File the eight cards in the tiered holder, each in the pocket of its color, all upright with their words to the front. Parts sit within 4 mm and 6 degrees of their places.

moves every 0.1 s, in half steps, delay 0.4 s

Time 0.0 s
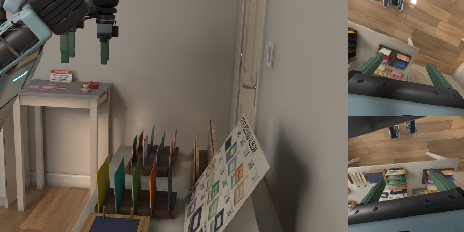C514 R428539570500600500491500600110e442502495 L441550649500600501491499600110e384507698

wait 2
L500500504500498500500
L500498508500496500500
L498496514500494498500
L498496518500492496500
L496496522500490496500e480504508
L496496526498488498500e476502508
L494494532498486498500e474506510
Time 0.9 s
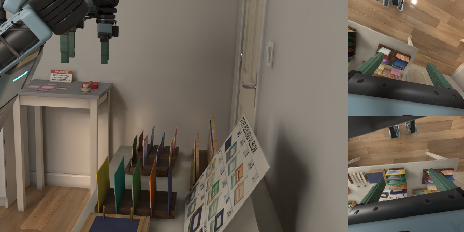C514 R428539570500600500491500600110e442502495 L441550650501600501489500599110e384507698

L494494536498484496500e470510512
L492496538498482494500e468514514
L490496542498480494500e468520516
L490498544496478496500e466522516
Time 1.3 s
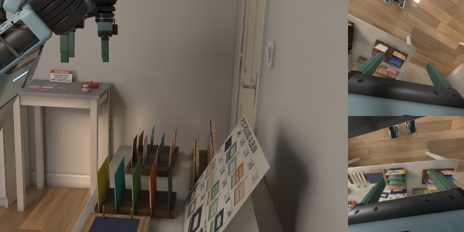C514 R428539570500600501491499600110e442502495 L440549655503600500481501598110e379508700

L488500544494478496500e466524516
L488502544494478496500e466528516
L486506544494476496500e466532516
L486510542492476496500e468538518
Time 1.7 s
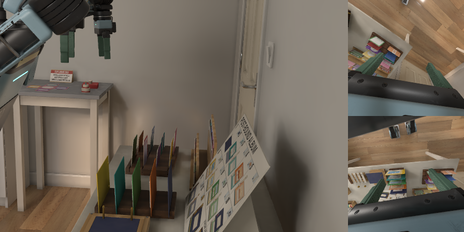C514 R428539570500600501491499600110e442502495 L438548664507600498467504594110e372511703

L488512540490478496500e470542518
L490516538488478498500e476546516
L490520534488478498500e480552516
L492522528488480498500e484552514
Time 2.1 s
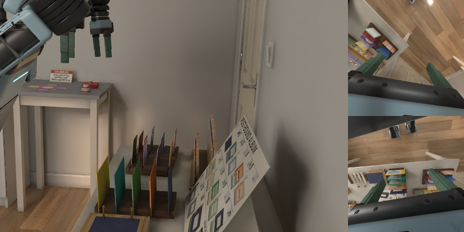C514 R428539570500600501491500600110e442502495 L436549673511599494451511587110e365518706

L496526522488482498500e492552512
L502528516488484500500e500556512
L506528508486486500500e506556510
L512530502486488500500e514554508
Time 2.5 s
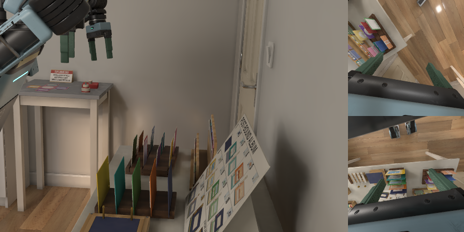C514 R428539570500600501491499600110e442502495 L433553681515598487438520576110e359528710

L516528494488492502500e520552506
L520528488490494502500e530550504
L524526480490494502500e538546502
L530522474490496504500e542542500
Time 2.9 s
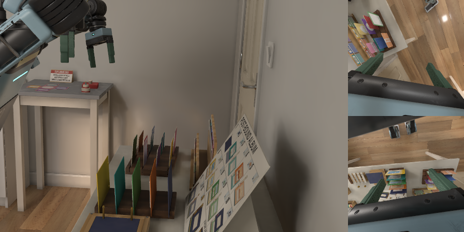C514 R428539570500600501491499600110e442502495 L434559683518596479430528566110e359541713

L532518466492496504500e550534496
L536516458494496504500e558530492
L538514450494496506500e560522490
L540512444494492508500e566514486
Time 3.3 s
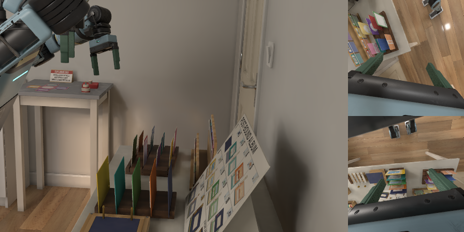C514 R428539570500600500491500600110e442502495 L440565679517594472427532560110e365552714

L540510438496488510500e566506484
L538510434496486514500e564498482
L534510434498484514500e562492480
L530508434500482514500e556486480
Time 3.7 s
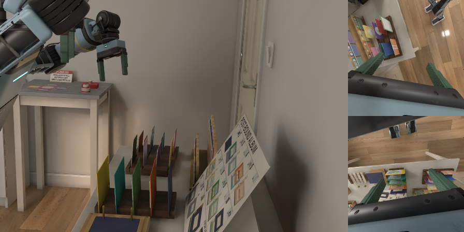C514 R428539570500600500491500600110e442502495 L448568670514594468423531556110e378559712

L526508434500482514500e554482478
L524506438502480514500e550476478
L520508442506480514500e546472478
L518506448508480514500e544470476
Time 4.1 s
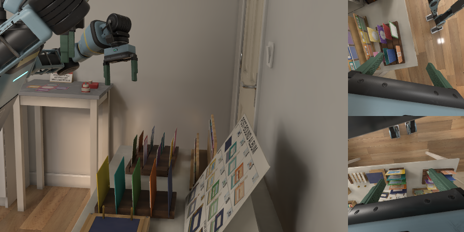C514 R428539570500600500491500600110e442502495 L456570655508594468415524547110e392559708

L516506452510480512500e540468476
L512506458510480508500e538468474
L510506464512480508500e530470478
L510504468512480506500e528464476
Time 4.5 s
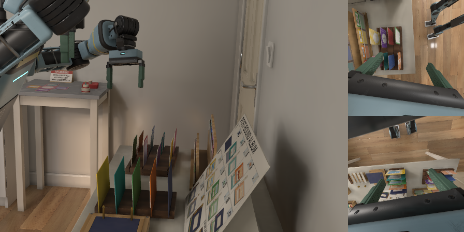C514 R428539570500600500491500600110e442502495 L460571642502596472407512534110e404554703

L510504472512480504500e524466478
L508504476512480504500e520468480
L506504482512482504500e518466480
L506500486512484502500e516468482
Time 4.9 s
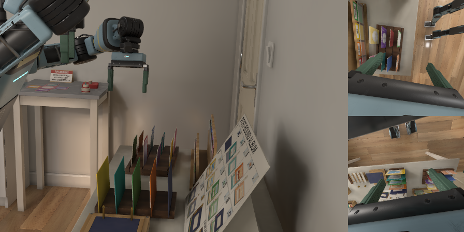C514 R428539570501600500491500600110e442502495 L463573633499598481402503519110e412547698

L504504488510486500500e510474482
L506502492510486500500e508474486
L504502494508488500500e508478486
L504500496506490500500
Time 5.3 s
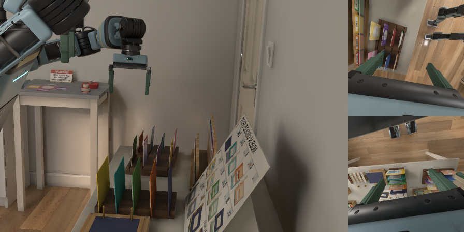C514 R428539570500600500491500600110e442502495 L465573628499599490400499505110e417539693

L502500496506492500500
L502500498504494500500e502488494
L502500500504496500500e500488496
L500500500e500494498
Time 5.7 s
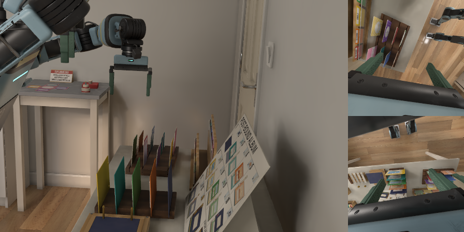C514 R428539570500600500491500600110e442502495 L466574627500600497400499494110e419533690

hold
hold
hold
R510508496500510500460 L502500486500500500460
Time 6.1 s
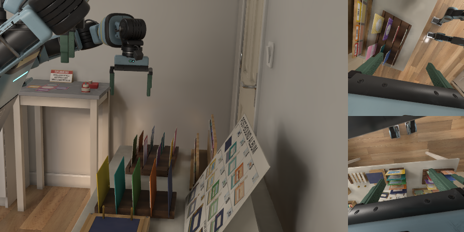C514 R428539570500600500491500600110e442502495 L466574626500600500400500490110e420531688

R524520488500524500460 L504500470500500500460
R552540476500550500460 L506500446498500500460
R576558466500576500460e504520454 L508500432498500500460
R590570460500588500460e502520452 L506500448500500500460
R594572458500592500460e504524456 L504498474500500500460
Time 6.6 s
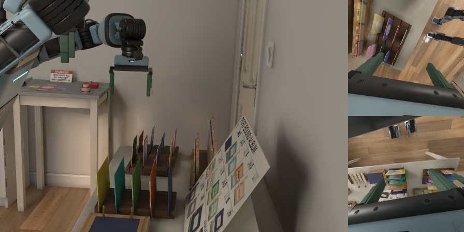C514 R429540570501600500494500600105e442502495 L466574625500600500400500490107e421531687

R594572458500594500500e506528462 L502500492500500500473
R592572460498594500500e506526470
R590572460498590500500e508526478
R584566462500584498500e508524484
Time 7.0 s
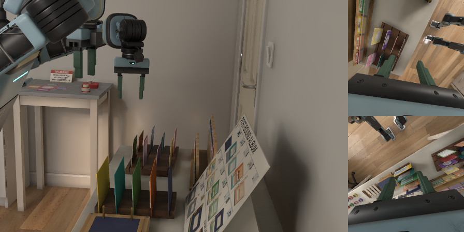C514 R444551563500600500543500590047e443506486 L468574614500600500400500490049e427530680

R560546474500560498500
R534524486500534500500
R514508494500514500500 L498498502
R504502498
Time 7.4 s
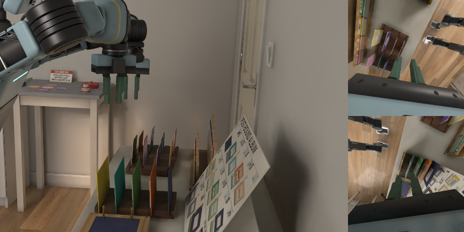C514 R464567554499600500592501540022e445512480 L468574612500600500400500490022e428529679

hold
hold
B501501500
B504506498
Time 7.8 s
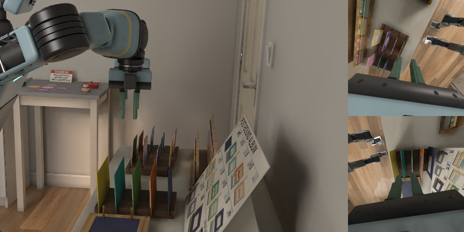C514 R474574550499600500600501510022e446515478 L468574613500600500400500490022e428529679

B508512496
B512518494
B516523493
B520528492
B522531491
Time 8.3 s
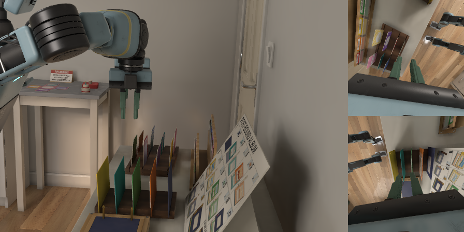C514 R474574551500600500600500510022e446515479 L468574613500600500400500491022e428529680

B523533490
B524534489
B524534489
B523533490
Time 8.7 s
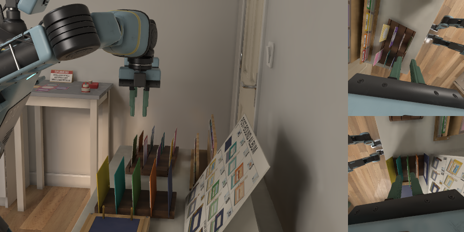C514 R481574560500600500600500507022e450515487 L476574622500600500400500493022e437529688

B521531491
B519527492
B516523493
B512518494
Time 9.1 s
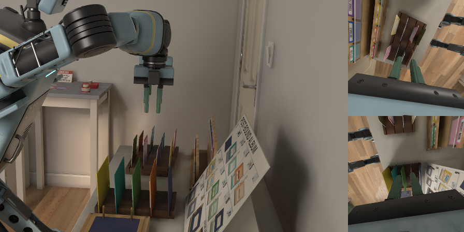C514 R490574572500600500600500504022e457515500 L487574635500600500400500496022e450529701

B508512496
B504506498
hold
B501500500
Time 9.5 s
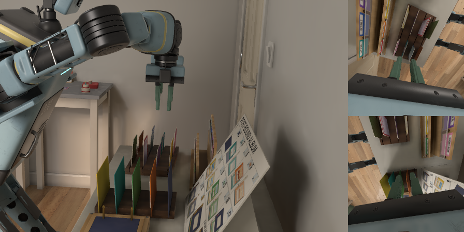C514 R497574582499600500600501502022e463515512 L497574644500600500400500499022e462529713

B501501500
B502502499
B502503499
B503504499
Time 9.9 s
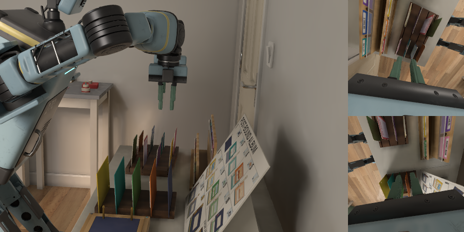C514 R498574583499600500600501501022e464515513 L498574645500600500400500499022e464529715

B503505499
B504506498
B504506498
B504506498
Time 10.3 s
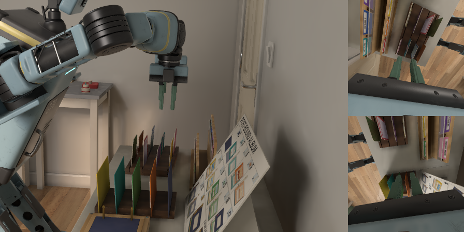C514 R499574583500600500600500501022e464515514 L499574646500600500400500499022e464529715

B505507498
B505507498
B505508498
B505508498
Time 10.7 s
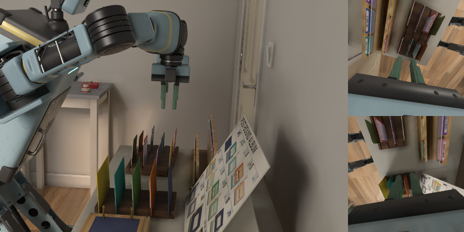C514 R500574585499600500600501500022e465515516 L500574648500600500400500500022e466529717

B506508497
B506508497
B506509497
B506509497
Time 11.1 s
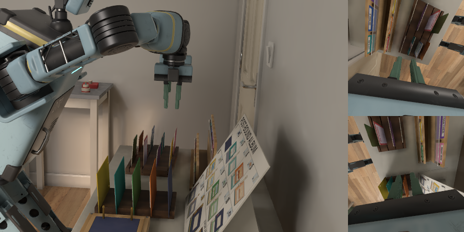C514 R502574588500600500600500500022e467515519 L503574650500600500400500500022e469529720

B506509497
B506509498
B506508498
B506508497
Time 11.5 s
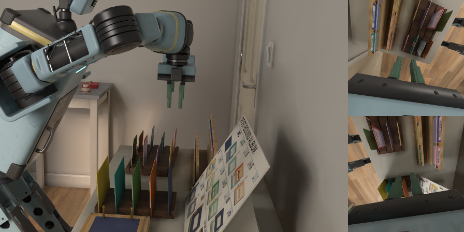C514 R505574590500600500600500499022e469515522 L506574653500600500400500501022e473529723

B506508497
B505508498
B505508498
B505507498
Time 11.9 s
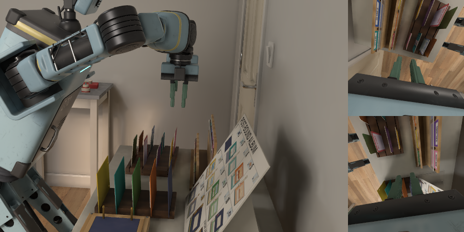C514 R507574593500600500600500498022e471515525 L509574656500600500400500502022e476529726

B505506498
B504506498
B503506498
B503505499
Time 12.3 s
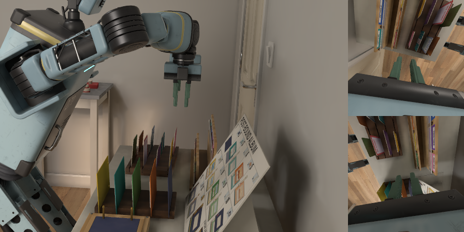C514 R510574596500600500600500497022e473515528 L512574659500600500400500503022e480529729

B503504499
B503503499
B502503499
hold
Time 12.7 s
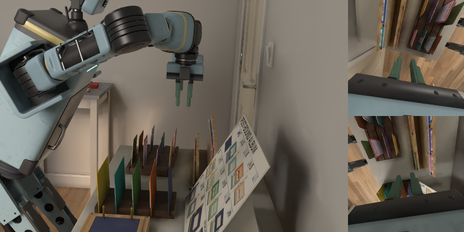C514 R511574598499600500600501497022e474515530 L513574660500600500400500503022e482529731

hold
hold
hold
hold
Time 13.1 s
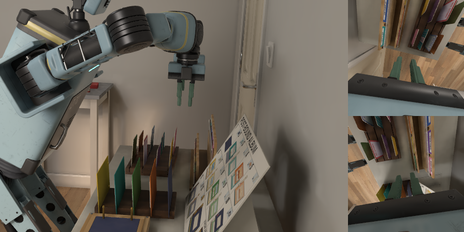C514 R512574599499600500600501497022e475515531 L515574661500600500400500504022e484529732

hold
hold
hold
hold
hold
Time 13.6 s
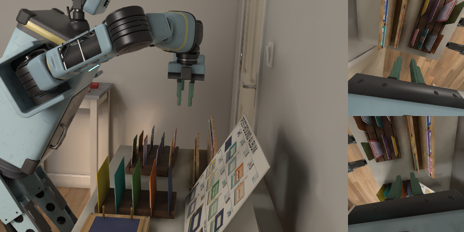C514 R512574599500600500600500497022e475515531 L515574661500600500400500504022e484529732

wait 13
R498506504 L496500504
R496514510 L488500510
R492534526500502500500 L470504526
R486554542500504500500 L454510542500502500500
R482568554500506500500 L442522552
R480572558 L438532554500502500500
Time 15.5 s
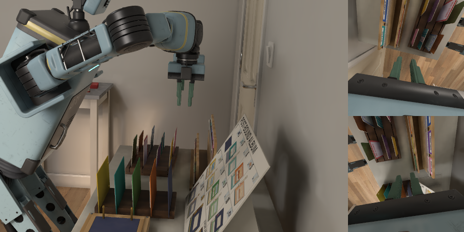C514 R512574599500600500600500497022e475515531 L514574662500600500400500504022e483529733

R482570554500504498500e526520546 L448532546
R484560546500504498500e520514542 L464526532
R488540530 L480516516
R494522514500502500500 L492506506
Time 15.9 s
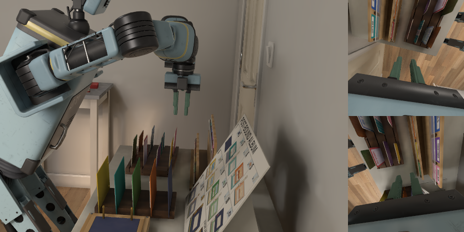C514 R509587609499600500600501493022e481520539 L503578671500600500400500505022e475533746

hold
R500502502
hold
hold
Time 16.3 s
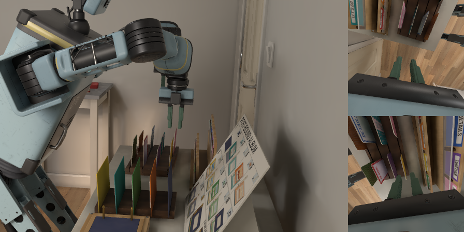C514 R506598617500600500600500492022e484523546 L497582677500600500400500505022e471535751

R496504500
R492514498
R490534498
R490550500
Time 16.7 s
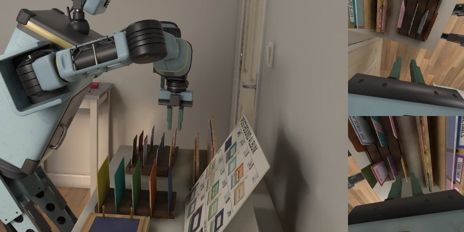C514 R506599618500600500600500491022e484523547 L496582677500600500400500505022e471535751

R494558500
R498556500
R500540500
R500520500
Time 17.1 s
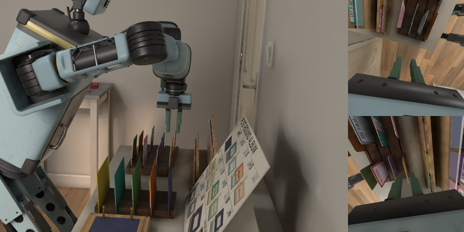C514 R504604618500600500600500491022e486526547 L496582677500600500400500505022e471535751

R500506500
R498502500
hold
R500500500
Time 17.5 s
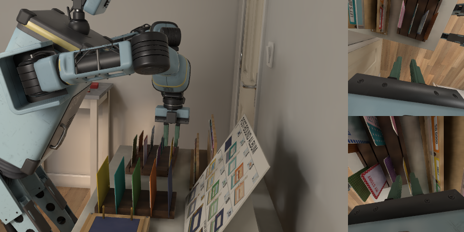C514 R504614618500600500600500491022e487531548 L497582677500600500400500505022e471535751

R500500500500500500478
hold
hold
hold
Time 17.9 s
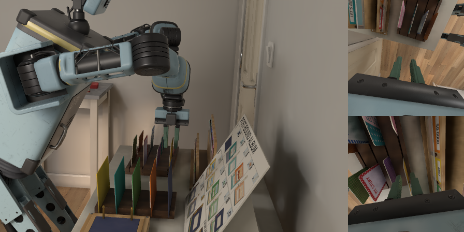C514 R503615618500600500600500491022e487531548 L496582677500600500400500505022e471535751

R500498500 L500500498
R500492500 L498500492
R502482500e496486500 L494500482
R504458500e492472496 L482500460500502500500e520488474
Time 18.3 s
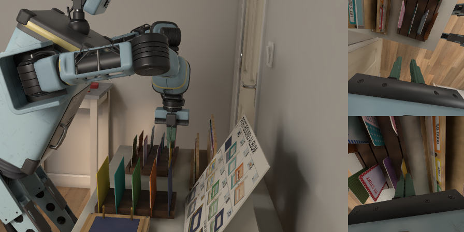C514 R503615618500600500600500491001e487531548 L496582677500600500400500505022e471535751

R508434498e486464490 L474498438e534478454
R526418492e484464486 L468498420500502500500e542476442
R544420486500498500500e486472486 L464500414500502502500
R556438482500494500500e492484492 L464502412500504500500
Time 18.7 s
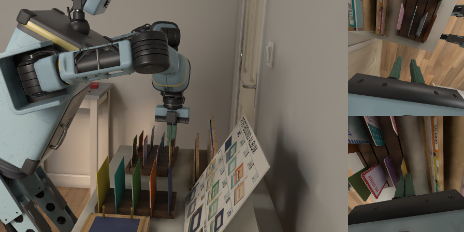C514 R503612618500600500600500491001e487530548 L495582674500600500400500505022e472535750

R554462482500494502500 L464506412
R536484488500496502500 L464518410
R516496496 L464532412498502502500
R506500500500498498500 L462544412
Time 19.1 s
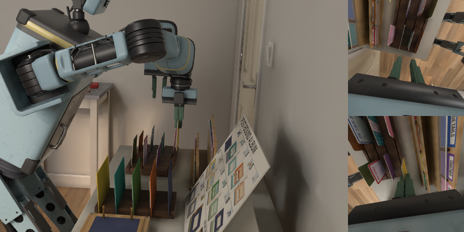C514 R510595616501600500600499492001e484523545 L488582657500600500400500507022e481530737

L462550414500502500500e526510400
L466548420
L472542430500502500500
L480530454
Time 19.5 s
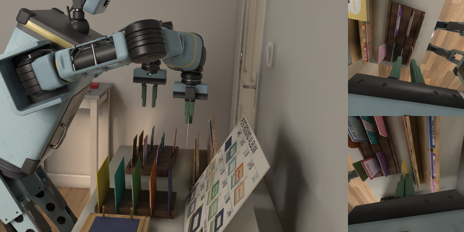C514 R517592614500600500600500495001e484523545 L479589635500600500400500509022e492530712

L490514476498502500500
L496506490
hold
hold
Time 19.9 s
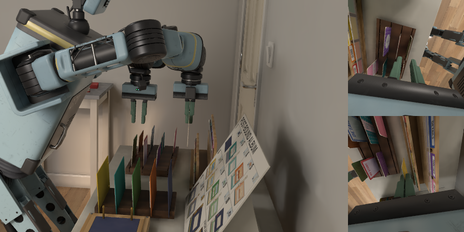C514 R517592613500600500600500495001e484523545 L473598621500600501401500510022e495533695

hold
R506500500 L498502502
R514500498 L498508502
R526502498 L496522500
R536508498 L494536500
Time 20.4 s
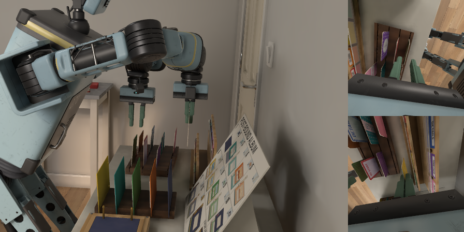C514 R517592614500600500600500495001e484523545 L472599619500600500401500511022e495534693

R530518498 L496546500
R518528498500500498500 L498550500
R508534500 L500548500
R502536500 L500542500
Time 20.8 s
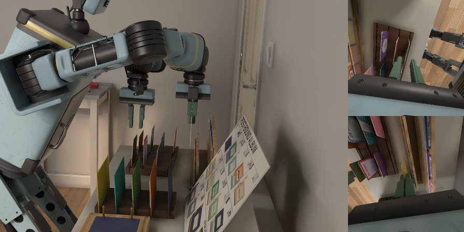C514 R520592613500600500600500495001e484524546 L472601620500600500401500511022e495535693

R500536500 L500528500
R500534500 L500516500
R500530500
R498528500e504508506
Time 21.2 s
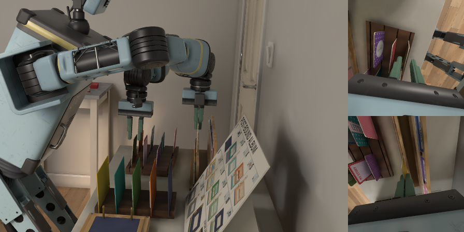C514 R525597613501600500600499495001e486528547 L471612620500600500401500511022e496541692

R500526500
R500526500
R500526500
R500524500
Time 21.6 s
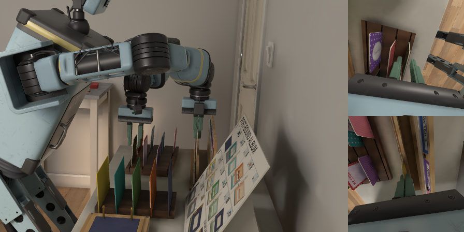C514 R525605613501600500600499495001e487532548 L471616619500600500401500511022e497544691

R500518500
R500510500
hold
hold
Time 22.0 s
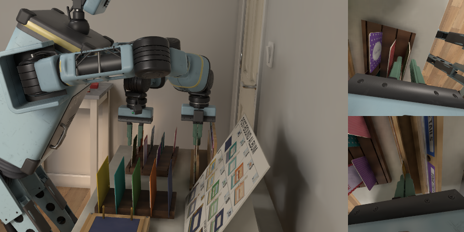C514 R525611613501600500600499495001e488534548 L471616619500600500401500511022e497544691

R500502500500500500521 L500500500500500500478
hold
hold
hold
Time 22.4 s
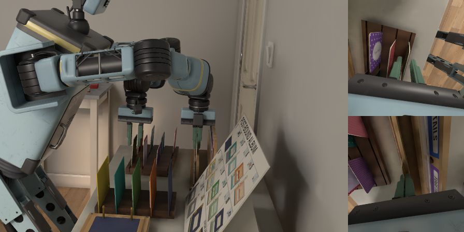C514 R525613613501600500600499495001e488535549 L471616619500600500401500511022e497544691

hold
hold
R500494500 L502494500
R500484500 L502484500e498482500
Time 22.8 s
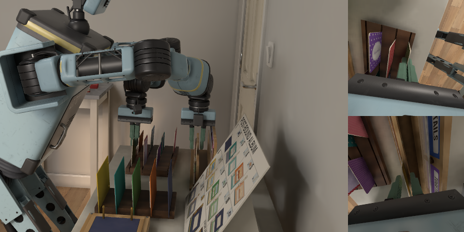C514 R525613613501600500600499495022e488535549 L471616619499600500401499511001e497544691

R498458498 L502460500
R496424498 L500426500
R490404496508500500500 L504402508498500500500
R476402494522500500500e470458444 L510392522496500500500
R468418492540500500500 L520402540484498500500
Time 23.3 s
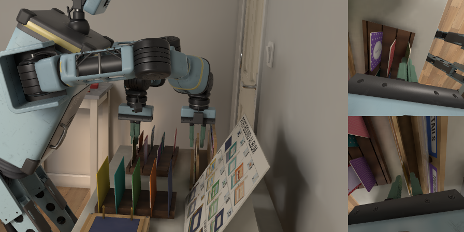C514 R525611613501600500600499495022e488534548 L471613620499600500401499511001e496542691

R466442494556500498500 L532424556464498502500
R464462494564500498500 L540450564448498504500
R464466496568500498500 L542468560438498504500
R462470496570500498500 L540480546434496504500e426580658
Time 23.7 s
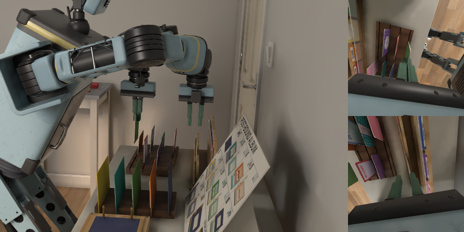C514 R521590612502599512600499495022e484526541 L473592623500600496401500511001e495532697

R462476492570500498500 L538482532432496504500e416580632
R462480490570498498500 L538482520432498504500
R462484490570498498500 L540486508434498504500
R466486488566500498500e430582454 L538488496436496504500
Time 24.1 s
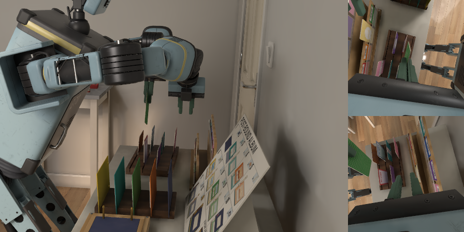C514 R513581611503582557600499495022e472534516 L481581635497590457400501509001e486539732

R468488486560500498500e438570468 L534490484442496504500
R470488488554500498500 L532490478444498504500
R476490488546500498500 L530492472444498504500
R482490490538500498500 L528490468444498504500
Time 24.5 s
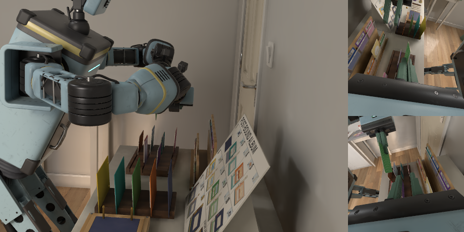C514 R505577608504543590600500496022e457553499 L489578638495557418400501507001e469556755

R490496494524500500500 L520494476458498502500
R496500500 L512498486476500500500
R498500502 L504498494490500500500
L500500498
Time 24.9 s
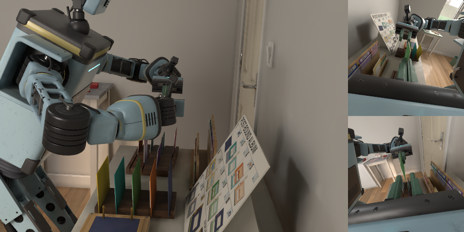C514 R499574605505507600600500495022e445568493 L495575633494517402400500506001e463573756

hold
hold
R504502506500498500500
R508504516
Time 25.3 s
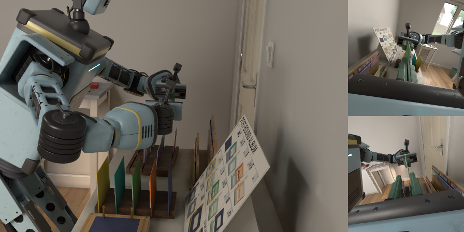C514 R498574605505499600600500495022e442572493 L498573630495500400400500505001e461587751

R510506534502498500500
R510504552502496500500
R508502560
R504500556
R500500540
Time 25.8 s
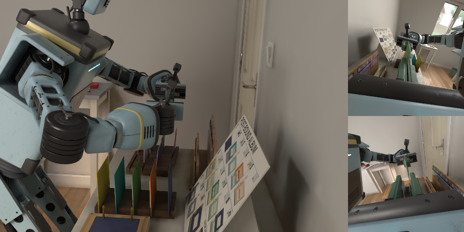C514 R499574606504499600600500496022e444573494 L498573630495500400400500505001e461587751

R500500522
R500500508
hold
hold
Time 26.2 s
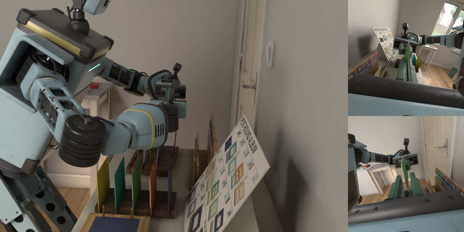C514 R500575618502498600600500498022e453577501 L498574630495500400400500505001e461587751

hold
R500500500500500500478
hold
hold
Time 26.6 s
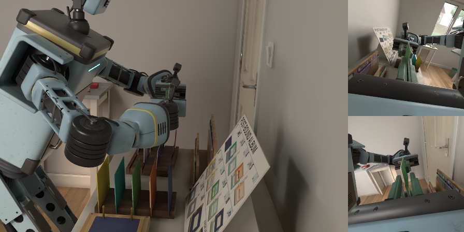C514 R500575621502498600600500498022e455577502 L498574630494500400400500506001e461587751

hold
hold
hold
L500500500500502500521
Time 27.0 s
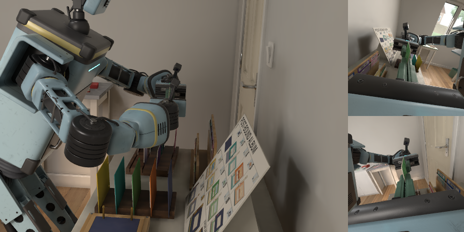C514 R500575621502498600600500498001e455577502 L498574630495500400400500505001e461587751

hold
hold
hold
R500500496 L500500504
R500500490 L500500512
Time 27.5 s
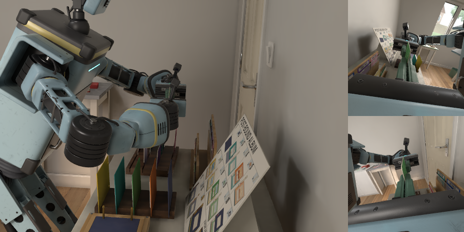C514 R500575621502498600600500498001e455577502 L498574630494500400400500506010e461587751

R500502480498500502500e490488488 L500502534
R502502472e486484484 L500504564
R506502470490500500500 L492520590502500500500
R512506474474500500500 L480544608506500500500
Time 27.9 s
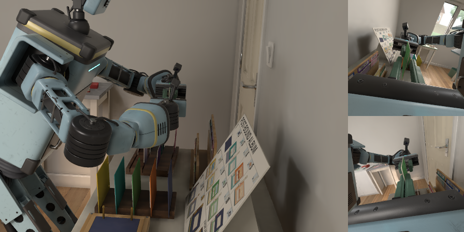C514 R500575620502498600600500498001e455577502 L498574631494500400400500506022e461587751

R516510478458500502500 L470568604512502498500
R518512478448498502500e520420498 L460584586518504498500e430458546
R522516472440500502500 L456592568524504498500e446454536
R522518470438500502500 L454596556526504498500e456458528
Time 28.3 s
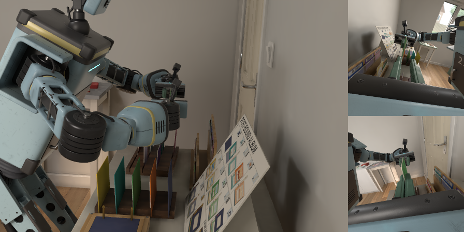C514 R501575614502505600600501498001e452573499 L497577646494501400400500506022e452586758

R520518468438500502500 L454594550526504498500
R520522468436502502500 L454590548526506500500
R520526466436502502500 L462574540522506500500
R520530464438500502500 L476550528514502498500
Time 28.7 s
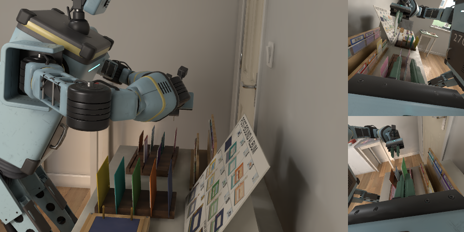C514 R506579608501549587600501498001e458551499 L487598665493518402400501507022e434575770

R520532464438500502500 L488526514508502500500
R520530464438500502500e540444560 L496510506
R518528464440502502500e538448564 L500502502502500500500
R516524466444502502500e536458566 L502500500
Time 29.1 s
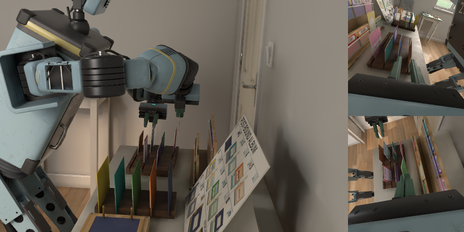C514 R510584602501580560600501496001e463540505 L480613673490532406401500510022e429571772

R512518474456500502500e528468556
R508512484472500502500
R504504492486500500500
hold
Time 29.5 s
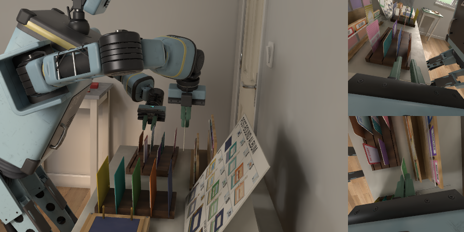C514 R514590594501598518600500495001e472528517 L479615674490534407401500511022e428570773

hold
R506502500 L494498496
R514502500 L488496490
R528504498 L482498476
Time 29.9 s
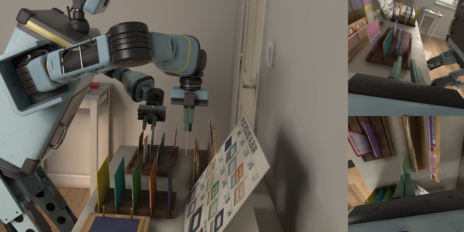C514 R516592591500600499600500495001e476524526 L479615674490534407401500511022e429570773

R536506498500500498500 L480502464
R530518498 L484510456
R518528498 L490514452
R508534498 L494516452
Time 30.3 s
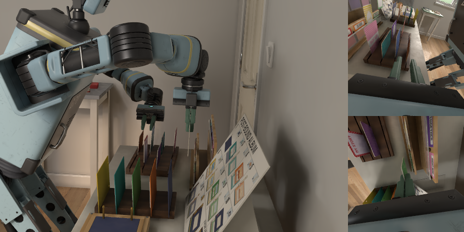C514 R519593591500600500600500495001e477525527 L477615672490534407401500511022e428570773

R502536500 L496516456
R500536500 L496514468
R500532500 L498508480
R498530500 L500504490
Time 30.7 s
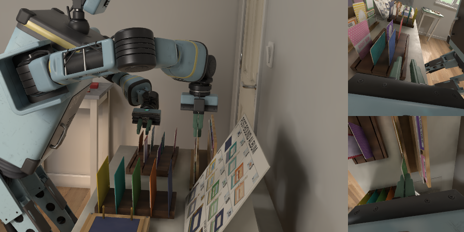C514 R524597590501600500600499495001e479527529 L474617663490534407401500511022e430575771

R500528500
R500528500e504508504
R500528500e502504502
R500524502
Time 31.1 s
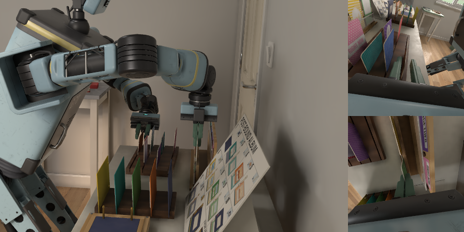C514 R524605590501600500600499495001e480531529 L474619657490534407401500511022e433581768

R500522500
R500518500
R500510500
hold
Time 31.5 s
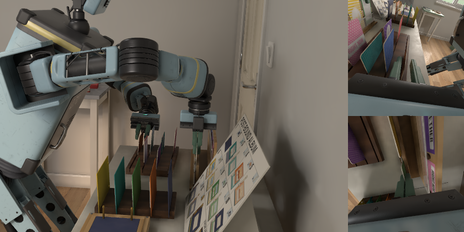C514 R524611590501600500600499495001e481533530 L474619656490534407401500511022e433582768

hold
R500500500
hold
hold
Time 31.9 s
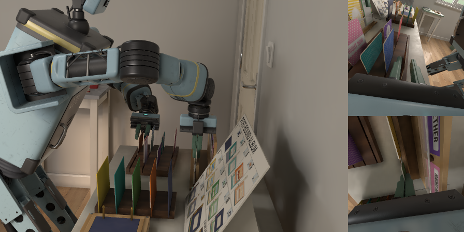C514 R524613590501600499600499495001e482535530 L474619656490534407401500511022e433582768

hold
R502500500500500500521 L500500500500500500478
hold
hold
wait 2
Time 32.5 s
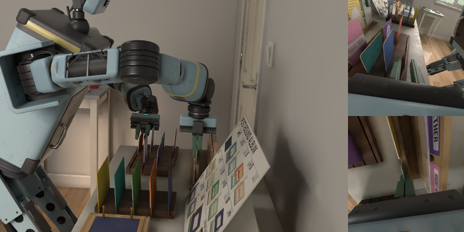C514 R524613590501600499600499495001e482535530 L474619656490534407401500511022e433582768

R498498500 L498496500
R498494500 L498488500
R498474500 L500470500
R498450500502500500500 L502450500
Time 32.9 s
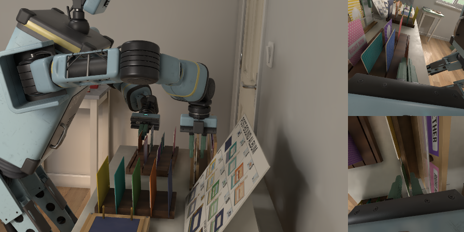C514 R524613590501600499600499495022e482535530 L474619656490534407401500511001e433582768

R486426502 L502430498
R470412502 L504416496
R450410502e470446482 L512400490
R432416506 L522390482504500500500
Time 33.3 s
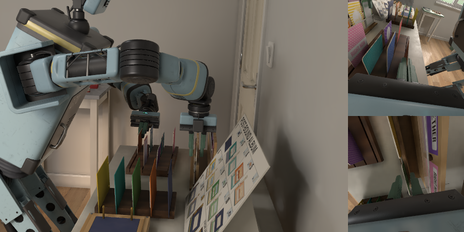C514 R524609590501600500600499495022e480532529 L474615656490534407401500511001e434578769

R424438504 L530396474516500500500
R426462504 L536410470528500498500
R424480504 L540426468536502498500
R420490506500500502500e478480484 L544444468544500498500
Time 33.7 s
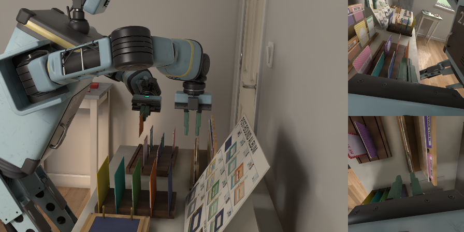C514 R517593591501600500600499495022e476524526 L475598656490535407401500511001e435573770

R418496506e480482486 L544458468548500498500
R418498506e482486488 L544468468550500498500
R424500504e484490490 L544482470552498496500
R438500504e488490494 L544494472554498496500
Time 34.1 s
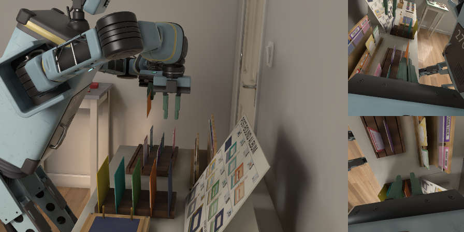C514 R500583592501600500600499495022e470518521 L482579650490553416401500511001e454571763

R458500504e492490496 L544506472552500496500
R480500502 L544518474552500496500
R494500500500500502500 L544530474552500494500
L544540474552500494500e536456394
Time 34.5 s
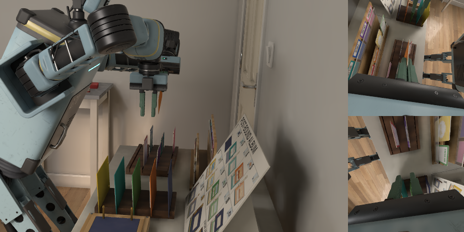C514 R483583593501600500600499495022e466514518 L492572643493581442400498510001e479560744

R500500500 L544548474552500496500e524448400
L544552474552500496500e514442396
L542552476548500494500e506446392
L536552480542500494500e498456400
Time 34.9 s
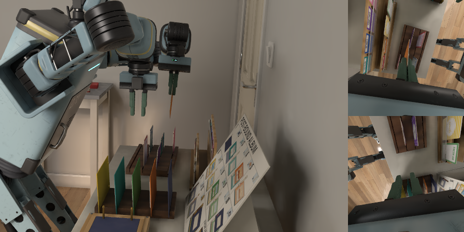C514 R477583593500600500600500495022e464513518 L502575638497598479400498508001e492548722

L528538484530500496500e496476418
L516522490516500498500e496490454
L506512498508500498500e498500482
L502504500
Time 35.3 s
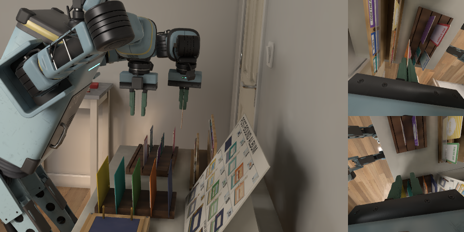C514 R477583593500600500600500495022e465513518 L512586632500598519400499507001e496537698

hold
hold
hold
L506500500
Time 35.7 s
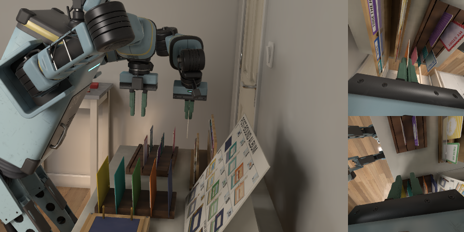C514 R477582593500600500600500495022e465513518 L516592630502594535400500506001e495534686

L514500500
L528502498500500498500
L538506498502500496500
L532516498
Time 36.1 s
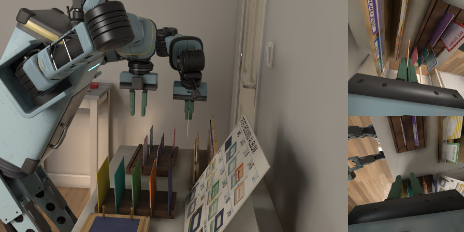C514 R477583593500600500600500495022e465513518 L516592630502594534400500506001e495534686

L520528500
L508534500
L502536500
L500534500
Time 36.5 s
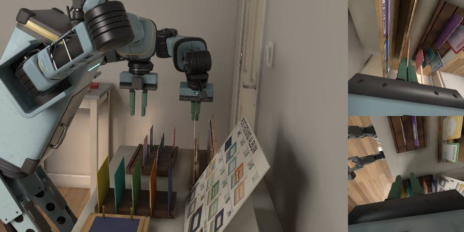C514 R477583593500600500600500495022e465513518 L523593629504594535400501506001e495535684

L500534500
L500530500
L500528500
L500528500
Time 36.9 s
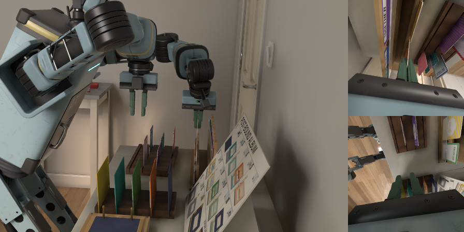C514 R477583593500600500600500495022e465513518 L524600629504594535400501506001e495539682

L500528500
L500526500
L500524500
L500518500
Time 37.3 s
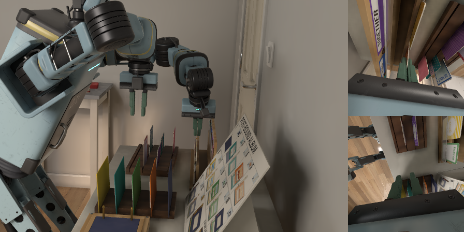C514 R477583593500600500600500495022e465513518 L524608629504594535400501507001e496543682

L500510500
hold
hold
L500500500502500500521
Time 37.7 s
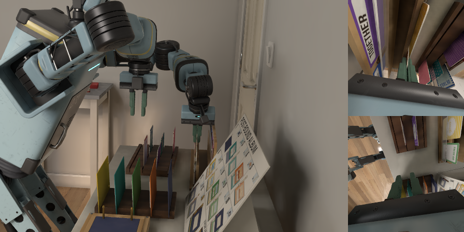C514 R477583593500600500600500495022e465513518 L524612629504594535400501507001e496546682

hold
hold
hold
L500498500
R502500492 L500490496
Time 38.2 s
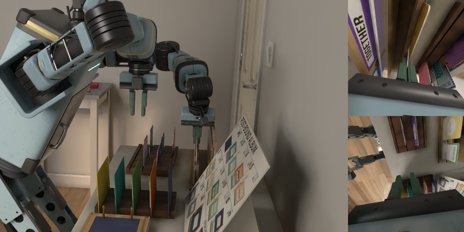C514 R477583593500600500600500495022e465513518 L524613629504593535400502507001e496546681

R506500478 L498478492
R514500450 L498452480
R522500424 L494426470498502500500
R528500408 L474412464
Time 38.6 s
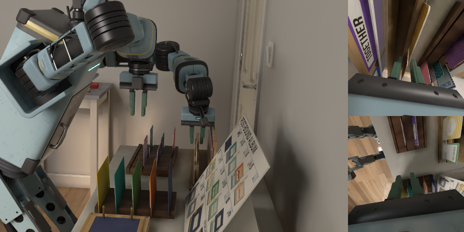C514 R477583593500600500600500495022e465513518 L524613629504593536400502507022e496546681

R530502402e436538432 L452412464496500500500
R530502402500500500500 L426432470486500502500
R528500406e446552450 L404458476478502504500
R524500420 L396492484472502506500e506488550
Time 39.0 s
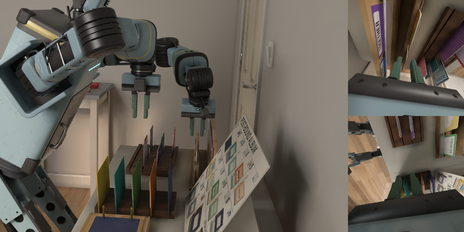C514 R480582583500600500600500495022e459518509 L524603625504594535400502507022e495541679

R520500438 L396518488470502506500e506506552
R512500464 L400536492470504506500
R506500486 L410544492474504504500
L436538494482502504500
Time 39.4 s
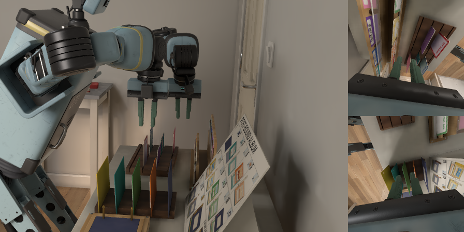C514 R487583561500600501600500494022e445528496 L508589619504596526400502508022e494533682

L464520496490500504500
L486510498496500502500
L496504500
hold
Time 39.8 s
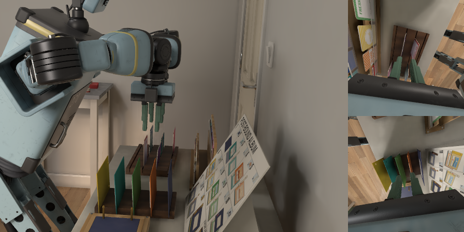C514 R489583552500600500600500495022e440531492 L487595617501600505401501511022e496537692

hold
L500506504
L500516508500498500500
L500538510
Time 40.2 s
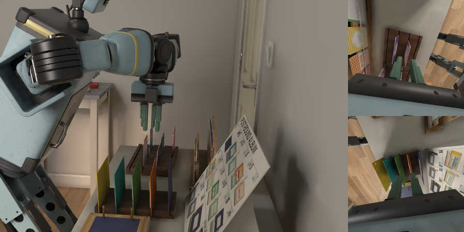C514 R490583552500600500600500494022e441531492 L482598616500600500401500511022e496539693

L500554510500498500500
L498562506
L498560502
L498544500
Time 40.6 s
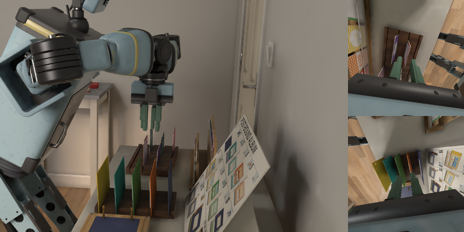C514 R489582552500600500600500494022e441531492 L482602618500600500401500510022e496541694

L500522500
L500508500
hold
hold
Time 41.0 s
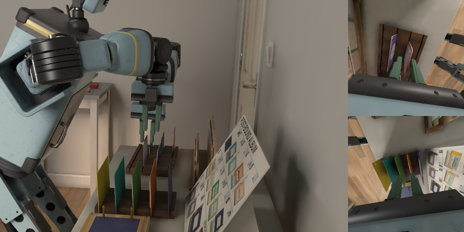C514 R490583552500600500600500494022e441531492 L482613619500600500400500510022e497547694

hold
L500500500500500500478
hold
hold
hold
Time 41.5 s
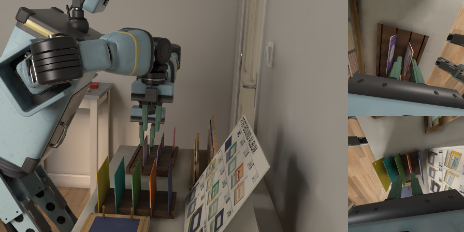C514 R490583552500600500600500494022e441531492 L482615619500600500400500510022e497549694

hold
L502500500
L502494500
L502482500
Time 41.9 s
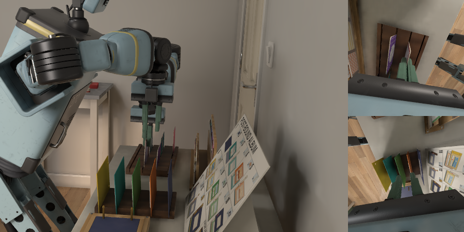C514 R490583552500600500600500494022e441531492 L482615619500600500400500510001e497549694

L502454502
L506420504e498450512
L514398512500486500500e494438520
L526394524500462500500e490440534
L540410534500436500500e488444542
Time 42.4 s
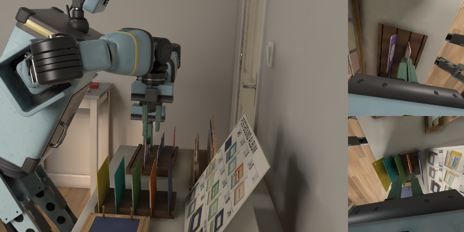C514 R490583552500600500600500494022e441531492 L482612619500600500400500510001e497548694

L544442540502412502500e486458542
L546464540502398502500
L546478540502394502500
L546484540502392502500
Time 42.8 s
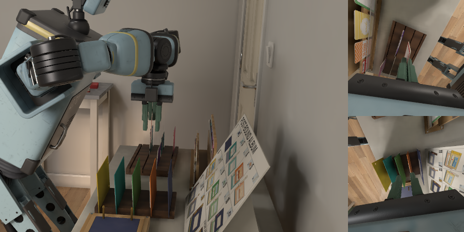C514 R489583552500600500600500494022e441532492 L486591622500600500401500490001e495536699

L546488540502392502500
L546496540502392500500e486480530
L546502540502392500500e486482530
L546508542502392500500e488490528
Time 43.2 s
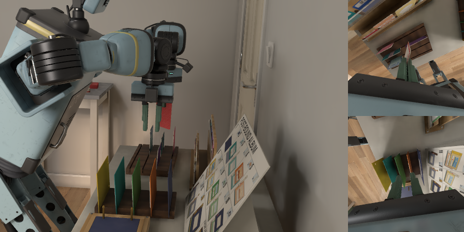C514 R490583552500600500600500494022e441531492 L496583631500600500436500423001e492529708

L546514542502392500500e490496526
L546520542502392502500e492500524
L546524540500392502500e494500518
L544530540500394500500
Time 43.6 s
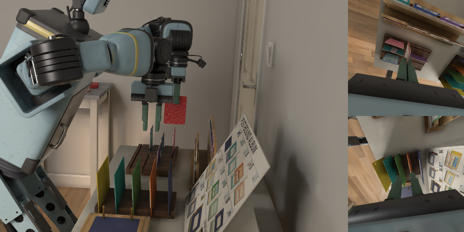C514 R489582552500600500600500494022e441531492 L506582640500600500513500401001e490525715

L542532540502398500500
L534524532502416502500
L522516520500448502500
L510508508500474500500
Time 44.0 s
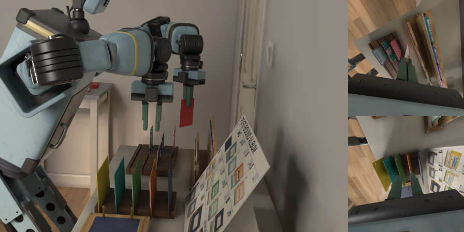C514 R490582552500600500600500494022e441531492 L516587649500600500581500442001e488525721

L504504502
hold
L500500500
hold
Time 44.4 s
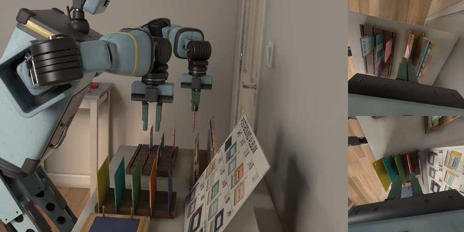C514 R490583552500600500600500494022e441531492 L523592655500600500600500491001e487527723

hold
L502500500
L508502500502500498500
L512504500
L512512502502498500500
L508524502502498500500
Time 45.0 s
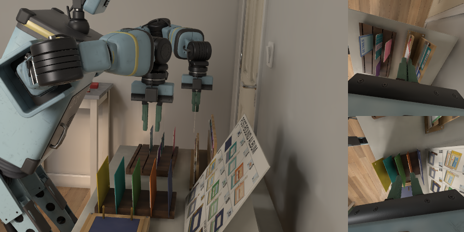C514 R490583552500600500600500494022e441531492 L523592655500600500600500493001e487527723

L504532500
L500536500
L500538500
L500534500
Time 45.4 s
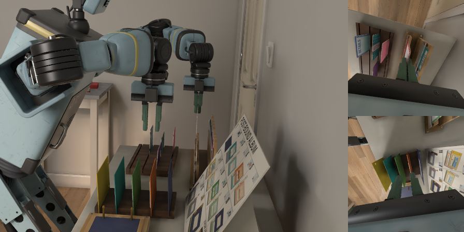C514 R490583552500600500600500494022e441531492 L525594655501600502600500494001e488527722

L500530500
L500528500
L500528500e504508496
L498530500e504508494
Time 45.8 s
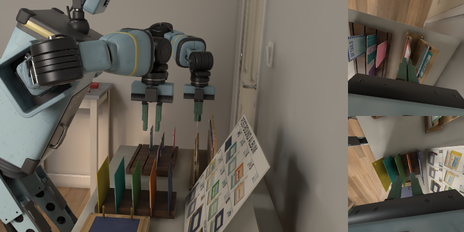C514 R489583552500600500600500494022e441531492 L526602655501600502600500494001e489531722

L500528500
L500526500
L500518500
L500512500
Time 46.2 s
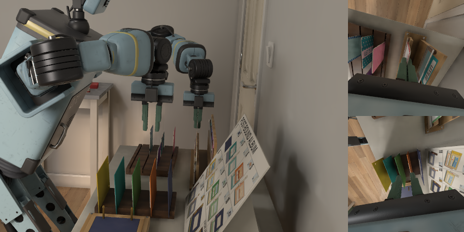C514 R490583552500600500600500494022e441531492 L526608655501600502600499494001e490534721

L500506500
hold
L500506502500500500500
hold
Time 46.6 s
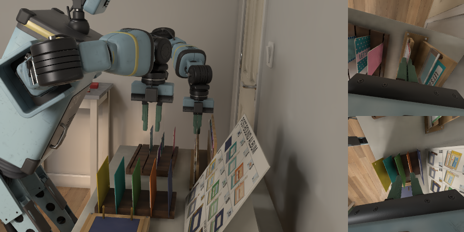C514 R490582552500600500600500494022e441531492 L526613655501600502600499494001e491536721

hold
L500500500
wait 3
L500500500500500500521
hold
hold
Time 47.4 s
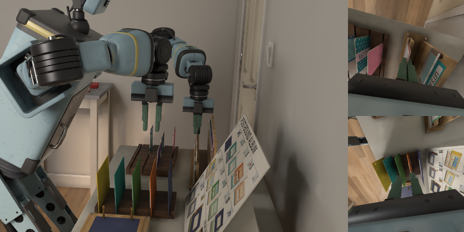C514 R490583552500600500600500494022e441532492 L526613655501600502600499494001e491536720

hold
R500500504 L500498500
R502500514 L500490500
R506500534 L498468502
R514500566 L496432506500502500500
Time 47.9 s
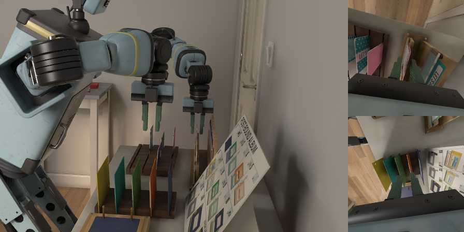C514 R490583552500600500600500494022e441531492 L526613655501600502600499494022e491536720

R520500592500502500500 L488408514498512500500
R522500604e580460568 L474404530498532500500
R522500608e578460578 L462420546500558500500
R522498608e576470586 L456448556500584500500
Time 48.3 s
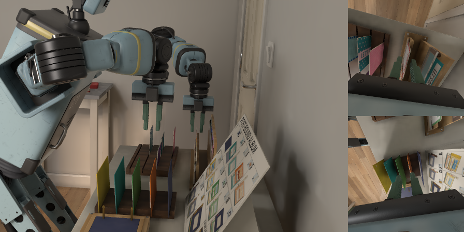C514 R490583556500600500600500494022e444530494 L525610655501600502600499494022e490535721

R522502608e570478588 L454470558500600502500
R524504608 L454478558500606502500
R522510608500502500500 L454482558500606500500e458508560
R522522608 L452484560500606500500e454508558
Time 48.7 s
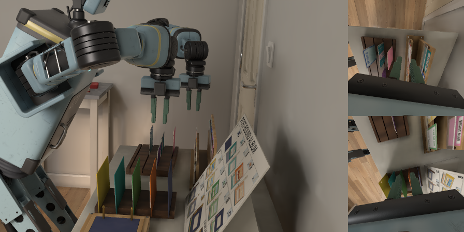C514 R495583578500600500600500494022e461522509 L520590662502600501595499469022e484526730

R522530608 L452484560500608500500e452516558
R522534606 L454490558500608502500e452522556
R524534606 L454496558500608502500e448522554
R524536608500502498500 L454500560498608500500e444526550
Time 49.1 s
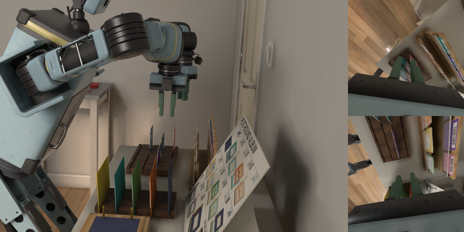C514 R500584605499600500600501493022e478519535 L509584676501600501537500407022e472528747

R522534606 L454500558498606500500e440528550
R520532598 L454500558498604500500e440526542
R518528582 L456500556500602498500e436524540
R514518554502500498500 L456498554500600498500
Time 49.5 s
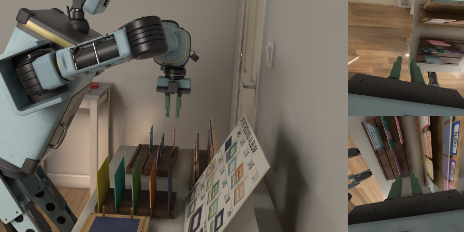C514 R504591626499600500600501493022e485522553 L499583688500600501467501406022e464532756

R508510528 L460498548498590500500
R504502510 L474500532500562500500
L488500516500534500500
L496500506
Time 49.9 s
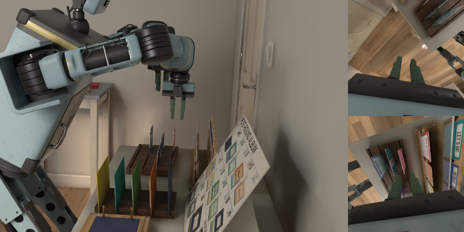C514 R508598648499600499600501492022e488528575 L490583700501600500410501457022e450538767

hold
hold
R496506500
R492516502
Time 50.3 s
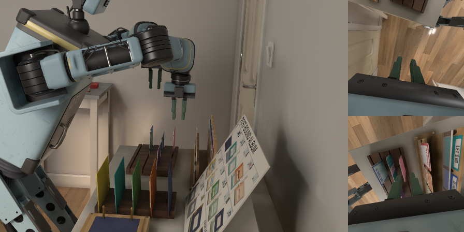C514 R509599652500600500600500492022e488529578 L483582708501600500400501505022e440542771

R488534502
R486550502
R492558500
R496556500
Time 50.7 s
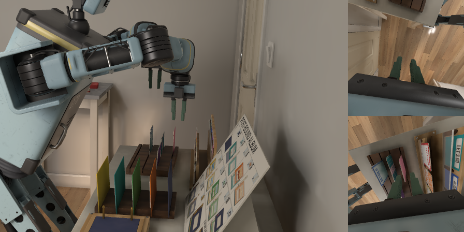C514 R508600651500600500600500492022e488529578 L483582708500600500400500505022e440542771

R500540500
R500522500
hold
hold
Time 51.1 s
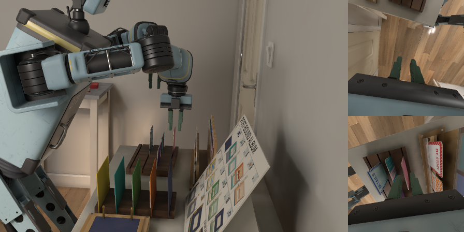C514 R506611652500600500600500492022e489534579 L483582708500600500400500505022e440542771

R500500500
hold
R500500500500500500478
hold
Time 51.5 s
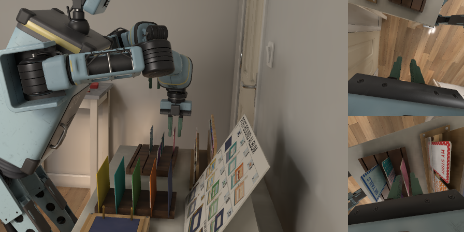C514 R506615652500600500600500492022e490538580 L483582708500600500400500505022e440542771

hold
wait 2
R500496500
R500488500
R500468500
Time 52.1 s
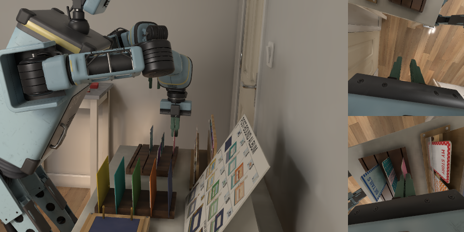C514 R506615652500600500600500492001e490537580 L483582708500600500400500505022e440542771

R502448500 L500500498
R502430498 L500500488
R502422494e490454492 L502500476500502500500
R508414482 L506500454
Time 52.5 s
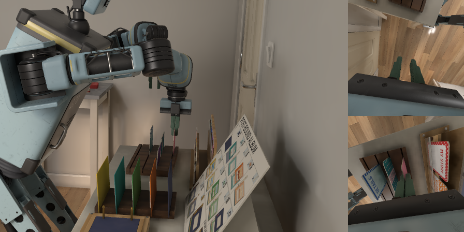C514 R506613652500600500600500492001e490537579 L483582708500600500400500505022e440542771

R514410466 L508500436
R518418444 L508500424e568468460
R522430430 L510500418e572466452
R524446424 L510498416500502500500e574472446
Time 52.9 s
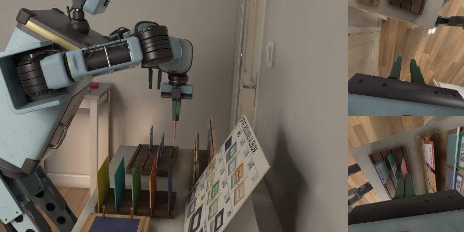C514 R507595650500600500600500492001e488526576 L484582703500600500400500506022e445540769

R526462424 L508500418e570476442
R526472422500498500500 L508500418e564474440
R526480422 L510500418e560476436
R526486422498498500500 L510504418e558480430
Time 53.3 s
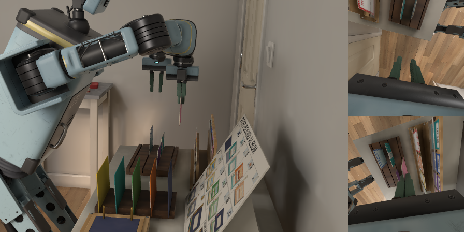C514 R511580638500600500600500492001e486520567 L486582688500600500400500506022e457535762

R526494422 L510510418500502500500
R526498422 L510516420
R526502422500498502500 L508524420
R526500424 L508528420
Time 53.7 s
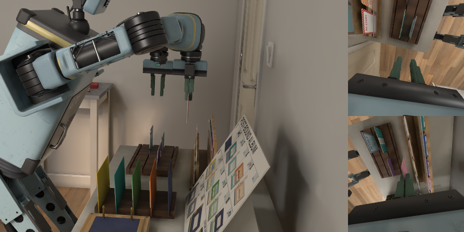C514 R517574621500600501600500493001e484518552 L488583670500600500400500507022e472529748

R524500426 L508530418e538504420
R520500438 L510528418500502500500e532502422
R516500452e488502474 L510528418
R510500472e490496484 L510528420
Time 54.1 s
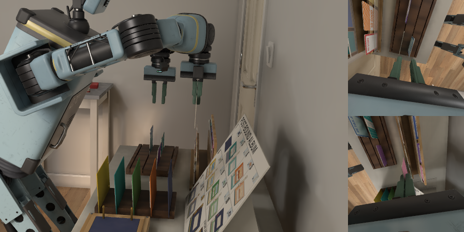C514 R523574602500600500600500494001e480520537 L490588650500600500400500508022e486529727

R504500488 L508528422
L508526432498502500500
L506522442
L504514462
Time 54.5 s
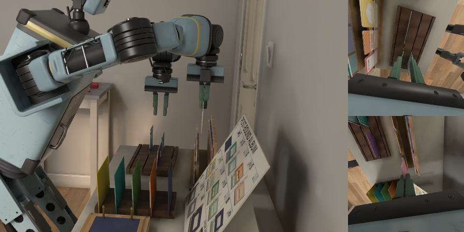C514 R527574591500600500600500494001e478522532 L492593634500600501400500509022e491529713

L502506482
R500500500500498500500 L502502494
hold
R500500500 L500500500
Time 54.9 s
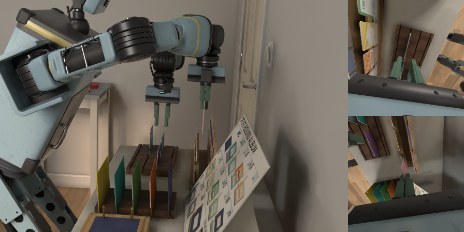C514 R527574590500600500600500494001e478521531 L493599619500600500400500510022e495533696

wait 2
R506500500 L498502500
R514500500500500498500 L496508500
R528502500 L494524500
R540504498 L494536500
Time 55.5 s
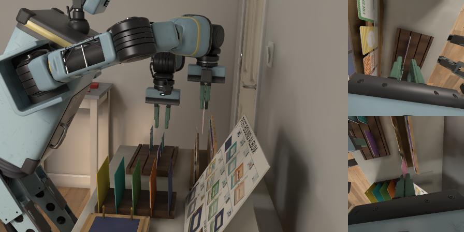C514 R527574590500600500600500495001e478521531 L493599618500600500400500510022e495534695

R536514498 L496546502
R526522498500500498500 L498550500
R512532500 L500552500
R502536500 L500552500
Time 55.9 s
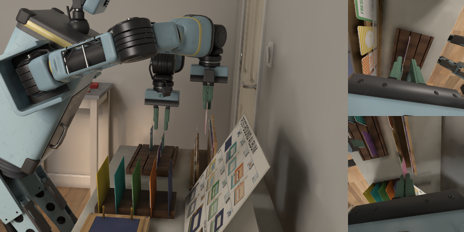C514 R530574590501600500600499495001e479522533 L493601618500600500400500510022e495535695

R500534500 L500548502
R500532500 L500542502
R500530500 L500530500
R500528500 L500516500
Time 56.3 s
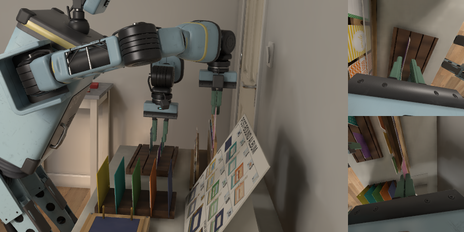C514 R536579590501600500600499495001e481525535 L492612618500600500400500510022e496541694

R500528500 L500506500
R500526500
R500526500
R500524500
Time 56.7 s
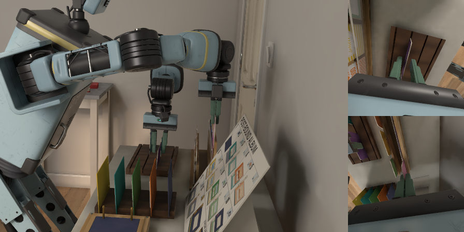C514 R536586590501600500600499495001e482528534 L492621618500600500400500510022e497546693

R500516500
R500508500
hold
hold
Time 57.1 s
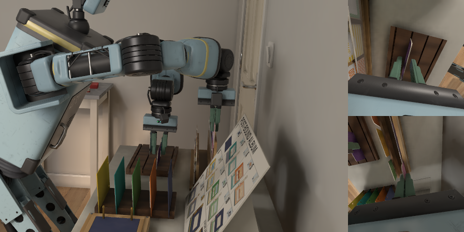C514 R536592590501600500600499495001e483531534 L492622618500600499400500510022e497547693

R500504498500500500521 L500502500502500500478
hold
hold
hold
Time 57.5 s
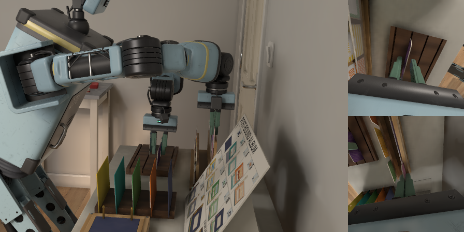C514 R536594590501600500600499495001e483532534 L492622618500600499400500510022e497547693

R500498502 L500498500
R500490500e498490502 L500490500
R500476500e496482504 L500476500e498478500
R500448500 L502446500
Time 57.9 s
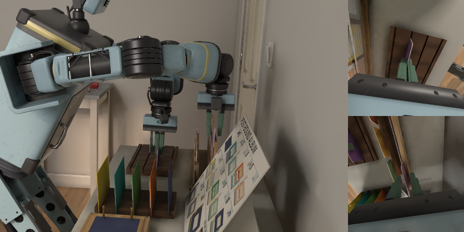C514 R536594590501600500600499495022e483532534 L492622618500600500400500510001e497547693

R498422502 L502418498
R498416502 L502400502498500500500
R494422504 L504390508492500500500
R476448512506500500500 L508394516478498502500
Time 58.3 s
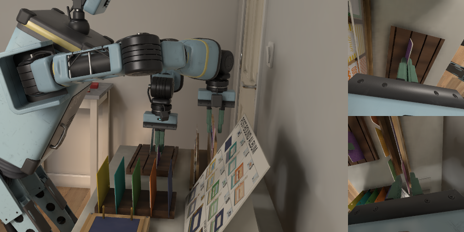C514 R536590590501600500600499495022e482531534 L492618618500600500400500510001e497545693

R454474524514500500500 L512410520462498502500
R430490538530500500500e468502440 L514440520448498502500
R414492550550500498500e460518420 L514468520440496504500
R408494552560500498500e454542408 L514486520438496506500
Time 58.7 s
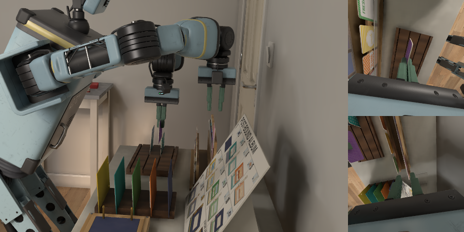C514 R535573591502600501600498495022e480523535 L493596619500600495400500510001e495534697

R408494552564500500500e450554410 L514492520440496504500
R412492550564498500500e448556420 L512494516452498502500
R420490546558498498500 L508496512466498502500
R444494532540500500500 L502498506482500502500
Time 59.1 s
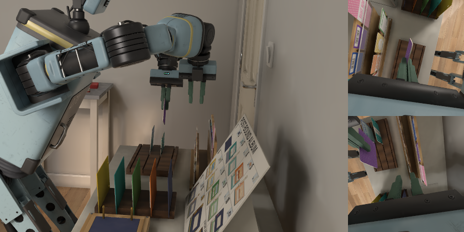C514 R519571600503596528600499495022e474524523 L495584624498590456400501507001e491538722

R470496518524500500500
R488498508
L502502498
hold
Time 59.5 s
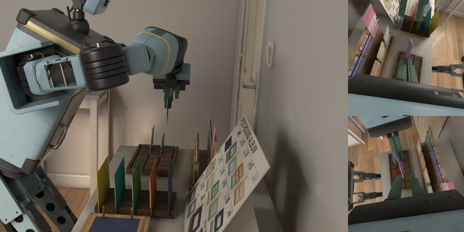C514 R501569609503576565600499496022e464535506 L497583627497571430400501506001e482552740

hold
hold
hold
R502506504
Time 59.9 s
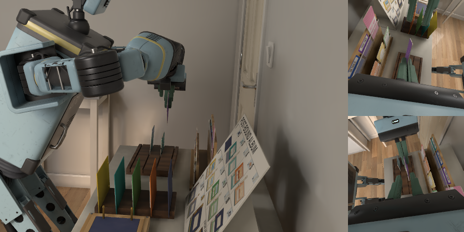C514 R498568611503571571600500496022e461538503 L497583626496571429400501506001e482553741

R502512512
R504526524502500500500
R506538536
R504544544
R502542542
R502528530
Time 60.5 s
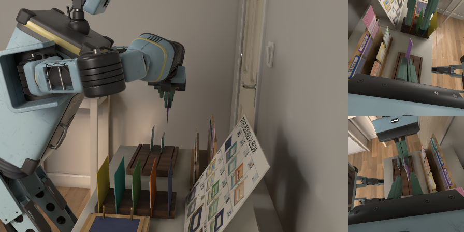C514 R498570613503571571600500496022e462538504 L497583626496571429400501506001e482553741

R502514514
R500506504
hold
hold
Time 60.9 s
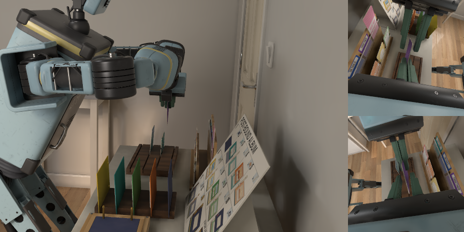C514 R499580622503570571600500496022e469541510 L497583626496571429400501506001e482553741

hold
R500500500500500500478
hold
hold
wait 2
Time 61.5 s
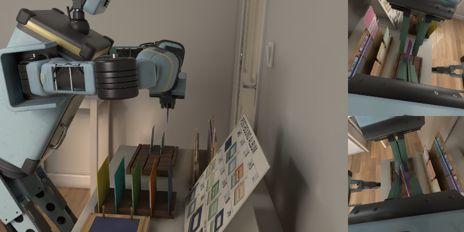C514 R499581623503570571600500496022e470542511 L497583626496571429400501506001e482553741

hold
hold
hold
L500500500500500500521
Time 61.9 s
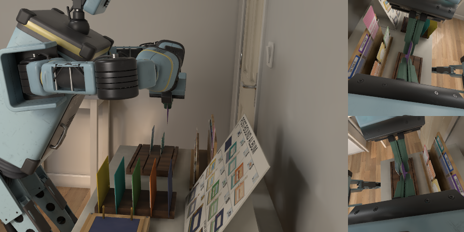C514 R499581623503570571600500496001e470542511 L497583626496571429400501506001e482553741

hold
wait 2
R500498498 L500496504
R500492492e494490496 L500490512
R504484486498500500500 L500484530
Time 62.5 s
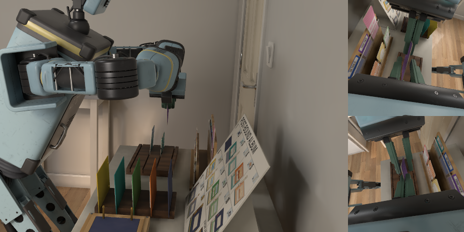C514 R499581623503570571600500496001e470542511 L497583626496571429400501506022e482553741

R514476482 L502480554498500500500e466490542
R532476482488500502500 L504498574496500500500
R552480484470500502500 L504534582494500502500
R564486486454500502500 L504564584490502502500
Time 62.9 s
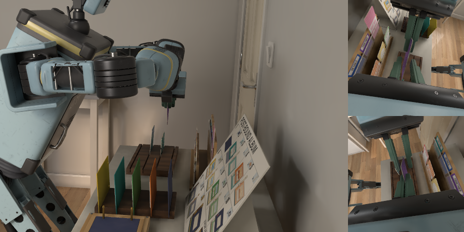C514 R499580622503570571600500496001e469541511 L497581628496571429400501506022e481552742

R570494484442500504500 L504576582486502500500
R570500480436500504500 L502582578486502500500
R570502478436500502500e538438616 L502584576486502502500
R562502480444500500500e530454608 L502580574486502502500
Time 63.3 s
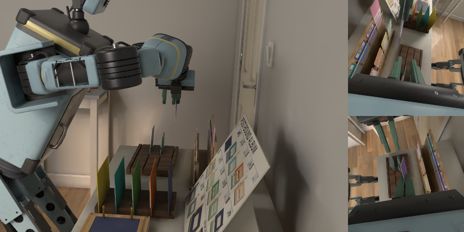C514 R508575618502580560600500496001e471536514 L498584644495568427400500506022e471554753

R548500484456500500500 L500576570488502500500
R530502490472500500500 L500560554490502498500
R512502494486500500500 L500536534
L500516516498502500500
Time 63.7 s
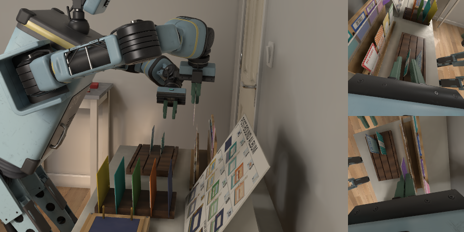C514 R523574614500598518600501496001e481523535 L499602661493559419400499508022e455564764

L500506504
hold
hold
R506500500 L496500496
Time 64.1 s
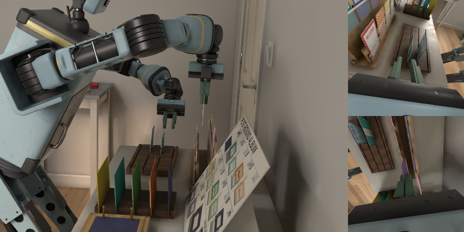C514 R528575612499600500600501495001e484520549 L499613671492553415400500510022e446567768

R514500500500502498500 L490502490
R528502498 L484506480
R540504498500500498500 L480512468
R536514500 L486520460
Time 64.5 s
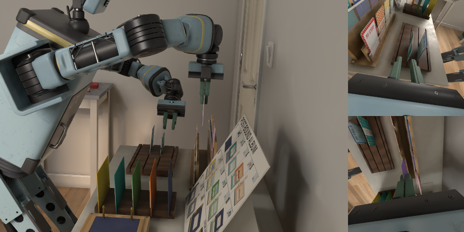C514 R528575612500600500600500495001e484520549 L499613671492553415400500510022e446567768

R522526500 L492524458
R510532498 L494526458e528512484
R502534498 L496524460e528512482
R500534500 L498518470
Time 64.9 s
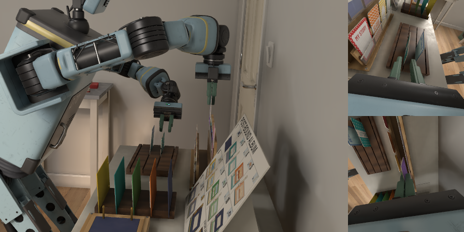C514 R536576612501600500600499495001e485522552 L495616664492553415400500510022e448569766

R500532500 L498512482
R500530502 L498506492
R500528500 L500502498
R500526500
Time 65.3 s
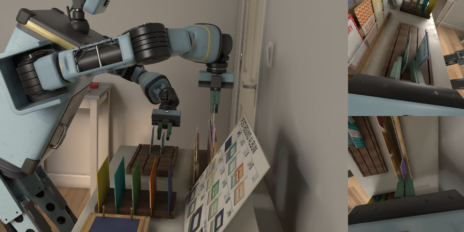C514 R537582611501600500600499495001e486525552 L494620657492553415400500510022e452572764

R500526500
R500526500
R500524500
R500516500
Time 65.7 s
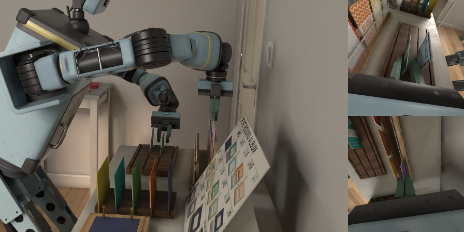C514 R537589612501600500600499495001e487528552 L494621655492553415400500510022e454573762

R500508500
R500504500
hold
hold
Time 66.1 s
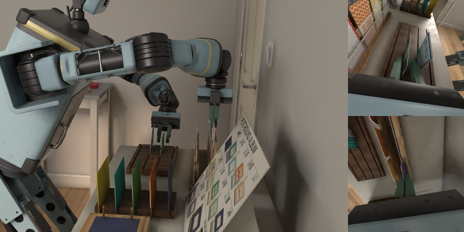C514 R537594612501600500600499495001e488531552 L494621655492553415400500510022e454573762

R500500500500500500521 L500500500500500500478
hold
hold
hold
hold
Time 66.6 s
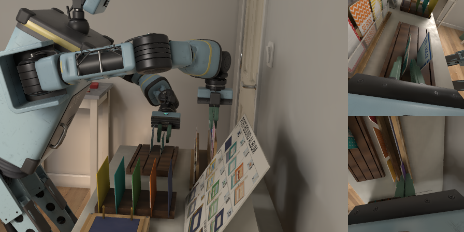C514 R537595612501600500600499495001e488531552 L494621655492553415400500510022e454573762

hold
hold
hold
R500494500 L500494500
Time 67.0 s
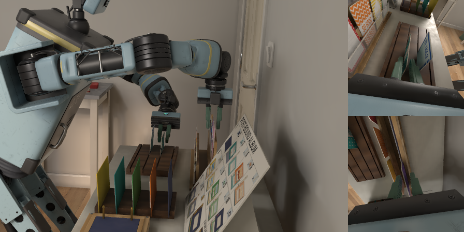C514 R537595612501600500600499495022e488531552 L494621655492553415400500510010e454573762

R500484500 L500484500
R498460500e492474500 L500458500
R496432502e488458504 L502426498
R480428514e486460502 L506398502500498502500
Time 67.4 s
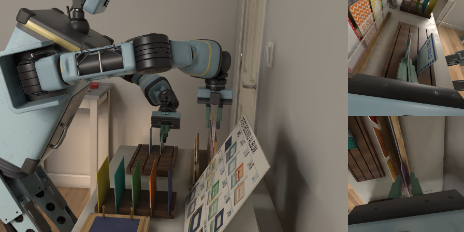C514 R537594612501600500600499495022e488531552 L494621655492553415400500510001e454573762

R456448534 L514384512500496508500
R436470550 L526386526504486522500
R424488562 L536402536510470546500
R416506568500502502500 L544426542516456566500e510452500
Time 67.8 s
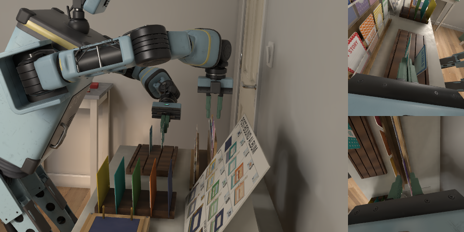C514 R536584612501600500600499494022e487526552 L494609655492553416400500510001e453569764

R414518568 L546446542518446576500
R414534568500502500500e500490536 L546458536520440580500
R414550566500502500500e504498544 L544462530520436580500
R414558566500502502500e506506554 L546462522520432578500
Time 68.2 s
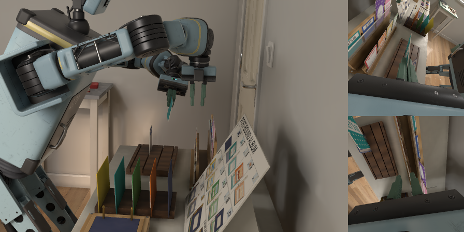C514 R521579624501600500600499495022e485520554 L500587662492557418403475492001e453560766

R414562566 L544466512522430576500
R426554558500502502500 L544474504522430574500
R446540542 L544486496520428572500
R468524526 L544496486520424570500
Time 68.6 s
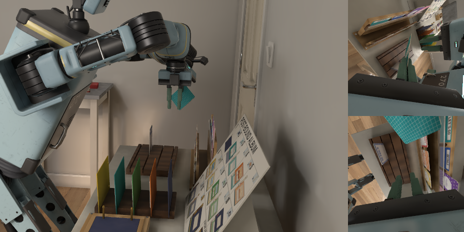C514 R502587638501600500600499493022e485518562 L510577669493565424447433448001e457551764

R486510510502500500500 L542500478520422566500
L542502472518420564500
Re500500496 L542504466518418562500e540458452
L540502460518418560500
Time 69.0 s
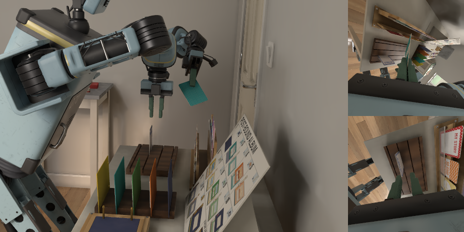C514 R487598650500600499600500492022e486521575 L520573670494574433522435427001e464544758

L538500458518422556500
L530502466514436544500
L520502478508458526500
L510500490504478512500
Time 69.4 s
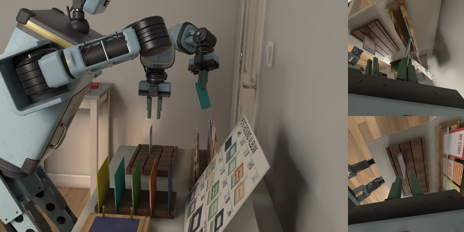C514 R487599650500600500600500491022e486522576 L531573662496582442589476460001e475534746

hold
hold
hold
R498506506 L502500500
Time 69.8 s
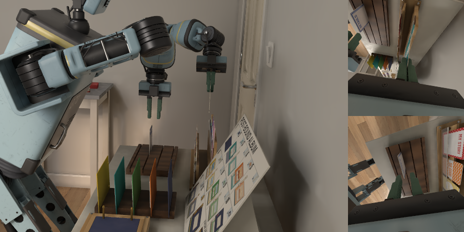C514 R487599650500600500600500492022e486522576 L535573657496585447600499491001e480530739

R494512512 L504502500
R490526514500498500500 L508506500500500498500
R490542514 L508512500
R494552508 L506524498
R498554502 L504534498
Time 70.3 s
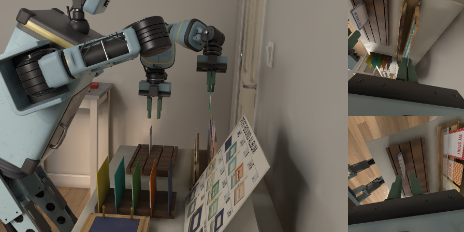C514 R486599651500600500600500492022e486522576 L536573657497585448600500493001e480529738

R500546500 L500538500
R500536500 L500538502
R500520500 L500534502
R500508500 L500532500
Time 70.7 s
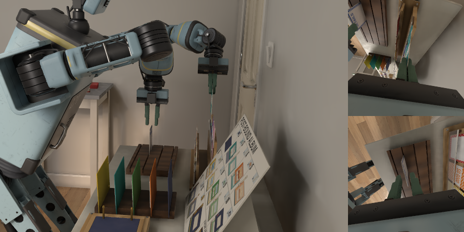C514 R485607653500600500600500492022e487526580 L537576657497585448600499493001e481531737

R500502500 L500530500
L500534502
L500534502
L500528502
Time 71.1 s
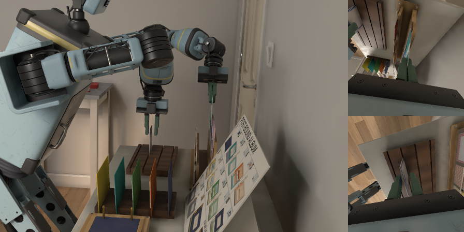C514 R485615653500600500600500492022e488531582 L537584657497585448600499493001e482534738

L498520502
L500510502
L500504502
hold
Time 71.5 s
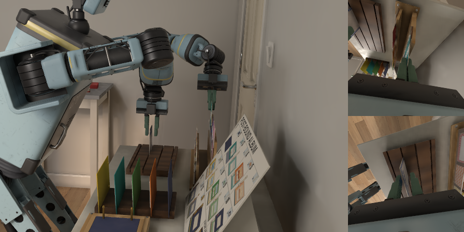C514 R485616653500600500600500492022e488531582 L537592656497585447600499493001e482538738

hold
R500500500500500500478 L500500502502500500521
hold
hold
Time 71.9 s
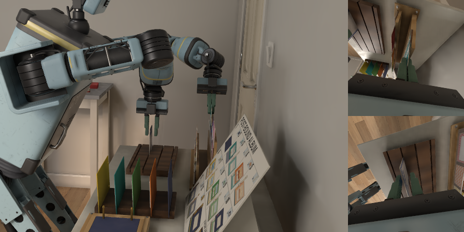C514 R485616653500600500600500492022e488531582 L537594656497585447600499493001e482539738

hold
R500498500 L500498500
R500490500 L502490504
R500476500 L502478512e494484506
R500446500e492468494 L502454528
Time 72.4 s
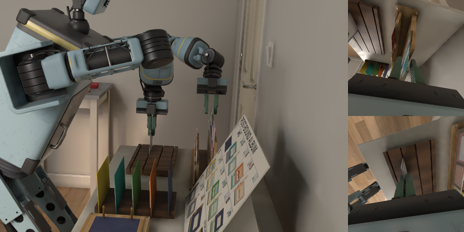C514 R485616653500600500600500492001e488531582 L537594657497585448600499493022e482539738

R502418500e486450490 L500432542
R510398498500504500500 L500424546
R518394494500512500500 L494436544
R534404488500536500500 L476460540506500500500
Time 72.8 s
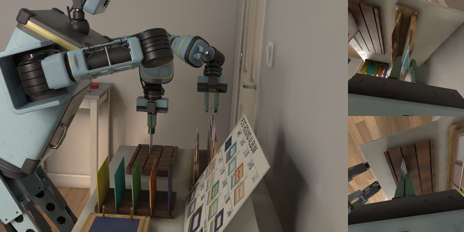C514 R485613653500600500600500492001e488530581 L537591658497585448600499493022e482537739

R548424482498564500500 L452486540518500500500
R552448480498586500500 L430504548536500500500
R554468480500598500500e486470492 L418514554552500500500
R554476478500602500500e486472496 L418528554558498500500
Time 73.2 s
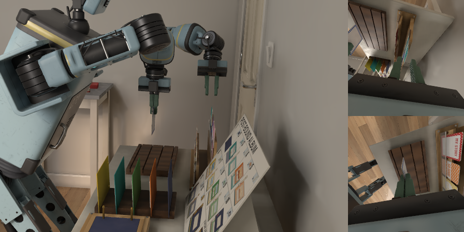C514 R487592653500600500599500488001e485519577 L537577667497585448600499493022e477532743

R554476478498602500500e486476500 L428536550554498498500
R554480480498602500500e488482504 L452530536538500500500
R554482482498602498500e488484506 L476516518520500500500
R554486480498602498500e490486508 L492506506
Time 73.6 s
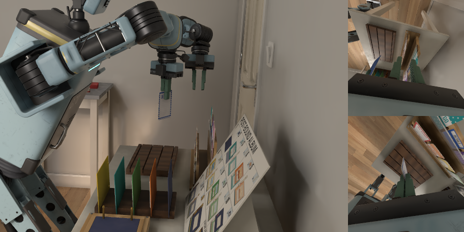C514 R498580649500600500575500434001e481511574 L523576678499596471600500493022e469525749

R554492480500602498500e494492508
R554498480500604498500e496496514 L500500500
R552502480498604500500e504510512
R552500480498602500500e508516508
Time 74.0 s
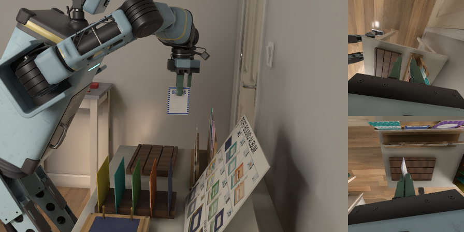C514 R510575644500600500507500400001e479507574 L512582686500600499600499495022e467521749

R554502478500602498500e512520506
R552500480500598498500e512520510
R546500482498588500500e510520514
R530500488498562500500
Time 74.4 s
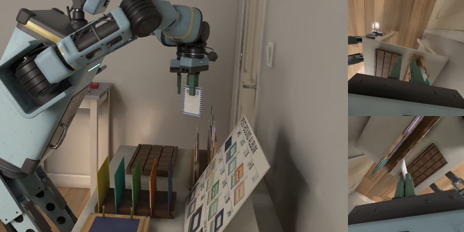C514 R521574640500600500434500425001e478507577 L512582686500600500600500495022e467521749

R516502494500534498500
R508502496500514498500
R502498498500504500500
hold
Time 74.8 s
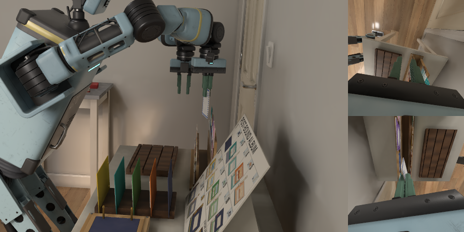C514 R533574635500600500401500489001e481511579 L512582686500600500600500495022e467520749

R500500502
hold
hold
R502500500
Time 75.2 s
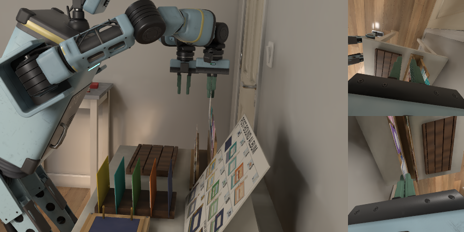C514 R535574634500600500400500505001e481512580 L512582686500600500600500495022e467520749

R506502498
R512506496
R514512496502500498500
R512524498
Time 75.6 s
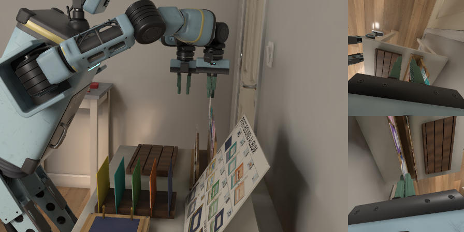C514 R535574635500600500400500505001e481512580 L512582686500600500600500495022e467520749

R506534498
R502538500
R500536500
R500534500
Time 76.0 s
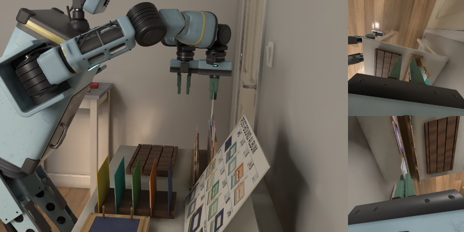C514 R537576634501600501400501505001e482514580 L512582686500600500600500495022e467520749

R500532498
R500532500
R500530500
R500530500
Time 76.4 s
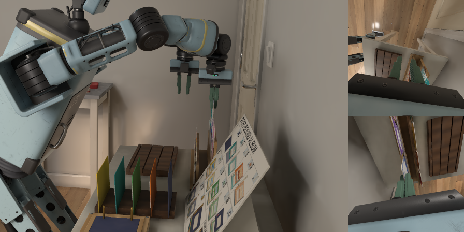C514 R538584634501600501400501505001e483517580 L512582686500600500600500495022e467520749

R500528500
R500518500
R500510500
hold
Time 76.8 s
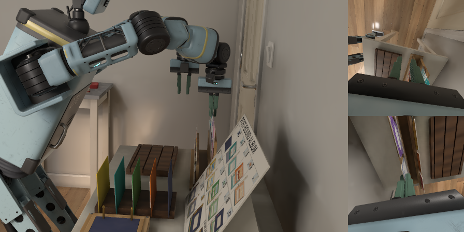C514 R538591634501600501400501505001e485519579 L512582686500600500600500495022e467520749

hold
R500500500500500500521
hold
hold
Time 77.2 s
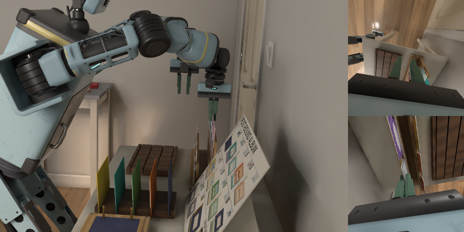C514 R538594634501600501400501505001e485521579 L512582686500600500600500495022e467520749

R500500500
hold
R500492500
R500480500
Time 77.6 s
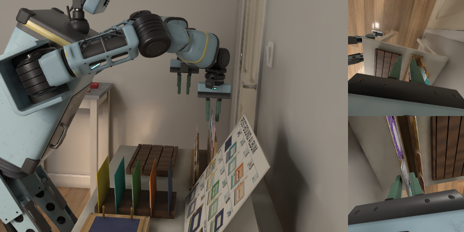C514 R538594634501600501400501505022e485521579 L512582686500600500600500495022e467520749

R498454498
R492428498
R470416494
R446418490
R424442486e460428458
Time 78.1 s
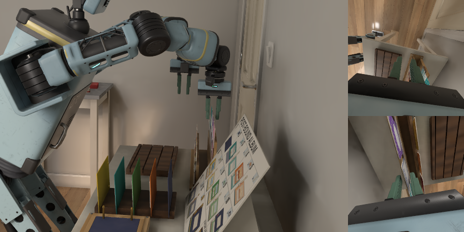C514 R538591634501600501400501505022e485520579 L512582686500600500600500495022e467520749

R410470484e458434454
R410498482e464450456
R420512484
R446518488
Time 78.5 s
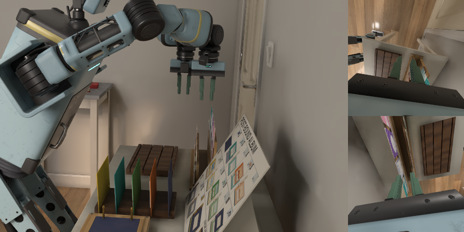C514 R529574632501600501400501505022e480509575 L512582686500600500600500495022e467520749

R472512494
R488506498
hold
hold
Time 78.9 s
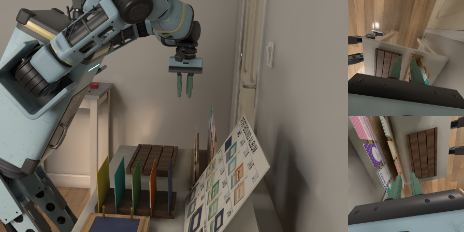C514 R511574628502600500400502505022e472497566 L512582686500600500600500495022e467521749

hold
hold
hold
hold
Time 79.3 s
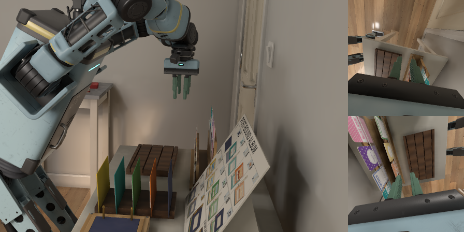C514 R509575628501600500400501505022e471496564 L512582686500600500600500495022e467521749

hold
hold
hold
hold
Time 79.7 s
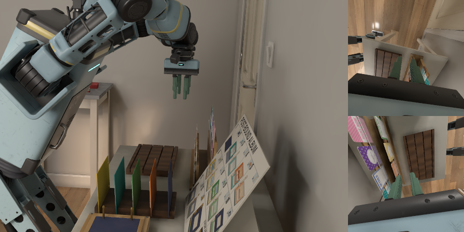C514 R509575628501600500400501505022e471496564 L512582686500600500600500495022e467521749

hold
hold
hold
hold
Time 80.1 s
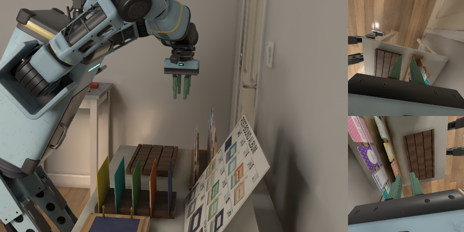C514 R509575628501600500400501505022e471496564 L512582686500600500600500495022e467521749

done
